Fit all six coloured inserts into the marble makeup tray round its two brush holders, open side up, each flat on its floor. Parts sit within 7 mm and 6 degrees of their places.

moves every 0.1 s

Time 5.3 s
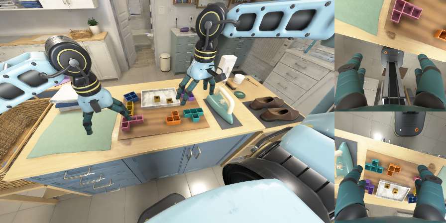C548 R529572337500600500410500456112t519434631i519566631m481566631r481434631e594513296 L450582313500600500590500544112t519566631i519434631m481434631r481566631e399543258

R500499498t500498499i500501499m500499500r500501500 L500500498
Rt500487494i500512494m500497500r500503500
Rt500477487i500517491m500485504r500515504
Rt500478486i500517491m500481505r500519505
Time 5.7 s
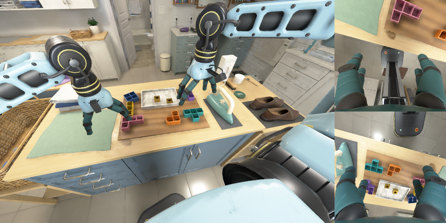C548 R529572337500600500410500456112t519417623i519577625m481558633r481442633e594513295 L450583313500600500590500544112t519566631i519434631m481434631r481566631e399543258

Ri500515490m500481504r500519504 L499499499
Ri500512491m500481502r500519502
Rt500498498m500481501r500519501
Rm500481500r500519500
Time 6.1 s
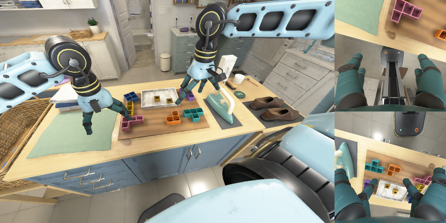C548 R529572337500600500410500456112t519408616i519591616m481536636r481464636e594513295 L450582313500600500590500544112t519566631i519434631m481434631r481566631e399543258

Rm500485499r500515499
Rm500489498r500511498
Rm500492498r500508498
Rm500494498r500506498
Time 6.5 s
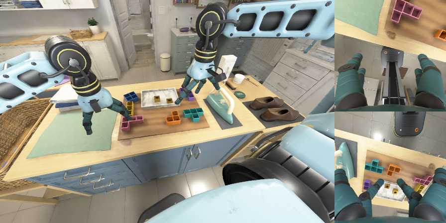C548 R529572337500600500410500456112t519408615i519592615m481522635r481478635e594513295 L450582313500600500590500544112t519566631i519434631m481434631r481566631e399543258

Rm500494497r500506497
Rm500495497r500505497
Rm500496498r500504498
hold
Rm500499499r500501499
R499499498
R499499497
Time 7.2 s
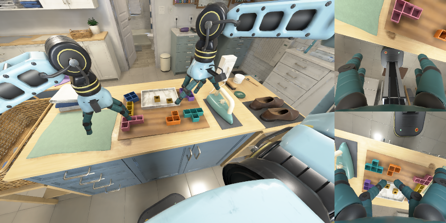C548 R529572337500600500410500456112t519408615i519592615m481516631r481484631e594513295 L450582313500600500590500544112t519566631i519434631m481434631r481566631e399543258

hold
hold
hold
hold
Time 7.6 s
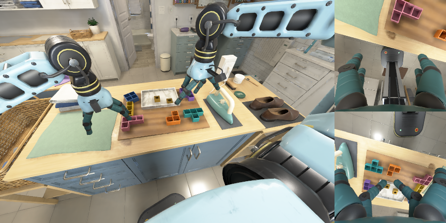C548 R529572336500600500410500456112t519408615i519592615m481515631r481485631e594513295 L450582313500600500590500544112t519566631i519434631m481434631r481566631e399543258

B504502505
B514507517
B527513532
B538518544
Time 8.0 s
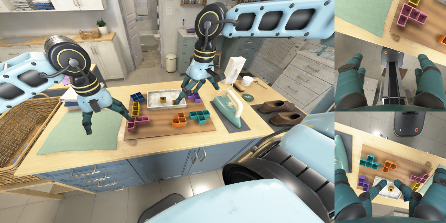C547 R528572337499600500410499456112t519408615i519592615m481515631r481484631e594513294 L449582314499600500590501544112t519566631i519434631m481434631r481566631e399544260

B543520550
B541520548
B533516539
B520510524
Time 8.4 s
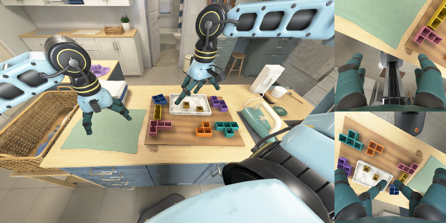C548 R529572335501600499410500456112t519408615i519592615m481516631r481484631e598513292 L451583312501600499590500544112t519566631i519434631m481434631r481566631e403543256

hold
hold
hold
hold
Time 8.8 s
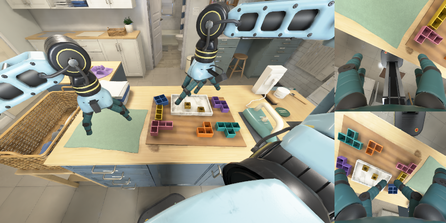C548 R529572336500600500410500456112t519408615i519592615m481516631r481484631e593513296 L450582313500600500590500544112t519566631i519434631m481434631r481566631e398543259

hold
hold
hold
hold
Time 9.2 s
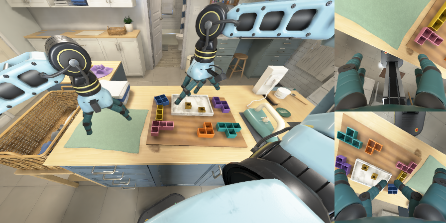C548 R529572336500600500410500456112t519408615i519592615m481516631r481484631e594513295 L450583313500600500590500544112t519566631i519434631m481434631r481566631e400543258

hold
hold
hold
hold
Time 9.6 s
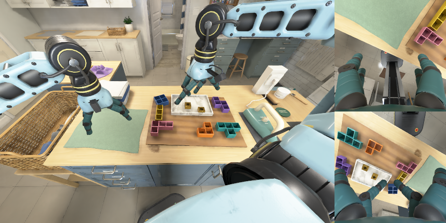C548 R529572336500600500410500456112t519408615i519592615m481516631r481484631e594513295 L450582313500600500590500544112t519566631i519434631m481434631r481566631e399543258

hold
hold
R501499499
R504498502501499501500
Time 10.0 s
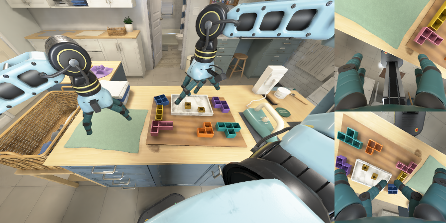C548 R529572336500600500410500456112t519408615i519592615m481516631r481484631e594513295 L450582313500600500590500544112t519566631i519434631m481434631r481566631e399543258

R509496507502498502500e505502496
R516493513503496503500e509502492
R523490518505495503500e512503488
R531489522506493504500e515506485
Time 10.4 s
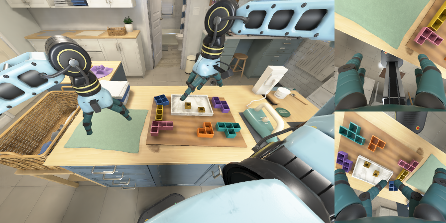C548 R534570341496600503412498452112t519408615i519592615m481516631r481484631e597514293 L450583313500600500590500544112t519566631i519434631m481434631r481566631e399543258

R538488525508491505500e519510482
R545488527509489505500e522513480
R551490528510487505500e524517480
R556494528511485505500e525522480
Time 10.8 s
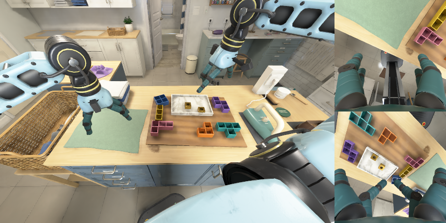C548 R548566350489599511419497441112t519408615i519592615m481516631r481484631e604519287 L450582313500600500590500544112t519566631i519434631m481434631r481566631e399543258

R560499527511482505500e525527481
R561505525512479505500
R560513524512476504500e522536486
R556521522513472502500e520540491
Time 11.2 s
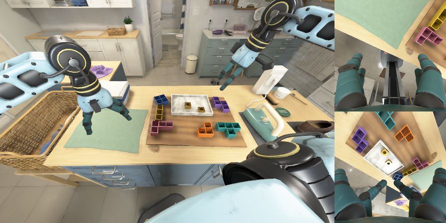C548 R567568359478596520435501424112t519408615i519592615m481516631r481484631e612528281 L450582313500600500590500544112t519566631i519434631m481434631r481566631e399543258

R550529521513469501500e517544496
R542536521513466499500e513544502
R532541522514462497500e508544509
R522544523515459495500e504542513
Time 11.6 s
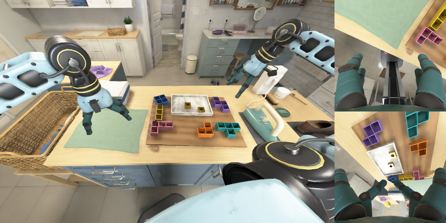C548 R580580366469592523468513406112t519408615i519592615m481516631r481484631e616542280 L450582313500600500590500544112t519566631i519434631m481434631r481566631e399543258

R512544524515456492500e500539518
R504542524516455490500e496533524
R499538525516453487500e492527526 Le501501502
R496532525516452485500e491519527
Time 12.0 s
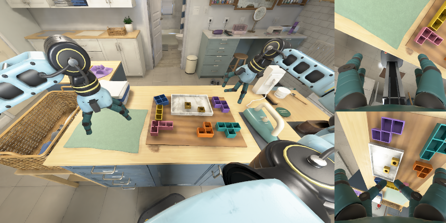C548 R582593374467592522518529406112t519408615i519592615m481516631r481484631e616553286 L449582313500600500590500544112t519566631i519434631m481434631r481566631e399544258

R496525526517452483500e488513527 Le500502501
R497519526516453481500e487506526
R500511525516455480500
R504505524515458478500
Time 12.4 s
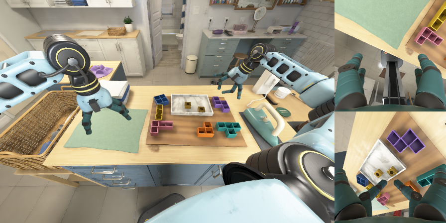C548 R582599382474594522567534434112t519408615i519592615m481516631r481484631e612556295 L450582313500600500590500544112t519566631i519434631m481434631r481566631e399544258

R509499522513461478500e488493519
R513494521512464478500e489493517
R517490519510468478500e490493514
R519487516509471479500e492495511
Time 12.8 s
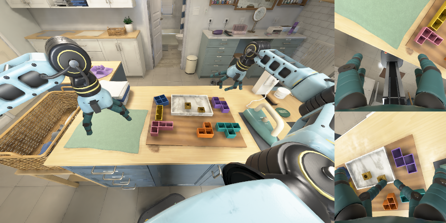C548 R586599390487596526593521470112t519408615i519592615m481516631r481484631e609555300 L450583313500600500590500544112t519566631i519434631m481434631r481566631e399544258

R519486513507476481500e493496509
R519486510506480484500
R517487507504485486500
R514489505503488489500
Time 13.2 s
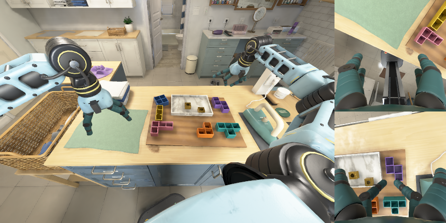C548 R592595393496596529599507490112t519408615i519592615m481516631r481484631e607554302 L450583313500600500590500544112t519566631i519434631m481434631r481566631e399544258

R510492502502492492500e497498503
hold
R503497499
hold
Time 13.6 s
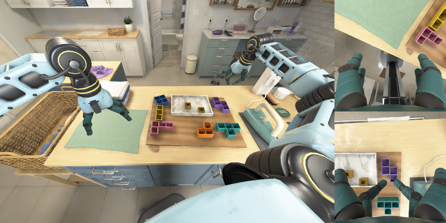C548 R595593394501595530600500497112t519408615i519592615m481516631r481484631e607554302 L450583313500600500590500544112t519566631i519434631m481434631r481566631e399544258

Re498499501
hold
R499499499
R499503499
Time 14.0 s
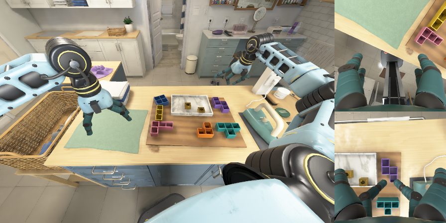C548 R595593394501595531600500497112t519408615i519592615m481516631r481484631e607553302 L450583313500600500590500544112t519566631i519434631m481434631r481566631e399544258

R499516499
R499533498
R499554499
R499566499
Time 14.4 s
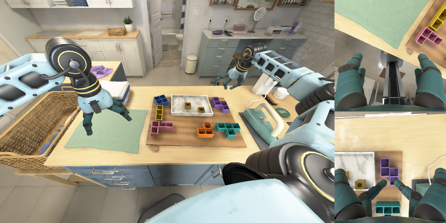C548 R595605394501595530600500497112t519408615i519592615m481516631r481484631e607555302 L450583313500600500590500544112t519566631i519434631m481434631r481566631e399544258

R499567498
R499556498501500501500
R499537498
R499520498
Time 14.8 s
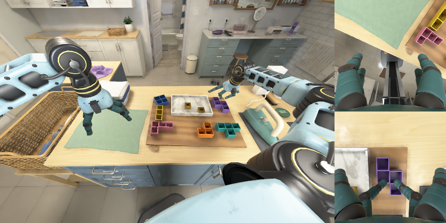C548 R595622394501595530600500497112t519408615i519592615m481516631r481484631e607557302 L450583313500600500590500544112t519566631i519434631m481434631r481566631e399544258

R499508498501500500500
hold
hold
hold
hold
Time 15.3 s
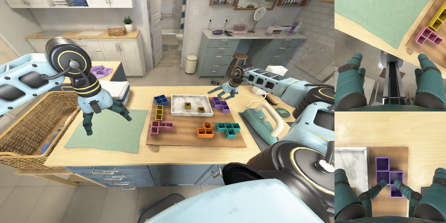C548 R595623394501595531600500497112t519408615i519592615m481516631r481484631e607557302 L450583313500600500590500544112t519566631i519434631m481434631r481566631e399544258

R500503499
R499508500
R499515501
R498518501
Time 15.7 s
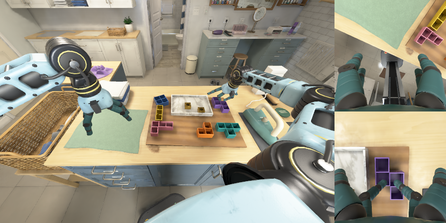C548 R595627395501595531600500497112t519408615i519592615m481516631r481484631e606558303 L450583313500600500590500544112t519566631i519434631m481434631r481566631e399544258

R499521500
R499521499
R499518499
R499514498
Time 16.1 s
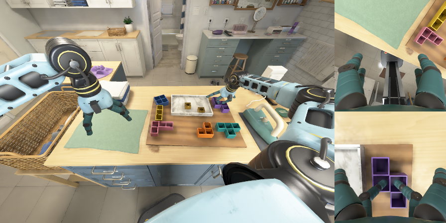C548 R594633395501595531600500497112t519408615i519592615m481516631r481484631e605559305 L450583313500600500590500544112t519566631i519434631m481434631r481566631e399544258

R499508498
R500504498
hold
hold
hold
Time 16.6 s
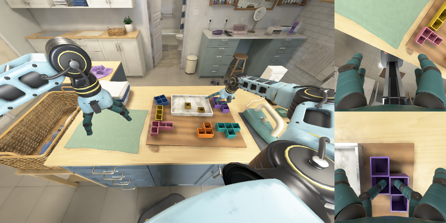C548 R594635395501595531600500497112t519408615i519592615m481516631r481484631e605559305 L450583313500600500590500544112t519566631i519434631m481434631r481566631e399544258

Rm500493500r500507500
Rm500483493r500517493
hold
Rm500486493r500515492
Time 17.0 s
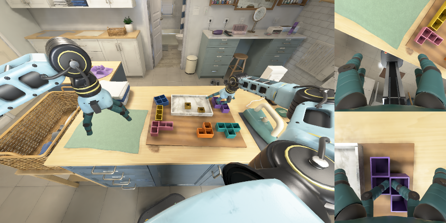C548 R594635395501595531600500497112t519408615i519592615m481507629r481493629e605559305 L450583313500600500590500544112t519566631i519434631m481434631r481566631e399544258

Rm500484492r500516492
Rr500515492
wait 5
R499498499
hold
hold
R499491498
R499483498
R500472498
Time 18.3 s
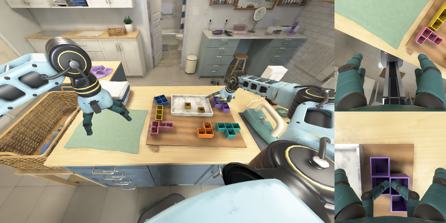C548 R594633395501595531600500497112t519408615i519592615m481507629r481493629e605559305 L450583313500600500590500544112t519566631i519434631m481434631r481566631e399544258

R499464498500501500500
R496461498500505500500
R491465496500510500500
R481475494499520500500
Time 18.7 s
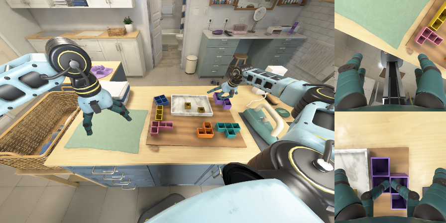C548 R593622395502595531600500493112t519408615i519592615m481507629r481493629e607557303 L450583313500600500590500544112t519566631i519434631m481434631r481566631e398544258

R471486491499531500500
R460493489500542500500
R452497487500550499500e480496523 Le501501501
R448498484500555499500e473495528
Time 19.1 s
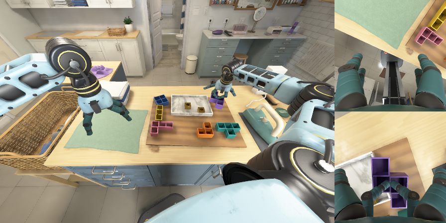C548 R583619392514595528589500455112t519408615i519592615m481507629r481493629e604557306 L450583313500600500590500544112t519566631i519434631m481434631r481566631e399544258

R446498483500557499500e467494532
R445498482500558500500
R445499481500558500500
R448500482500553500500
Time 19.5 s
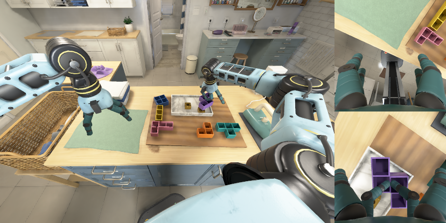C548 R566619387527595514546500411112t519408615i519592615m481507629r481493629e594555316 L450583313500600500590500544112t519566631i519434631m481434631r481566631e399544258

R453501484500547500500
R464503487500536500500
R474504490500525500500
R486505493500514500500
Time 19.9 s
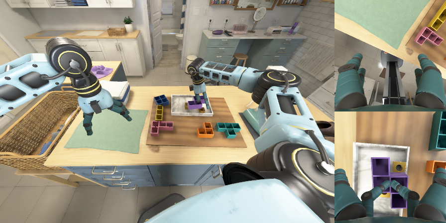C548 R554620383531595501502501400112t519408615i519592615m481507629r481493629e584556322 L450583313500600500590500544112t519566631i519434631m481434631r481566631e399544258

R493504496
R497503498
hold
hold
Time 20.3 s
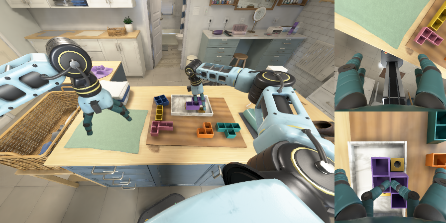C548 R552622382531595499497500400112t519408615i519592615m481507629r481493629e582557323 L450583313500600500590500544112t519566631i519434631m481434631r481566631e399544258

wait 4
R500499498
hold
hold
hold
R502500497501501502500
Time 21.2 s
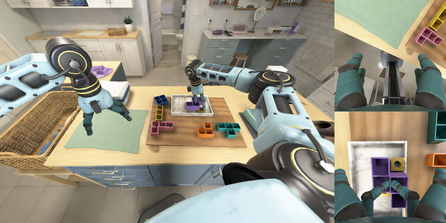C548 R552622382531595499497500400112t519408615i519592615m481507629r481493629e582557323 L450583313500600500590500544112t519566631i519434631m481434631r481566631e399544258

R504501496501501505500
R504503496501501505500
R502504497
R501506498
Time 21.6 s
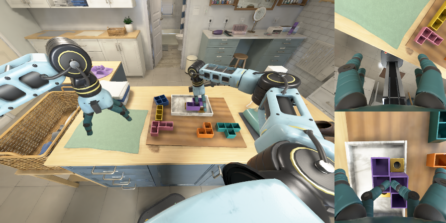C548 R553623381527596500496501400112t519408615i519592615m481507629r481493629e585557322 L450583313500600500590500544112t519566631i519434631m481434631r481566631e399544258

R499506498
R499506499
R499506499
R500506499
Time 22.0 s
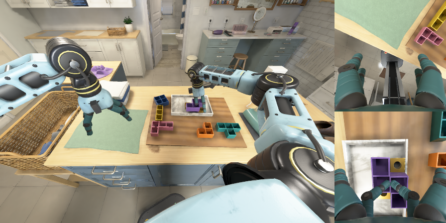C548 R553626381527596500496501400112t519408615i519592615m481507629r481493629e585558322 L450583313500600500590500544112t519566631i519434631m481434631r481566631e399544258

R500506498
R500506498
R500507498
R501498499
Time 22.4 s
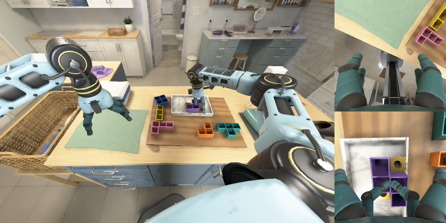C548 R553627382526596500496501400112t519408615i519592615m481507629r481493628e585558322 L450583313500600500590500544112t519566631i519434631m481434631r481566631e399544258

R502497499
hold
hold
hold
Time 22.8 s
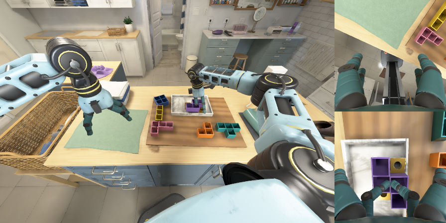C548 R553626381526596500496501400112t519408615i519592615m481507629r481493628e585558322 L450583313500600500590500544112t519566631i519434631m481434631r481566631e399544258

hold
R500497498
R500494498
R500492498
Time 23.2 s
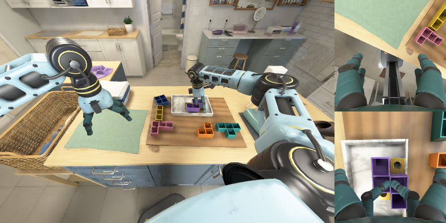C548 R553626381527596500496501400112t519408615i519592615m481507629r481493628e585558322 L450583313500600500590500544112t519566631i519434631m481434631r481566631e399544258

R500492498
hold
R499496499
hold
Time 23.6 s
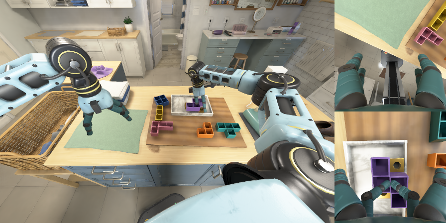C548 R553624381527596500496501400112t519408615i519592615m481507629r481493628e585558322 L450583313500600500590500544112t519566631i519434631m481434631r481566631e399544258

hold
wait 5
R500499498500500501500
R499498498500500502500
R499499498
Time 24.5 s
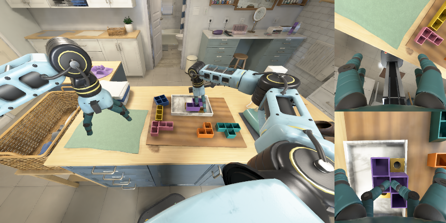C548 R553624381526597500496501400112t519408615i519592615m481507629r481493628e585558321 L450583313500600500590500544112t519566631i519434631m481434631r481566631e399544258

R499501499
R499504499
R499506499
R499506498
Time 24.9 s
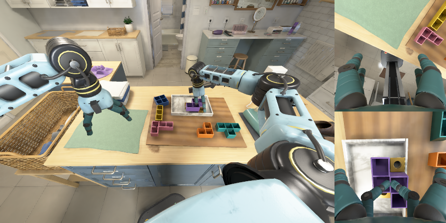C548 R553625381525597500496501400112t519408615i519592615m481507629r481493628e585558322 L450583313500600500590500544112t519566631i519434631m481434631r481566631e399544258

R500506498
R500506498
R500506499
R500506499
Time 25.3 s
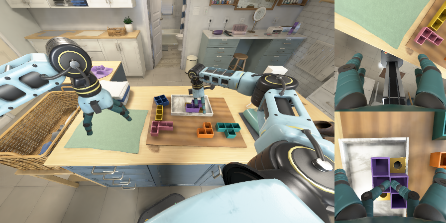C548 R553628381525597500496501400112t519408615i519592615m481507629r481493628e585559322 L450583313500600500590500544112t519566631i519434631m481434631r481566631e399544258

R500506499
R500506498
R500506498
R500506498
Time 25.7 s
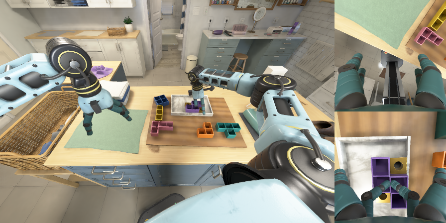C548 R553630381525597500496501400112t519408615i519592615m481507629r481493628e585560322 L450583313500600500590500544112t519566631i519434631m481434631r481566631e399544258

R500506499
R500505499
hold
hold
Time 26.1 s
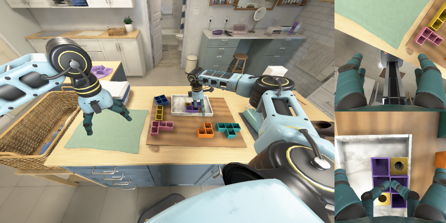C548 R553632381525597500496501400112t519408615i519592615m481507629r481493628e584560322 L450583313500600500590500544112t519566631i519434631m481434631r481566631e399544258

hold
Rm500510501r500490501
Rm500509500r500491500
Rm500508499r500492499
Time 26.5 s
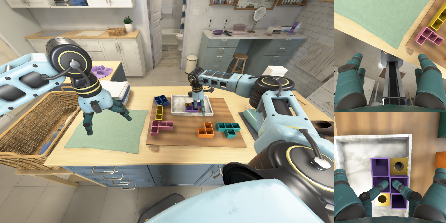C548 R553632381525597500496501400112t519408615i519592615m481513629r481487629e584560322 L450583313500600500590500544112t519566631i519434631m481434631r481566631e399544258

Rm500508501r500492501
Rm500503502r500497502
Rm500500502r500500502
Rr500502502
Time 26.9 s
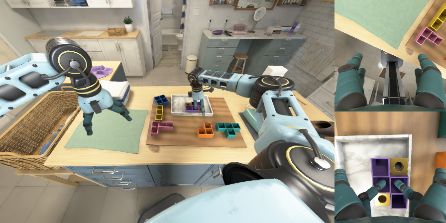C548 R553632381525597500496501400112t519408615i519592615m481517630r481483630e584560322 L450583313500600500590500544112t519566631i519434631m481434631r481566631e399544258

Rm500498501
hold
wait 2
R499494498
R499487498
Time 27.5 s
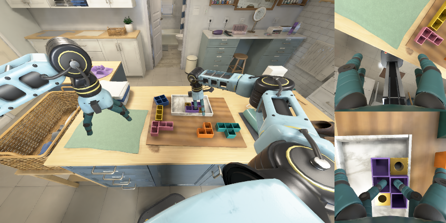C548 R553631381525597500496501400112t519408615i519592615m481515631r481484631e584560322 L450583313500600500590500544112t519566631i519434631m481434631r481566631e399544258

R500479497500501500500
R500475495500503500500
R501477488499509500500
R502482479499517500500
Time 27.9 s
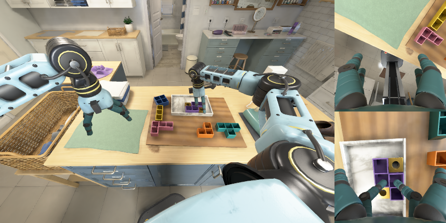C548 R553625380525597499493501400112t519408615i519592615m481515631r481484631e586558321 L450583313500600500590500544112t519566631i519434631m481434631r481566631e399544258

R503489466499528500500
R504495455498537500500
R504498446498546500500
R504499441497551500500
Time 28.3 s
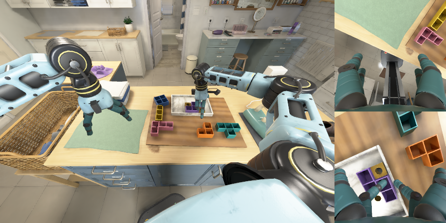C548 R554623366522597488453500412112t519408615i519592615m481515631r481484631e592558317 L450583313500600500590500544112t519566631i519434631m481434631r481566631e399544258

R503499438496553499500
R503499438496554499500
R502499439496554499500
R502499440496554498500
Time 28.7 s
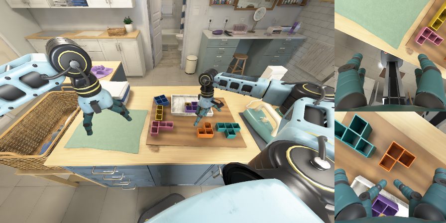C548 R555623347512596476412499453112t519408615i519592615m481515631r481484631e602558309 L450583313500600500590500544112t519566631i519434631m481434631r481566631e399544258

R501500446496549498500
R501501453496543499500
R500503465497532499500
R499504476497522500500
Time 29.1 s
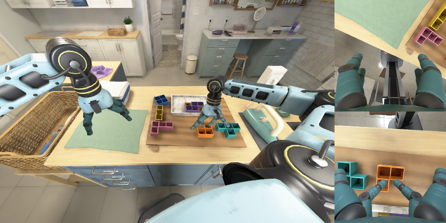C548 R555623333501596471400500496112t519408615i519592615m481515631r481484631e609557299 L450583313500600500590500544112t519566631i519434631m481434631r481566631e399544258

R499505486498513500500
R499505493
R500504497
R500502498
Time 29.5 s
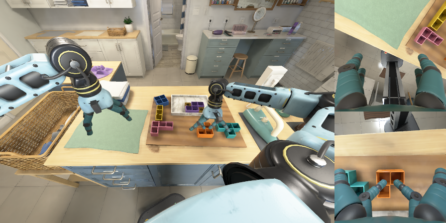C548 R555625331499595469400500504112t519408615i519592615m481515631r481484631e611557297 L450583313500600500590500544112t519566631i519434631m481434631r481566631e399544258

hold
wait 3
R499503499
R499508500
R499513500
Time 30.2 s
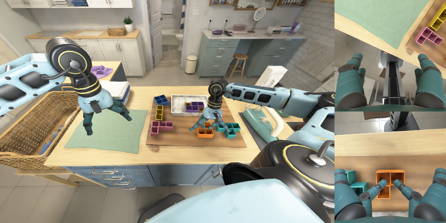C548 R554626331498595469400500504112t519408615i519592615m481515631r481484631e611557297 L450583313500600500590500544112t519566631i519434631m481434631r481566631e399544258

R499516500
R500517499
R500518499
R500516499
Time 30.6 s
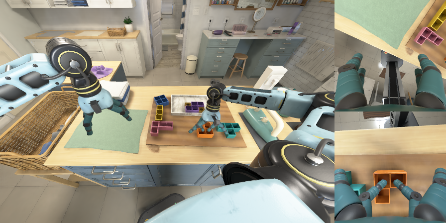C548 R554631331499595469400500504112t519408615i519592615m481515631r481484631e610558299 L450583313500600500590500544112t519566631i519434631m481434631r481566631e399544258

R499512499
R499507499
hold
hold
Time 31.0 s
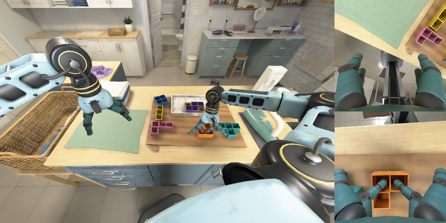C548 R554635331499595469400500504112t519408615i519592615m481515631r481484631e609559299 L450583313500600500590500544112t519566631i519434631m481434631r481566631e399544258

hold
hold
Rm500483493r500516494
Rr500517493
Rm500484493r500516493
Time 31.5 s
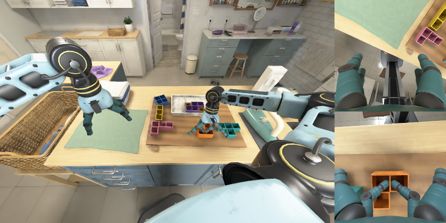C548 R554635331498595469400500504112t519408615i519592615m481507628r481492629e609559299 L450583313500600500590500544112t519566631i519434631m481434631r481566631e399544258

Rm500485492r500516492
hold
hold
Rm500485491r500515492
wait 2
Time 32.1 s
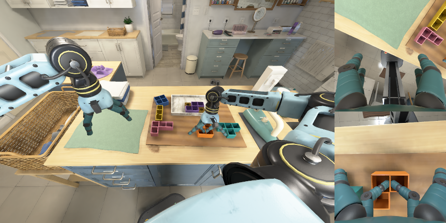C548 R554635331498595469400500504112t519408615i519592615m481506628r481493628e609559299 L450583313500600500590500544112t519566631i519434631m481434631r481566631e399544258

R500492498
R500484498
R500473498
R500465499
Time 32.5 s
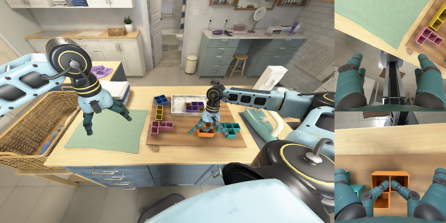C548 R554631331498595469400500504112t519408615i519592615m481506628r481493628e610558298 L450583313500600500590500544112t519566631i519434631m481434631r481566631e399544258

R499463501500498500500
R498466503500495499500
R497476507500489499500
R495486511500484499500
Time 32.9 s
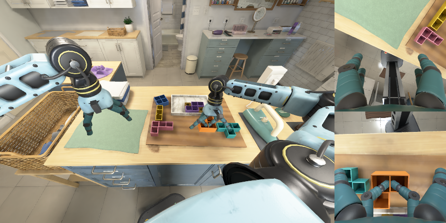C548 R554620332500595470400500500112t519408615i519592615m481506628r481493628e610557298 L450583313500600500590500544112t519566631i519434631m481434631r481566631e399544258

R494494517499477500500
R492497523500471500500e480500527 Le501501501
R490498529500463500500e475499531
R488499535501457500500e471498533
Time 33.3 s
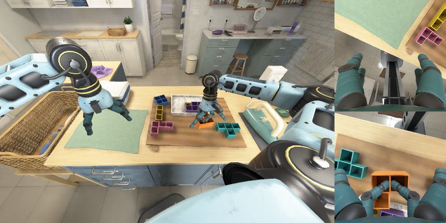C548 R552619339509595470404500471112t519408615i519592615m481506628r481493628e605557305 L450583313500600500590500544112t519566631i519434631m481434631r481566631e399545258

R487499541501451499500e466498534
R485499545501447499500
R484499548501443499500
R482499550501442500500
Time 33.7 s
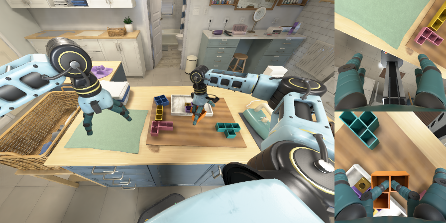C548 R549619353523595479434499425112t519408615i519592615m481506628r481493628e594557316 L450583313500600500590500544112t519566631i519434631m481434631r481566631e399545258

R481499551501441500500
R480498551501441500500
R479498551501441500500
R478498552502441500500
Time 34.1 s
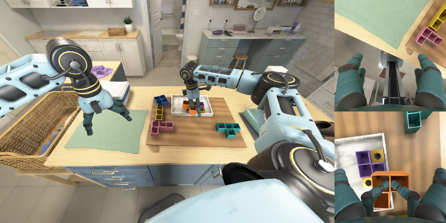C548 R543619370531595496493498400112t519408615i519592615m481506628r481493628e584557322 L450583313500600500590500544112t519566631i519434631m481434631r481566631e399545258

R478499552502442500500e475497512
R477499552502441500500e476496510
R476499551502441500500
R475498550502442501500
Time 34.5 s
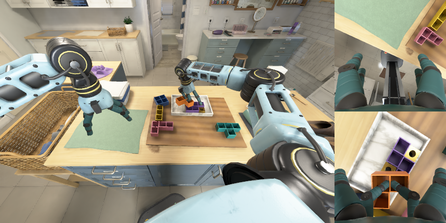C548 R536619388527595515554498416112t519408615i519592615m481506628r481493628e576556326 L450583313500600500590500544112t519566631i519434631m481434631r481566631e399545258

R475498547502444501500
R476498544502448501500
R479499538502454501500
R481499532502460501500
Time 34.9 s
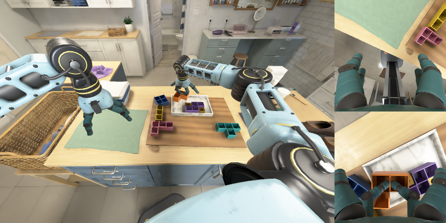C548 R528619403513595527591499459112t519408615i519592615m481506628r481493628e569557328 L450583313500600500590500544112t519566631i519434631m481434631r481566631e399545258

R485500526502467501500
R487501520502473500500
R491503514502481500500
R494504509501487500500
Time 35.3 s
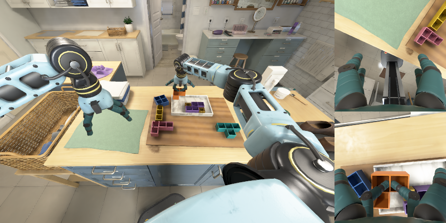C548 R524620410504595530600499491112t519408615i519592615m481506628r481493628e563558329 L450583313500600500590500544112t519566631i519434631m481434631r481566631e399545258

R497505504
R498505501
hold
R499502498
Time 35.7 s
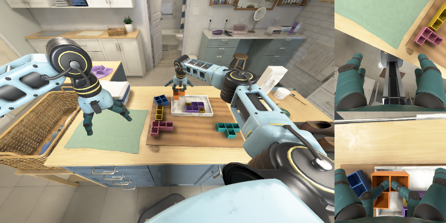C548 R523622412502595530600499497112t519408615i519592615m481506628r481493628e561560329 L450583313500600500590500544112t519566631i519434631m481434631r481566631e399545258

hold
hold
hold
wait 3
R500499498500499502500
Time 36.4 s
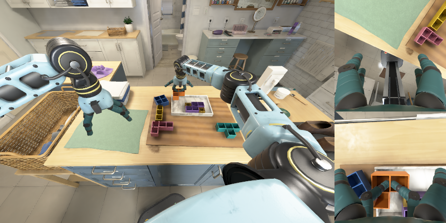C548 R523622412502595531600499496112t519408615i519592615m481506628r481493628e561560329 L450583313500600500590500544112t519566631i519434631m481434631r481566631e399545258

R501500499499499504500
R501502499498499504500
R501504499498499503500
R501506499
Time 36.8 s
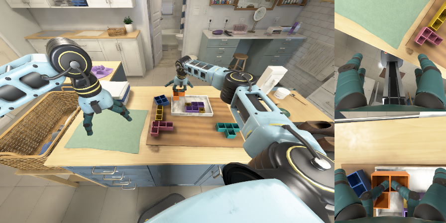C548 R523623412498596529600503498112t519408615i519592615m481506628r481493628e561560329 L450583313500600500590500544112t519566631i519434631m481434631r481566631e399545258

R500506498
R500506498
R500506498
R500506498
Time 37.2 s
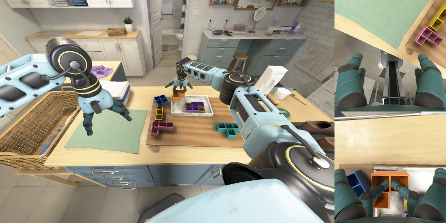C548 R523626412497596529600503498112t519408615i519592615m481506628r481493628e561561329 L450583313500600500590500544112t519566631i519434631m481434631r481566631e399545258

R500506498
R500506497
R500506497
R500506497
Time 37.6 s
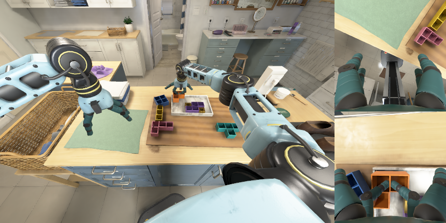C548 R523628412497596529600503498112t519408615i519592615m481506628r481493628e561563329 L450583313500600500590500544112t519566631i519434631m481434631r481566631e399545258

R500506498
R499506498
R499506498
R500506498
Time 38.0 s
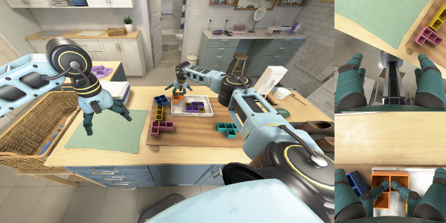C548 R523630412497596529600503498112t519408615i519592615m481506628r481493628e560564329 L450583313500600500590500544112t519566631i519434631m481434631r481566631e399545258

R500506498
R500506498
R500506498
R500505498
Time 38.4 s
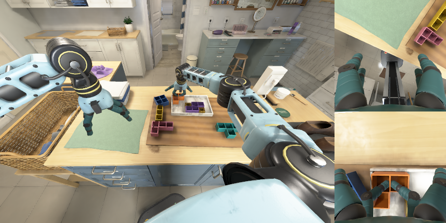C548 R523633412497596529600503498112t519408615i519592615m481506628r481493628e559565329 L450583313500600500590500544112t519566631i519434631m481434631r481566631e399545258

hold
hold
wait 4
R500500497
hold
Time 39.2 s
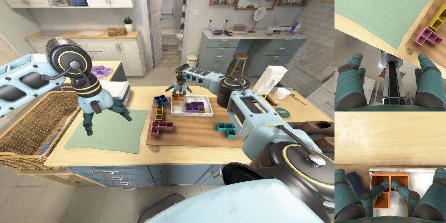C548 R523634412497596529600503498112t519408615i519592615m481506628r481493628e559565329 L450583313500600500590500544112t519566631i519434631m481434631r481566631e399545258

hold
hold
Rm500505500r500497499
Rm500509500r500493498
hold
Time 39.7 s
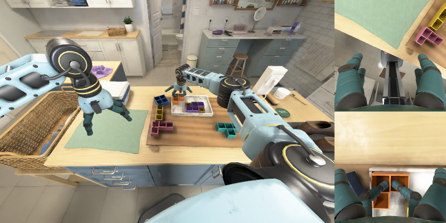C548 R523634412497596529600503498112t519408615i519592615m481510628r481490628e559565329 L450583313500600500590500544112t519566631i519434631m481434631r481566631e399545258

Rm500511501r500492499
Rm500504502r500495502
Rm500501503r500499503
Rm500498502r500502503
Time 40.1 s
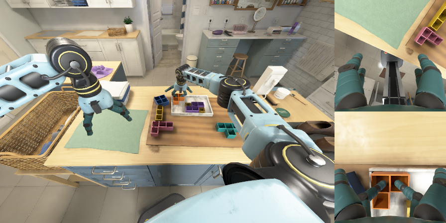C548 R523634412497596529600503498112t519408615i519592615m481517630r481484629e559565329 L450583313500600500590500544112t519566631i519434631m481434631r481566631e399545258

Rr500501503
hold
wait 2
R500493498
R499485498
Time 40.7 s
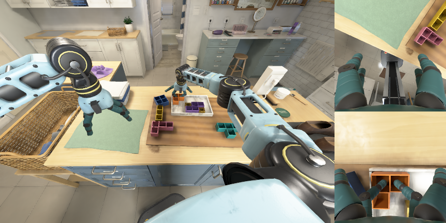C548 R523634412497596529600503498112t519408615i519592615m481516630r481484631e560565329 L450583313500600500590500544112t519566631i519434631m481434631r481566631e399545258

R494476496500498500500
R485471492501494500500
R458474482501483499500m500500501
R432481472502472498500
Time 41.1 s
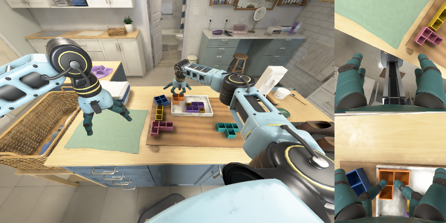C548 R519626410496596529600503504112t519408615i519592615m481516631r481484631e561562329 L450583313500600500590500544112t519566631i519434631m481434631r481566631e399545258

R419490466502467497500
R424498468502469498500
R448502477502478499500
R473504487
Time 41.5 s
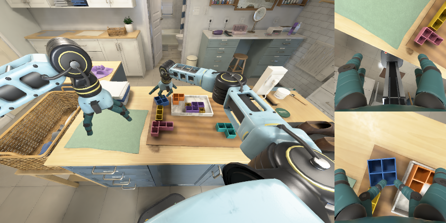C548 R495624401489595529593500536112t519408615i519592615m481516631r481484631e554561330 L450583313500600500590500544112t519566631i519434631m481434631r481566631e400545258

R491503494
hold
hold
hold
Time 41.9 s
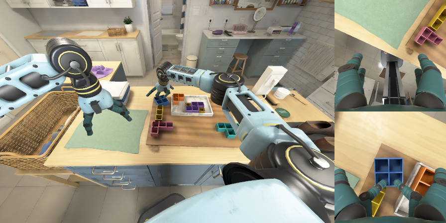C548 R493625400487595529592500540112t519408615i519592615m481516631r481484631e553562330 L450583313500600500590500544112t519566631i519434631m481434631r481566631e399545258

hold
R499503498
R498507498
R497512498
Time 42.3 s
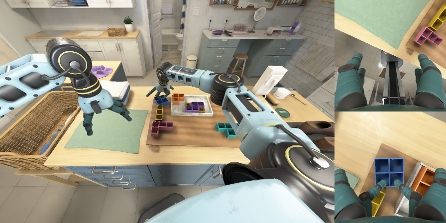C548 R492626400487595529592500540112t519408615i519592615m481516631r481484631e553562330 L450583313500600500590500544112t519566631i519434631m481434631r481566631e399545258

R497516498500499500500
R498518499
R500518499
R500515498500500500500
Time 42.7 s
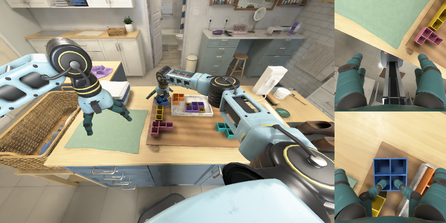C548 R492632400487595528591500541112t519408615i519592615m481516631r481484631e551565330 L450583313500600500590500544112t519566631i519434631m481434631r481566631e399545258

R500511498
R500507498
hold
hold
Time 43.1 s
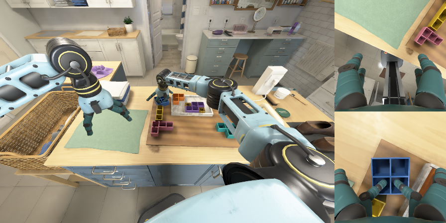C548 R492635400487595528591500541112t519408615i519592615m481516631r481484631e550566329 L450583313500600500590500544112t519566631i519434631m481434631r481566631e399545258

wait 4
R501498499
hold
hold
hold
Rm500492500r500508500
Rm500483493r500517493
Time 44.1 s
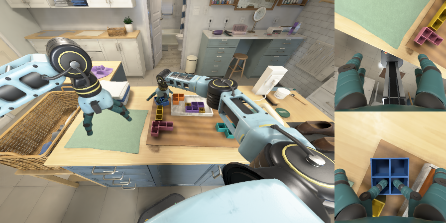C548 R492635400487595528591500541112t519408615i519592615m481512631r481488631e550566329 L450583313500600500590500544112t519566631i519434631m481434631r481566631e399545258

Rm500483493r500517493
Rm500488494r500514493
Rm500484492r500516492
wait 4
R500492498
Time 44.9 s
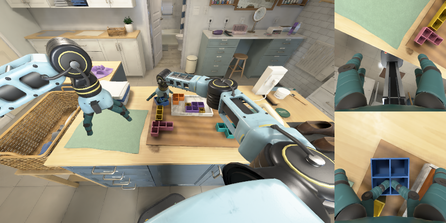C548 R492635400487595528591500541112t519408615i519592615m481507629r481493629e550566329 L450583313500600500590500544112t519566631i519434631m481434631r481566631e399545258

R500484498
R500473498
R503465496500501500500
R516462489500507500500
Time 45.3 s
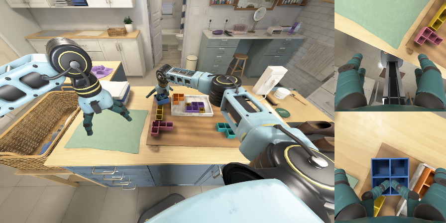C548 R492627400487595529592500540112t519408615i519592615m481507629r481493629e552563330 L450583313500600500590500544112t519566631i519434631m481434631r481566631e399545258

R533465479500514500500e543478499
R555476466500524500500
R571488457499531500500
R572498455499532500500
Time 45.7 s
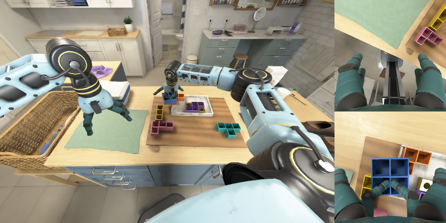C548 R509620390494595532599500516112t519408615i519592615m481507629r481493629e570557328 L450583313500600500590500544112t519566631i519434631m481434631r481566631e399545258

R562503461499528500500
R540506473499518499500
R520506485498510499500
R507505494
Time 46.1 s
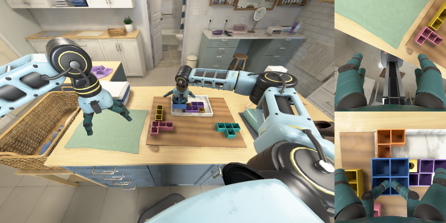C548 R521621383501595532600500496112t519408615i519592615m481507629r481493629e583557323 L450583313500600500590500544112t519566631i519434631m481434631r481566631e399545258

hold
hold
hold
R500499498
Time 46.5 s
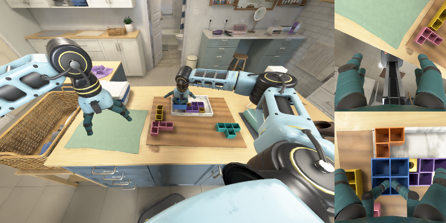C548 R522622382501595531600500496112t519408615i519592615m481507629r481493629e584557322 L450583313500600500590500544112t519566631i519434631m481434631r481566631e399545258

hold
hold
hold
hold
hold
R499499498
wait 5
R500499499502500500500
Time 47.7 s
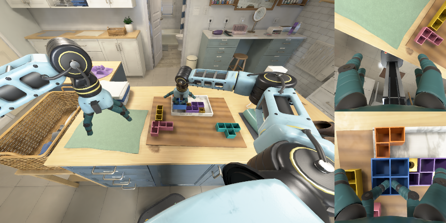C548 R522622382501595531600500496112t519408615i519592615m481507629r481493629e583557323 L450583313500600500590500544112t519566631i519434631m481434631r481566631e399545258

R499501498505500499500
R499502498507500499500
R499504498
R499505498
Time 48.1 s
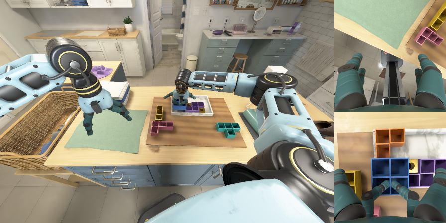C548 R522623382502593536600499496112t519408615i519592615m481507629r481493629e584558322 L450583313500600500590500544112t519566631i519434631m481434631r481566631e399545258

R499506498
R499506498
R500506498
R500506498
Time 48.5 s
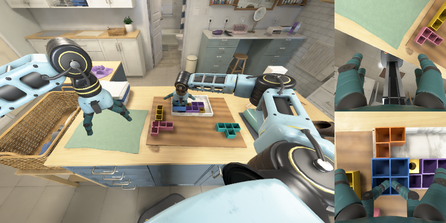C548 R521626382502593536600499496112t519408615i519592615m481507629r481493629e584558322 L450583313500600500590500544112t519566631i519434631m481434631r481566631e399545258

R500506498
R500506499
R500506499
R499506499
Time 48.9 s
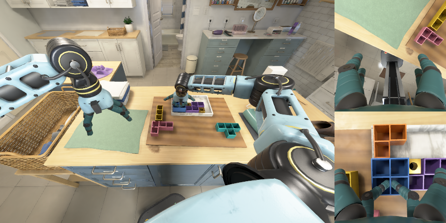C548 R522628382502593536600499496112t519408615i519592615m481507629r481493629e584559322 L450583313500600500590500544112t519566631i519434631m481434631r481566631e399545258

R499506499
R500506498
R500506498
R500506498
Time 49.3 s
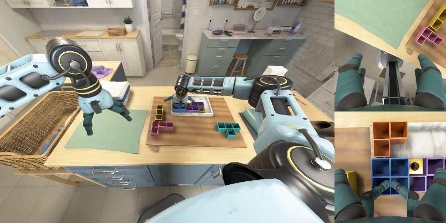C548 R522630382502593536600499496112t519408615i519592615m481507629r481493629e583560323 L450583313500600500590500544112t519566631i519434631m481434631r481566631e399545258

R500506499
R500506499
R500506499
R499505498
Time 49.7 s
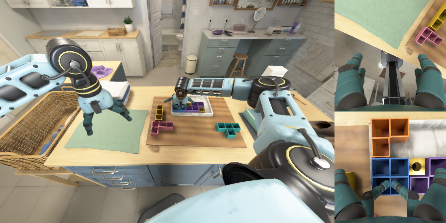C548 R522633382502593536600499496112t519408615i519592615m481507629r481493629e583561323 L450583313500600500590500544112t519566631i519434631m481434631r481566631e399545258

hold
hold
R500500498
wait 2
Rm500508499r500490501
Rm500507499r500491500
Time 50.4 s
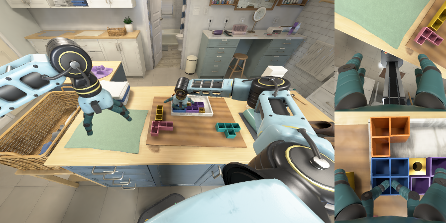C548 R522633382502593536600499496112t519408615i519592615m481509629r481491629e583561323 L450583313500600500590500544112t519566631i519434631m481434631r481566631e399545258

Rm500507499r500492499
Rm500507501r500492501
Rm500503502r500497502
Rr500500502
hold
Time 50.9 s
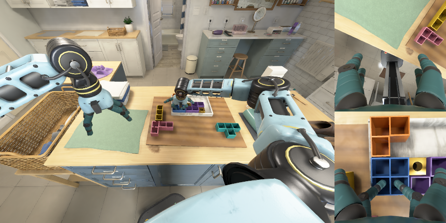C548 R522633382502593536600499496112t519408615i519592615m481516630r481483631e583561323 L450583313500600500590500544112t519566631i519434631m481434631r481566631e399545258

Rm500499501
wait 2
R500493499
R499486498
R497477496
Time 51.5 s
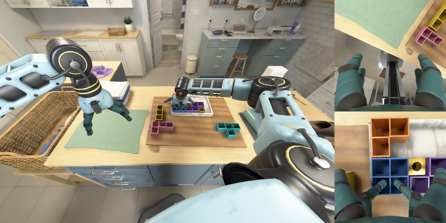C548 R522632382502593537600499496112t519408615i519592615m481515631r481484631e583561323 L450583313500600500590500544112t519566631i519434631m481434631r481566631e399545258

R492472490
R477473472499500500500e494489504
R460480452497500500500
R445489434496500500500
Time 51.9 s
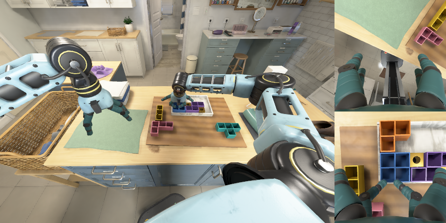C548 R516624376502593536600500496112t519408615i519592615m481515631r481484631e582557323 L450583313500600500590500544112t519566631i519434631m481434631r481566631e399544258

R439496426496500500500
R444502432496500500500
R456505445
R472506465497500501500
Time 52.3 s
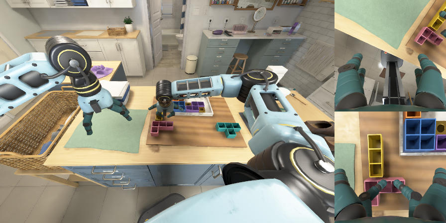C548 R498623355502595533600499495112t519408615i519592615m481515631r481484631e572558327 L450583313500600500590500544112t519566631i519434631m481434631r481566631e399544258

R486505481
hold
R499502497
hold
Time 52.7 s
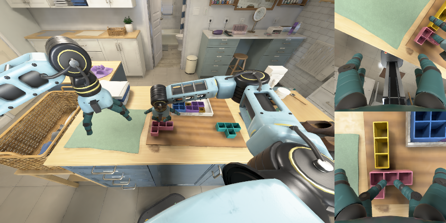C548 R495624351501595531600500495112t519408615i519592615m481515631r481484631e569558328 L450583313500600500590500544112t519566631i519434631m481434631r481566631e399544258

hold
hold
hold
Rm500512501r500488501
hold
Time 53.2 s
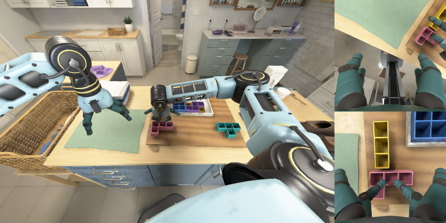C548 R495625351501595531600500496112t519408615i519592615m481520631r481480632e569559328 L450583313500600500590500544112t519566631i519434631m481434631r481566631e399544258

Rm500512501r500488501
Rm500512500r500488500
Rm500512499r500489499
Rm500509499
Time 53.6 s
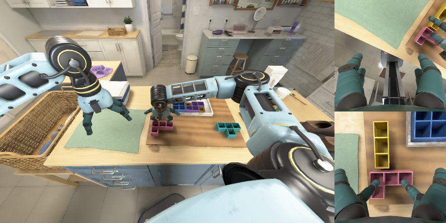C548 R495625351501595531600500496112t519408615i519592615m481532632r481468632e569559328 L450583313500600500590500544112t519566631i519434631m481434631r481566631e399544258

hold
hold
hold
R501503498
R501507497
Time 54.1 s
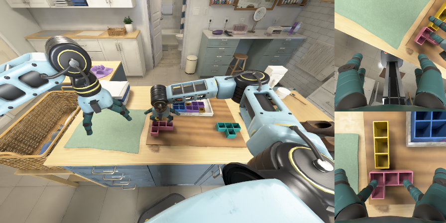C548 R495625351501595531600500495112t519408615i519592615m481537631r481463631e569559328 L450583313500600500590500544112t519566631i519434631m481434631r481566631e399544258

R502513496
R502516496
R501518497
R501518498
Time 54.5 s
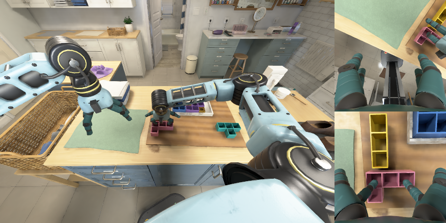C548 R495630350501595531600500496112t519408615i519592615m481537631r481463631e569561328 L450583313500600500590500544112t519566631i519434631m481434631r481566631e399544258

R500516499
R500512499
R500507499
hold
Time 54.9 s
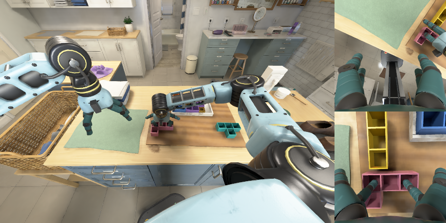C548 R495634350501595531600500495112t519408615i519592615m481537631r481463631e569562328 L450583313500600500590500544112t519566631i519434631m481434631r481566631e399544258

hold
hold
Rm500493500r500508500
Rm500489502r500510502
Rm500482497r500518497
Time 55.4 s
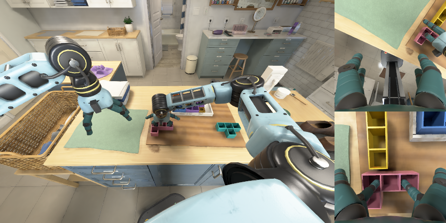C548 R495634350501595531600500496112t519408615i519592615m481530632r481470632e569563328 L450583313500600500590500544112t519566631i519434631m481434631r481566631e399544258

Rm500482497r500517497
Rm500483496r500517496
Rm500483496r500517496
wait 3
R500492499
R500484499e499490501
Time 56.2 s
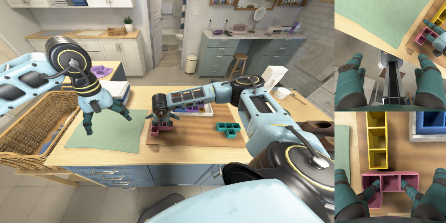C548 R495634350501595531600500496112t519408615i519592615m481528631r481472631e569563328 L450583313500600500590500544112t519566631i519434631m481434631r481566631e399544258

R500473499
R501466499
R506463501500503499500
R513466505500507499500
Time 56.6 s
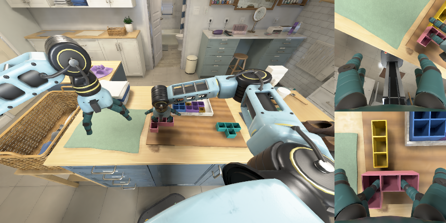C548 R496623350502595531600500494112t519408615i519592615m481528631r481472631e570558328 L450582313500600500590500544112t519566631i519434631m481434631r481566631e399544258

R527475513500515499500
R541486520500524500500
R558493529500534500500
R572498535500542500500
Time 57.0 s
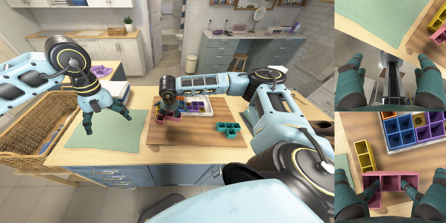C548 R510618357509595529595500468112t519408615i519592615m481528631r481472631e577556326 L450582313500600500590500544112t519566631i519434631m481434631r481566631e399544258

R581499539500547500500
R585499540500549500500e531499484
R586499540500550499500e526498485
R586499540501551499500e520498488
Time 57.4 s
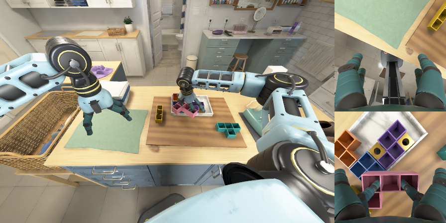C548 R536619370522595520565500424112t519408615i519592615m481528631r481472631e588557320 L450583313500600500590500544112t519566631i519434631m481434631r481566631e399545258

R584499539501551499500
R582499538501549499500
R573499533501544499500
R562501528501538499500
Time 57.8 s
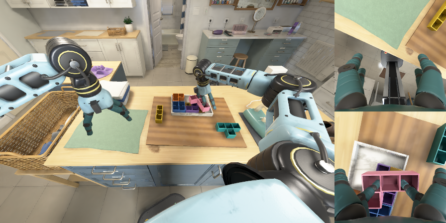C548 R562619381530595505518500402112t519408615i519592615m481528631r481472631e592557317 L450583313500600500590500544112t519566631i519434631m481434631r481566631e399545258

R545503520501528499500
R530504513501519499500
R516504507501511499500
R507504503
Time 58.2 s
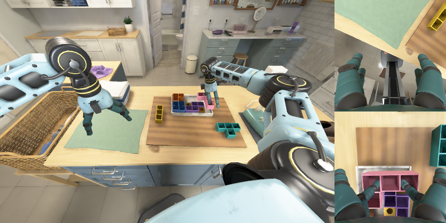C548 R572621386531595499496500400112t519408615i519592615m481528631r481472631e590558318 L450583313500600500590500544112t519566631i519434631m481434631r481566631e399545258

R502503500
hold
hold
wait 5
R500500499500500501500
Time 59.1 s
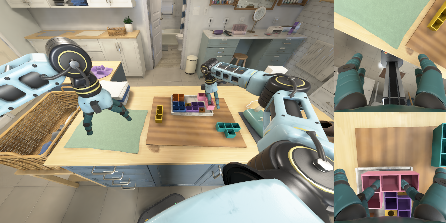C548 R572622386531595499496501400112t519408615i519592615m481528631r481472631e590558319 L450583313500600500590500544112t519566631i519434631m481434631r481566631e399545258

R500501499500499503500
R499503498
R499504498
R499505498500500501500
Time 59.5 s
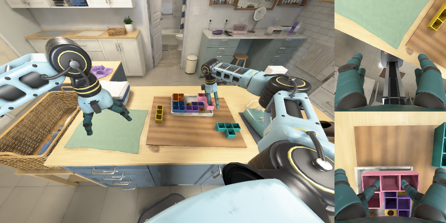C548 R572623386529596499496500400112t519408615i519592615m481528631r481472631e590558318 L450583313500600500590500544112t519566631i519434631m481434631r481566631e399545258

R499506499
R499506499
R500506498
R500506498
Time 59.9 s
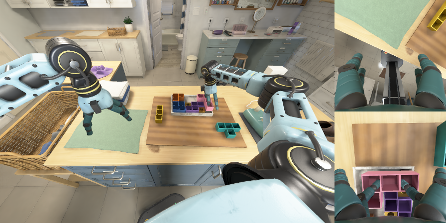C548 R572625386528596499496500400112t519408615i519592615m481528631r481472631e590559319 L450583313500600500590500544112t519566631i519434631m481434631r481566631e399545258

R500506498
R499507499
R499498499
hold
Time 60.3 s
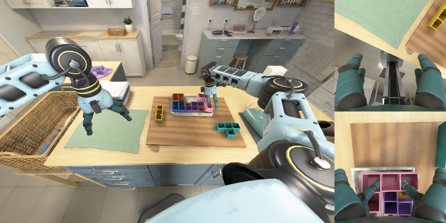C548 R572627387528596499496500400112t519408615i519592615m481528631r481472631e590559319 L450583313500600500590500544112t519566631i519434631m481434631r481566631e399545258

hold
hold
hold
hold
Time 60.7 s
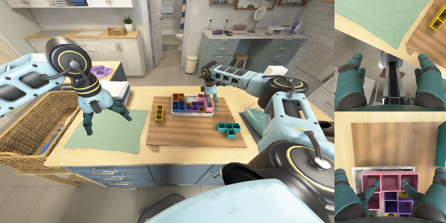C548 R572626386528596499496500400112t519408615i519592615m481528631r481472631e590559318 L450583313500600500590500544112t519566631i519434631m481434631r481566631e399545258

R499494498
R499492498
R499490499
R500490498
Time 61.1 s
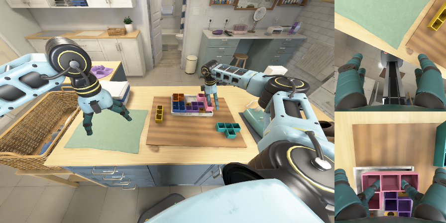C548 R572624386528596499496500400112t519408615i519592615m481528631r481472631e590559318 L450583313500600500590500544112t519566631i519434631m481434631r481566631e399545258

hold
hold
hold
hold
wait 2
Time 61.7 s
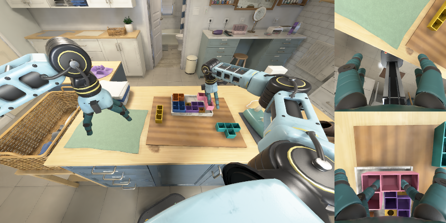C548 R572623386528596499496500400112t519408615i519592615m481528631r481472631e590558318 L450583313500600500590500544112t519566631i519434631m481434631r481566631e399545258

hold
R499497499500500499500
R498495500498500496500
R497495500498499494500
R498498499
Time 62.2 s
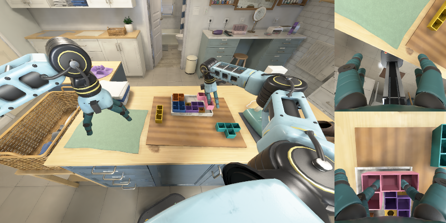C548 R572622386532595497496498400112t519408615i519592615m481528631r481472631e589558319 L450583313500600500590500544112t519566631i519434631m481434631r481566631e399545258

R498502499
R500505498
R500506498
R500506498
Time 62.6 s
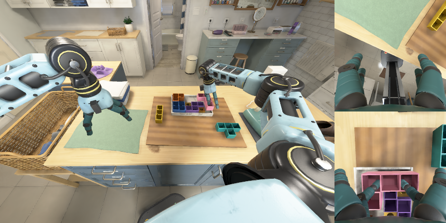C548 R572624386534594497497498400112t519408615i519592615m481528631r481472631e588559320 L450583313500600500590500544112t519566631i519434631m481434631r481566631e399545258

R499506499
R499506499
R499506499
R500506498
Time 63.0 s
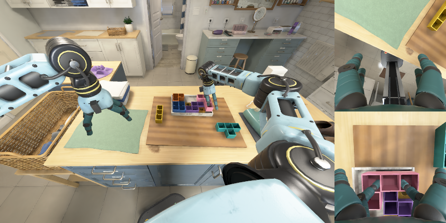C548 R572626386534594497497498400112t519408615i519592615m481528631r481472631e587560320 L450583313500600500590500544112t519566631i519434631m481434631r481566631e399545258

R500506498
R500506498
R499506499
R499506499
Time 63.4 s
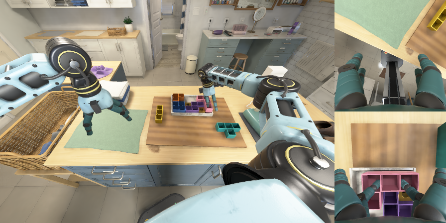C548 R572628386533594497497498400112t519408615i519592615m481528631r481472631e587560320 L450583313500600500590500544112t519566631i519434631m481434631r481566631e399545258

R499506498
R500505498
R500505498
R500505498
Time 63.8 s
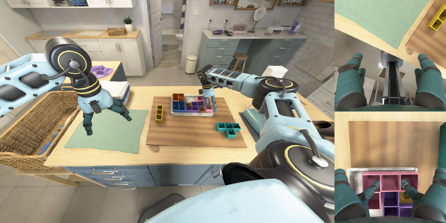C548 R572631386534594497497498400112t519408615i519592615m481528631r481472631e587561320 L450583313500600500590500544112t519566631i519434631m481434631r481566631e399545258

R499506498
R499506499
R500505499
R500503499
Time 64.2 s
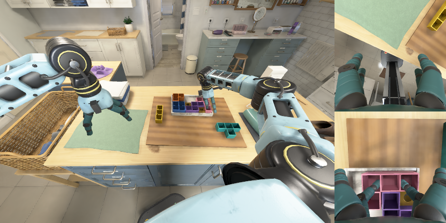C548 R572633386534594497497498400112t519408615i519592615m481528631r481472631e586562321 L450583313500600500590500544112t519566631i519434631m481434631r481566631e399545258

R500501498
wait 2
Rm500502500r500499500
Rm500515500r500485500
Rm500516500r500484500
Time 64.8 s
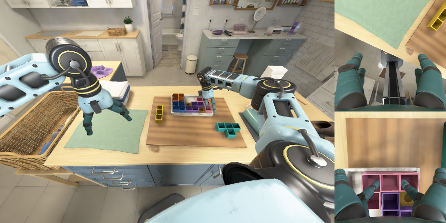C548 R572633386533594497497498400112t519408615i519592615m481531632r481469632e586562321 L450583313500600500590500544112t519566631i519434631m481434631r481566631e399545258

Rm500515499r500485499
Rm500502500r500497500
Rm500496500r500504500
Rm500494500r500506500
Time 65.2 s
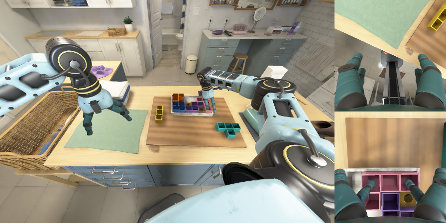C548 R572633386533594497497498400112t519408615i519592615m481541631r481458632e586562321 L450583313500600500590500544112t519566631i519434631m481434631r481566631e399545258

hold
hold
hold
R500493499r500501500
R500485498
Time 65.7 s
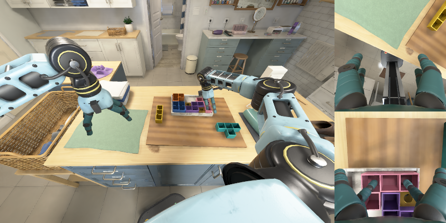C548 R572633386533594497497498400112t519408615i519592615m481538631r481462631e586562321 L450583313500600500590500544112t519566631i519434631m481434631r481566631e399545258

R500476497500501500500
R501471495500503500500
R503473489500509500500
R507479480500517499500
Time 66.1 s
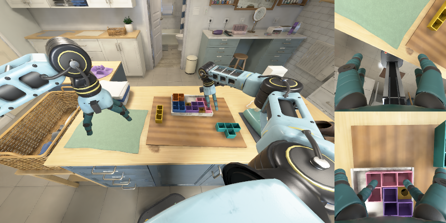C548 R572626386533594497495499400112t519408615i519592615m481538631r481463631e588560320 L450583313500600500590500544112t519566631i519434631m481434631r481566631e399545258

R513487468500529499500
R517493457500538499500
R521497449500546500500
R522499443500551500500
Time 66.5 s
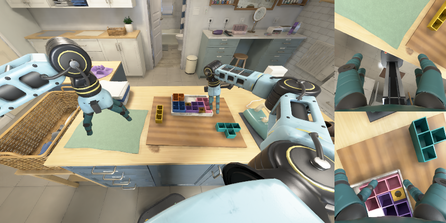C548 R577622374531594486459500409112t519408615i519592615m481538631r481463631e596559314 L450583313500600500590500544112t519566631i519434631m481434631r481566631e399545258

R523500441500554500500
R522500440500555500500
R522499442501555501500
R521499443501554501500
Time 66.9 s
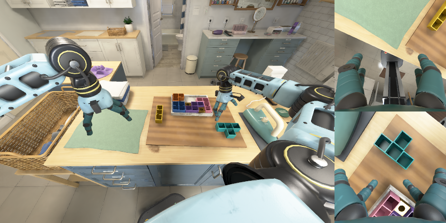C548 R583622356518595473416501446112t519408615i519592615m481538631r481463631e607558302 L450583313500600500590500544112t519566631i519434631m481434631r481566631e399545258

R518500448500549501500
R515501455500543501500
R511503467500532501500e515499468 Le501499501
R507505477500523501500
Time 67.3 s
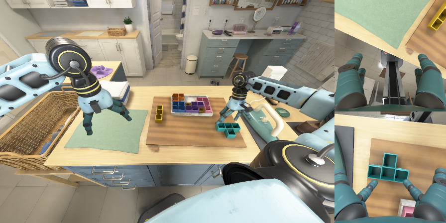C548 R588623341503595470400501493112t519408615i519592615m481538631r481463631e615556288 L450583313500600500590500544112t519566631i519434631m481434631r481566631e399545258

R504505487499513501500
R502505493
R500504497
hold
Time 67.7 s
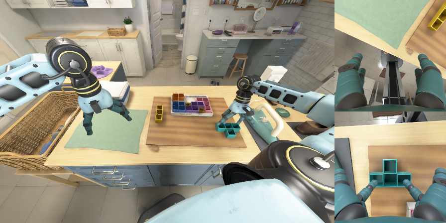C548 R589625338499595469400500504112t519408615i519592615m481538631r481463631e616556285 L450583313500600500590500544112t519566631i519434631m481434631r481566631e399544258

hold
hold
R500499498
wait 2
R500503499
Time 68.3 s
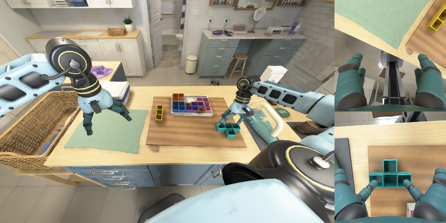C548 R589625338499595469400500504112t519408615i519592615m481538631r481463631e616556285 L450583313500600500590500544112t519566631i519434631m481434631r481566631e399544258

R500507499
R500512499
R500515499
R500518499
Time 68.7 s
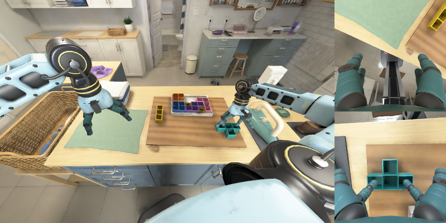C548 R590629338499595469400500504112t519408615i519592615m481538631r481463631e616556286 L450583313500600500590500544112t519566631i519434631m481434631r481566631e399544258

R500518499
R500516499
R499512499
hold
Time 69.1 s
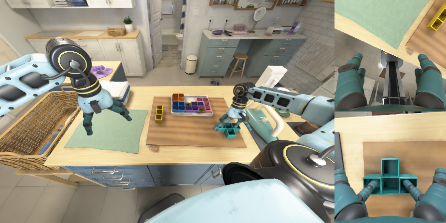C548 R590634338499595469400500504112t519408615i519592615m481538631r481463631e615557287 L450583313500600500590500544112t519566631i519434631m481434631r481566631e399544258

hold
hold
R500500498
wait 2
Rm500486500r500514500
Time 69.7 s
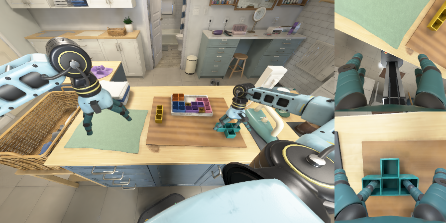C548 R590635338499595469400500504112t519408615i519592615m481537631r481463631e615557288 L450583313500600500590500544112t519566631i519434631m481434631r481566631e399544258

hold
Rm500482497r500518497
Rm500483496r500517496
Rm500483496r500517496
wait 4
R500492499
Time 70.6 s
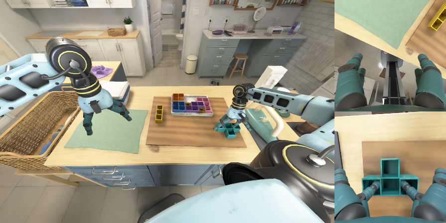C548 R590635338499595469400500504112t519408615i519592615m481528631r481472632e615557288 L450583313500600500590500544112t519566631i519434631m481434631r481566631e399544258

R500484499
R500472499
R499465499
R498463500500498500500
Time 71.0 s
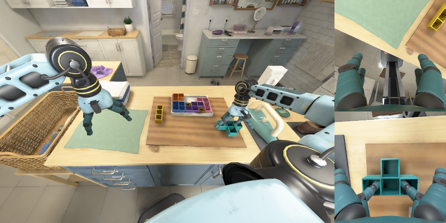C548 R590628338499595469400500504112t519408615i519592615m481528631r481472632e616556286 L450583313500600500590500544112t519566631i519434631m481434631r481566631e399544258

R497466501500495500500
R495476505500490500500
R492486509500484500500
R488493514500477500500
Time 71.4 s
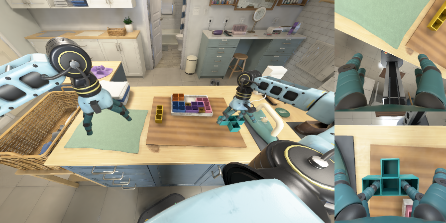C548 R588620340501595469400500495112t519408615i519592615m481528631r481472632e616556286 L450583313500600500590500544112t519566631i519434631m481434631r481566631e399544258

R485497518500471500500
R482498523500463500500
R479499527500457500500
R476499532501451499500
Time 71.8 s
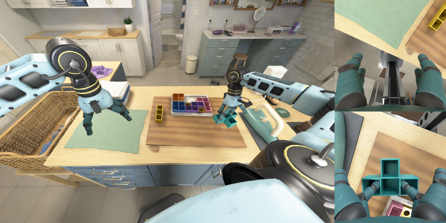C548 R584619347512595471409499459112t519408615i519592615m481528631r481472632e612556295 L450583313500600500590500544112t519566631i519434631m481434631r481566631e399544258

R474499535501447499500
R471499538501444500500
R470499540501443500500e475502532
R468499541501442500500e475501529
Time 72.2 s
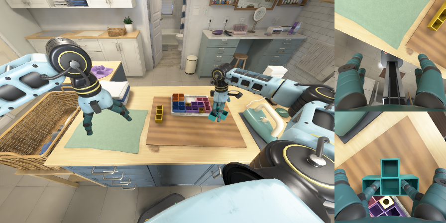C548 R576619359526595483447499415112t519408615i519592615m481528631r481472632e605558305 L450583313500600500590500544112t519566631i519434631m481434631r481566631e399544258

R468498541502442500500e477498525
R466498541502441500500
R466498541502441500500
R465498542502441500500
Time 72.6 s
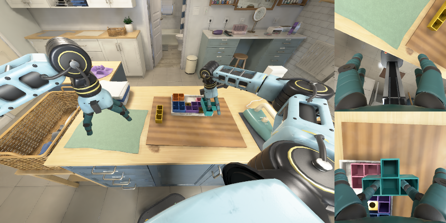C548 R566619373530595502509499400112t519408615i519592615m481528631r481472632e597558313 L450583313500600500590500544112t519566631i519434631m481434631r481566631e399544258

R464498542502442500500
R463498541502442500500
R462498540502443500500
R463498537502445500500
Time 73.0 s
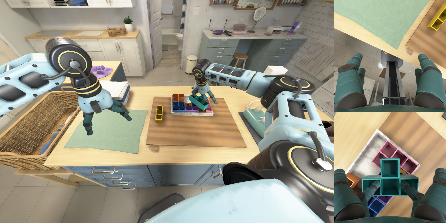C548 R554619387523595520566499425112t519408615i519592615m481528631r481472632e591558318 L450583313500600500590500544112t519566631i519434631m481434631r481566631e399544258

R465498534502448500500
R469498530502454500500
R472499525501460500500
R477500520501467500500
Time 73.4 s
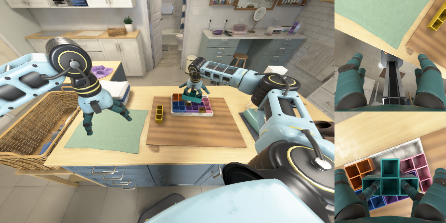C548 R544619398510595529595499469112t519408615i519592615m481528631r481472632e585559322 L450583313500600500590500544112t519566631i519434631m481434631r481566631e399544258

R482501515501474501500
R487502511501481501500
R491503507501487501500
R495504503
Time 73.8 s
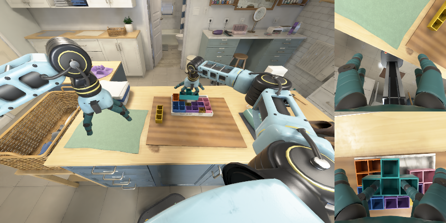C548 R539620403502595531600500494112t519408615i519592615m481528631r481472632e582560323 L450583313500600500590500544112t519566631i519434631m481434631r481566631e399544258

R498504500
R499503499
R500502498501500500500
hold
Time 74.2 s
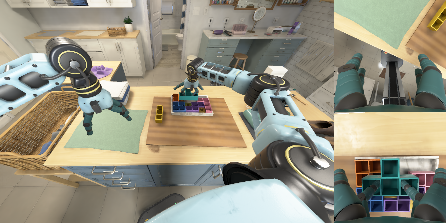C548 R538621403501595531600500496112t519408615i519592615m481528631r481472632e581560323 L450583313500600500590500544112t519566631i519434631m481434631r481566631e399544258

hold
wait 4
R499499499
R499500499501500500500
R499502498502500500500
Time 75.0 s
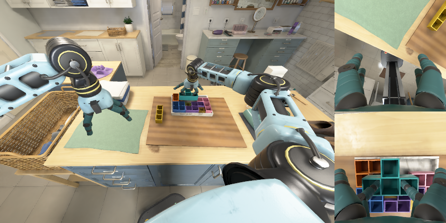C548 R538622403501595532600500496112t519408615i519592615m481528631r481472632e581560323 L450583313500600500590500544112t519566631i519434631m481434631r481566631e399544258

R500504498
R500505498
R500505499
R500506499
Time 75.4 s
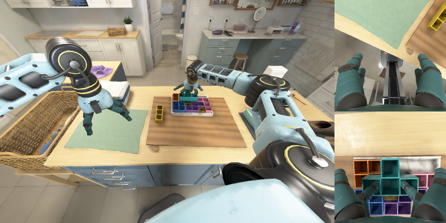C548 R538624403501594533600500496112t519408615i519592615m481528631r481472632e582561323 L450583313500600500590500544112t519566631i519434631m481434631r481566631e399544258

R500506498e496499503
R500506498
R500506498
R499506498
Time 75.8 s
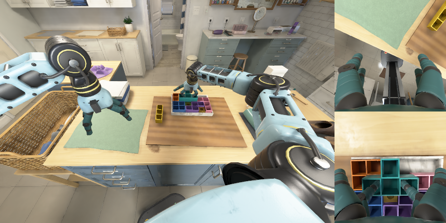C548 R538625403501594533600500496112t519408615i519592615m481528631r481472632e582560323 L450583313500600500590500544112t519566631i519434631m481434631r481566631e399544258

R500506498
R500506498
R500506498
R499506498
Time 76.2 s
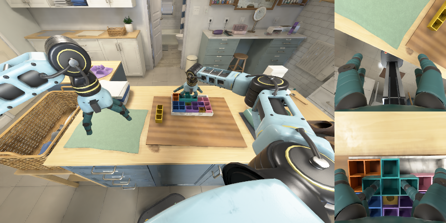C548 R538628403501594533600500496112t519408615i519592615m481528631r481472632e581561323 L450582313500600500590500544112t519566631i519434631m481434631r481566631e399544258

R499506498
R499506498
R500506498
R500506498
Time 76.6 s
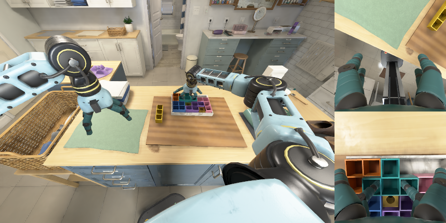C548 R538630403501594533600500496112t519408615i519592615m481528631r481472632e581562323 L450582313500600500590500544112t519566631i519434631m481434631r481566631e399544258

R500506499
R500505499
hold
hold
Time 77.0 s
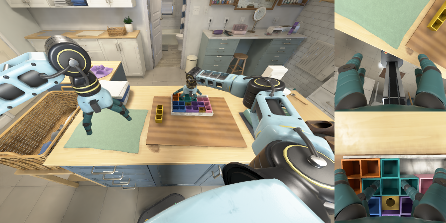C548 R538632403501594533600500496112t519408615i519592615m481528631r481472632e581562324 L450583313500600500590500544112t519566631i519434631m481434631r481566631e399544258

hold
Rm500513500r500487500
Rm500516500r500484500
Rm500517500r500484500
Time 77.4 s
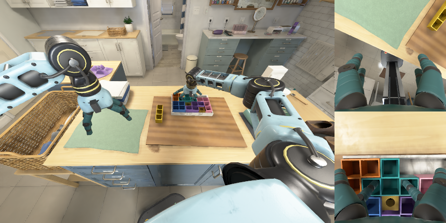C548 R538632403501594533600500496112t519408615i519592615m481538632r481462632e581562324 L450583313500600500590500544112t519566631i519434631m481434631r481566631e399544258

Rm500508499r500492499
R499499498m500499499r500501499
Rm500495500r500505500
Rm500495500r500505500
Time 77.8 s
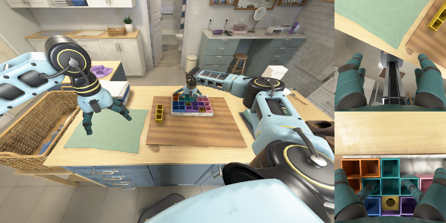C548 R538632403501594533600500496112t519408615i519592615m481540631r481460631e581562324 L450582313500600500590500544112t519566631i519434631m481434631r481566631e399544258

hold
Rm500498500
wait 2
R500492499
R500486499
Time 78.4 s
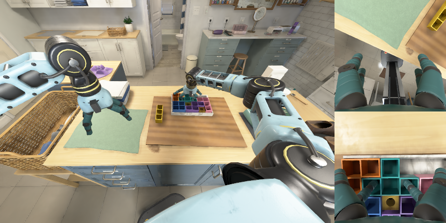C548 R538632403501594533600500496112t519408615i519592615m481538631r481462631e581562324 L450583313500600500590500544112t519566631i519434631m481434631r481566631e399544258

R499476498500501500500
R497472496500503499500
R491473492500509500500
R483479487500516500500
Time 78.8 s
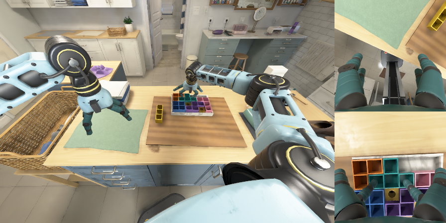C548 R537625403502594533600500493112t519408615i519592615m481538631r481462631e581560323 L450582313500600500590500544112t519566631i519434631m481434631r481566631e399544258

R472487480500528500500
R463494473500537500500
R455498467500546500500
R451499463500550501500
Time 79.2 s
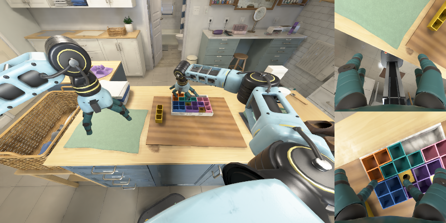C548 R526622394515594529588501453112t519408615i519592615m481538631r481462631e575559326 L450583313500600500590500544112t519566631i519434631m481434631r481566631e399544258

R448499460499553501500
R447499459499554501500
R446499458499554500500
R446500459499553500500
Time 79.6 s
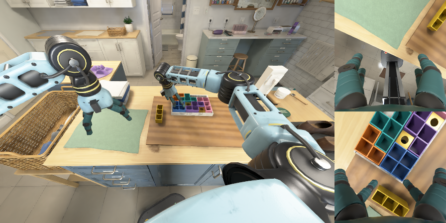C548 R509622382528595515547501412112t519408615i519592615m481538631r481462631e560560330 L450582313500600500590500544112t519566631i519434631m481434631r481566631e399544258

R450500462499548500500
R457501466499542500500
R468503474500531500500
R478504481500522501500
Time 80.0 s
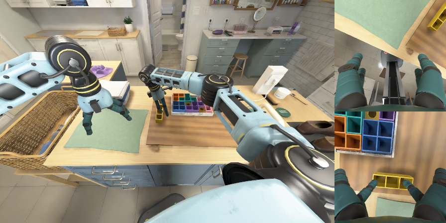C548 R496623372532595501504500400112t519408615i519592615m481538631r481462631e544563329 L450583313500600500590500544112t519566631i519434631m481434631r481566631e400544258

R488505490
R495505495
hold
R500502498
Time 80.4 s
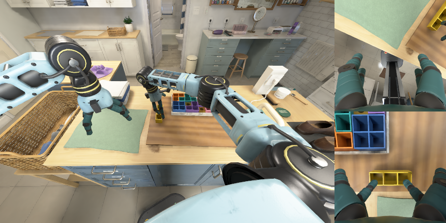C548 R494624370531595499496500400112t519408615i519592615m481538631r481462631e541564329 L450582313500600500590500544112t519566631i519434631m481434631r481566631e399544258

R500500498500500500500
hold
hold
R501500499
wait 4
R501499499
R502499499
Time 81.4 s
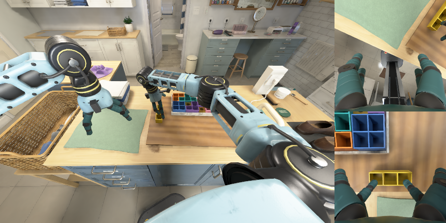C548 R494624370531595499496500400112t519408615i519592615m481538631r481462631e541564329 L450583313500600500590500544112t519566631i519434631m481434631r481566631e399544258

hold
hold
hold
hold
R500503498
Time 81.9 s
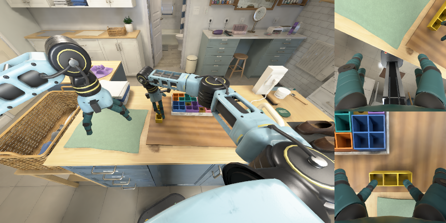C548 R494624370531595499496500400112t519408615i519592615m481538631r481462631e542564329 L450583313500600500590500544112t519566631i519434631m481434631r481566631e399544258

R500507498
R500512498
R500516499
R500518499
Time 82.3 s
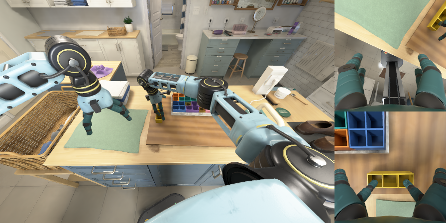C548 R494628370531595499496500400112t519408615i519592615m481538631r481462631e541565329 L450582313500600500590500544112t519566631i519434631m481434631r481566631e399544258

R500518499
R500515498
R500512498
R500507499
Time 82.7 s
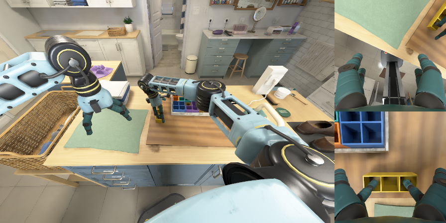C548 R494633370531595499496500400112t519408615i519592615m481538631r481462631e540568328 L450583313500600500590500544112t519566631i519434631m481434631r481566631e399544258

hold
hold
hold
hold
Rm500486500r500514500
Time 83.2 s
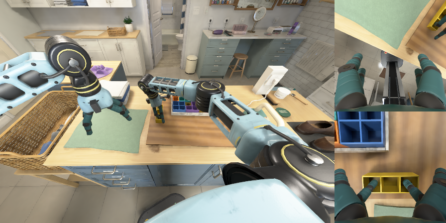C548 R494634370531595499496500400112t519408615i519592615m481537631r481463631e540568328 L450583313500600500590500544112t519566631i519434631m481434631r481566631e399544258

hold
Rm500482497r500518497
Rm500483496r500517496
Rm500483496r500517496
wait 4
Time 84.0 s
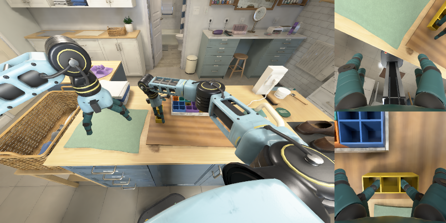C548 R494634370531595499496500400112t519408615i519592615m481528631r481472631e540568328 L450583313500600500590500544112t519566631i519434631m481434631r481566631e399544258

R501492498
R501484498
R501473499
R502465499
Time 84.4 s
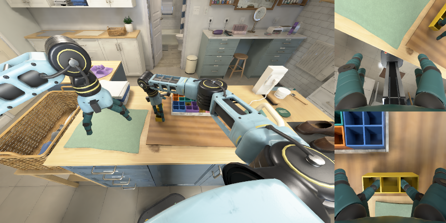C548 R494629370531595499497500400112t519408615i519592615m481528631r481472631e541567328 L450583313500600500590500544112t519566631i519434631m481434631r481566631e399544258

R506463502500497500500
R512465506500493500500
R524475513499484500500
R537485521500476500500
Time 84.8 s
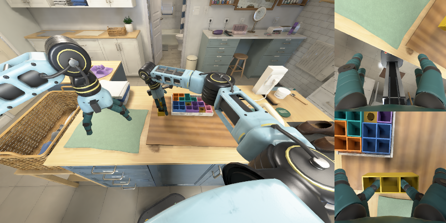C548 R499619373530595502506500400112t519408615i519592615m481528631r481472631e545562330 L450583313500600500590500544112t519566631i519434631m481434631r481566631e400544258

R552494531500466499500
R563498538500459500500
R570499543500454499500
R574499544500451500500
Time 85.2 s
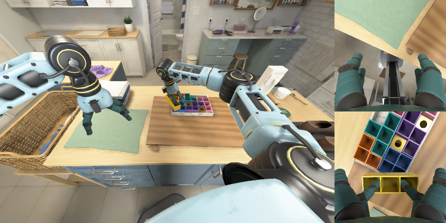C548 R518619385527595515549500413112t519408615i519592615m481528631r481472631e561560329 L450583313500600500590500544112t519566631i519434631m481434631r481566631e399544258

R574499545500450499500e555494487
R574499544501449500500e550496486
R572499544501450500500e543497484
R570499542501451500500e535499485
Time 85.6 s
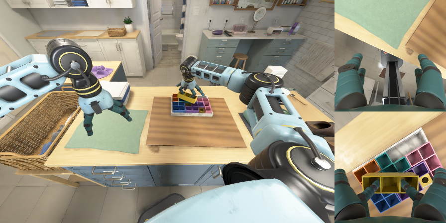C548 R540620400514595526587500452112t519408615i519592615m481528631r481472631e577559325 L450584313500600500590500544112t519566631i519434631m481434631r481566631e399545258

R564499537501456500500
R554500532502462500500
R540502523502472500500
R527504515502481500500
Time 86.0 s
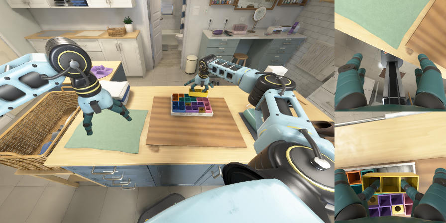C548 R557620410503595530600500490112t519408615i519592615m481528631r481472631e584559322 L450583313500600500590500544112t519566631i519434631m481434631r481566631e399544258

R514504507501490500500
R506504502
R501503500
hold
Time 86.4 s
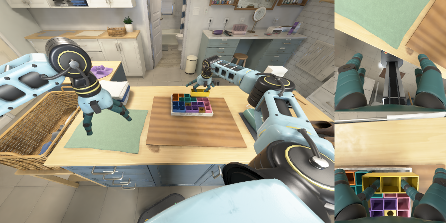C548 R560622412501595531600500496112t519408615i519592615m481528631r481472631e584560322 L450583313500600500590500544112t519566631i519434631m481434631r481566631e399544258

R499500499
hold
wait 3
R498498497
hold
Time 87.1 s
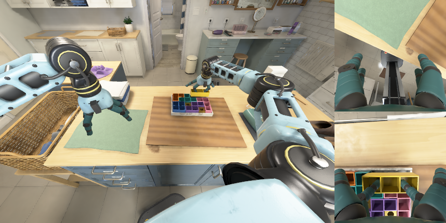C548 R559622412501595531600500496112t519408615i519592615m481528631r481472631e584560322 L450583313500600500590500544112t519566631i519434631m481434631r481566631e399544258

hold
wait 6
R500500499499499500500
R500502499
R500504499
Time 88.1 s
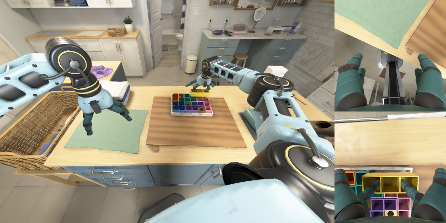C548 R559622412501595530600500497112t519408615i519592615m481528631r481472631e583560322 L450583313500600500590500544112t519566631i519434631m481434631r481566631e399544258

R499505499
R500505499500500499500
R500506498
R500506498
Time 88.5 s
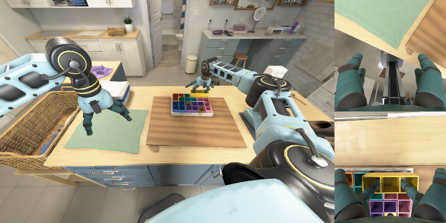C548 R559624412501595530600500497112t519408615i519592615m481528631r481472631e582561323 L450583313500600500590500544112t519566631i519434631m481434631r481566631e399544258

R499506498
R499506498
R499506498
R500506498
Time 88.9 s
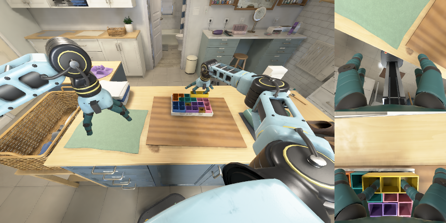C548 R559627412502596530600499497112t519408615i519592615m481528631r481472631e582562323 L450583313500600500590500544112t519566631i519434631m481434631r481566631e399544258

R500505498
R500505498
R500506498
R499506498
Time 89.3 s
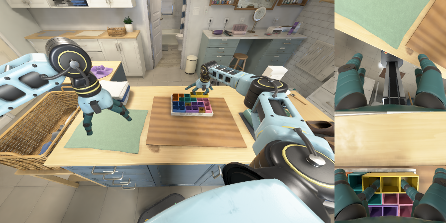C548 R559629412501595530600499497112t519408615i519592615m481528631r481472631e582563323 L450583313500600500590500544112t519566631i519434631m481434631r481566631e399544258

R499506498
R499506498
R499506498
R500506498
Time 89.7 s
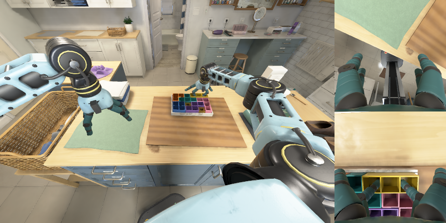C548 R559631412502595530600499497112t519408615i519592615m481528631r481472631e581564323 L450583313500600500590500544112t519566631i519434631m481434631r481566631e399544258

R500504498
R500502498
hold
hold
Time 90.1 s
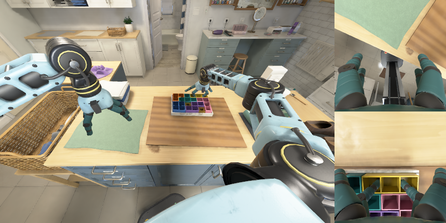C548 R559633412501595530600499497112t519408615i519592615m481528631r481472631e581564323 L450583313500600500590500544112t519566631i519434631m481434631r481566631e399544258

hold
Rm500513500r500487500
Rm500516500r500484500
Rm500516500r500483500
Rm500508499r500492499
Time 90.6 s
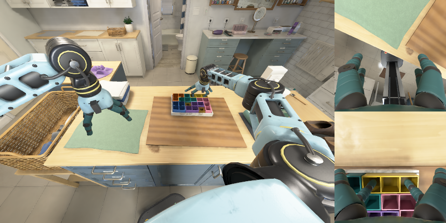C548 R559633412501595530600499497112t519408615i519592615m481542632r481458632e581564323 L450583313500600500590500544112t519566631i519434631m481434631r481566631e399544258

Rm500499499r500501499
Rm500495500r500505500
Rm500495500r500505500
hold
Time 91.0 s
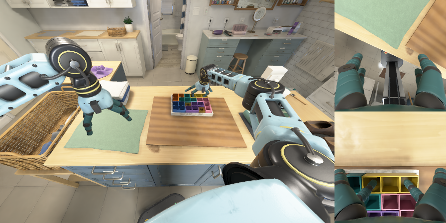C548 R559633412502595530600499497112t519408615i519592615m481538631r481462631e581564323 L450583313500600500590500544112t519566631i519434631m481434631r481566631e399544258

Rm500498500r500502500
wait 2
R500495499
R500489499
R499477498
R499467496
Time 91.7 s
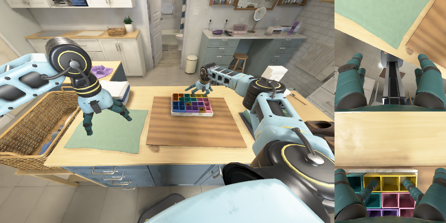C548 R560630412502595530600499497112t519408615i519592615m481538631r481462631e581563323 L450583313500600500590500544112t519566631i519434631m481434631r481566631e399544258

R499459489
R500456480
R499455466
R498454454
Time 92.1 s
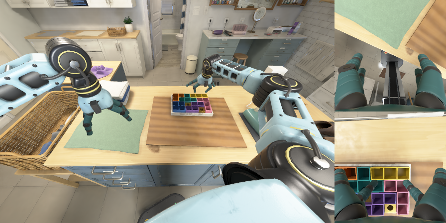C548 R559617407502595530600499497112t519408615i519592615m481537631r481462631e588559320 L450583313500600500590500544112t519566631i519434631m481434631r481566631e399544258

R498455447
R498458446
R499466455
R499475466
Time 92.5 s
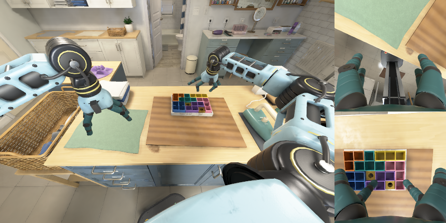C548 R559604392502595531600499497112t519408615i519592615m481537631r481462631e600555311 L450583313500600500590500544112t519566631i519434631m481434631r481566631e399544258

R499485480
hold
hold
hold
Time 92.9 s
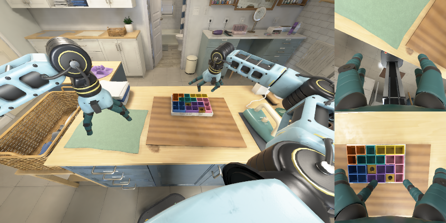C548 R558600387502595530600499497112t519408615i519592615m481537631r481462631e602555308 L450583313500600500590500544112t519566631i519434631m481434631r481566631e399544258

hold
hold
hold
hold
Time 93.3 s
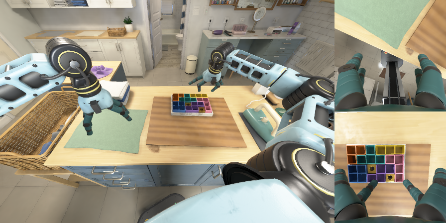C548 R558600387502595530600499497112t519408615i519592615m481537631r481462631e602555308 L450583313500600500590500544112t519566631i519434631m481434631r481566631e399544258

hold
hold
hold
hold
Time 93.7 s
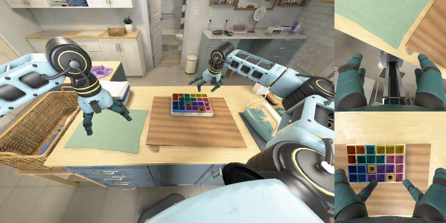C548 R558600387502595530600499497112t519408615i519592615m481537631r481462631e602555308 L450583313500600500590500544112t519566631i519434631m481434631r481566631e399544258

done
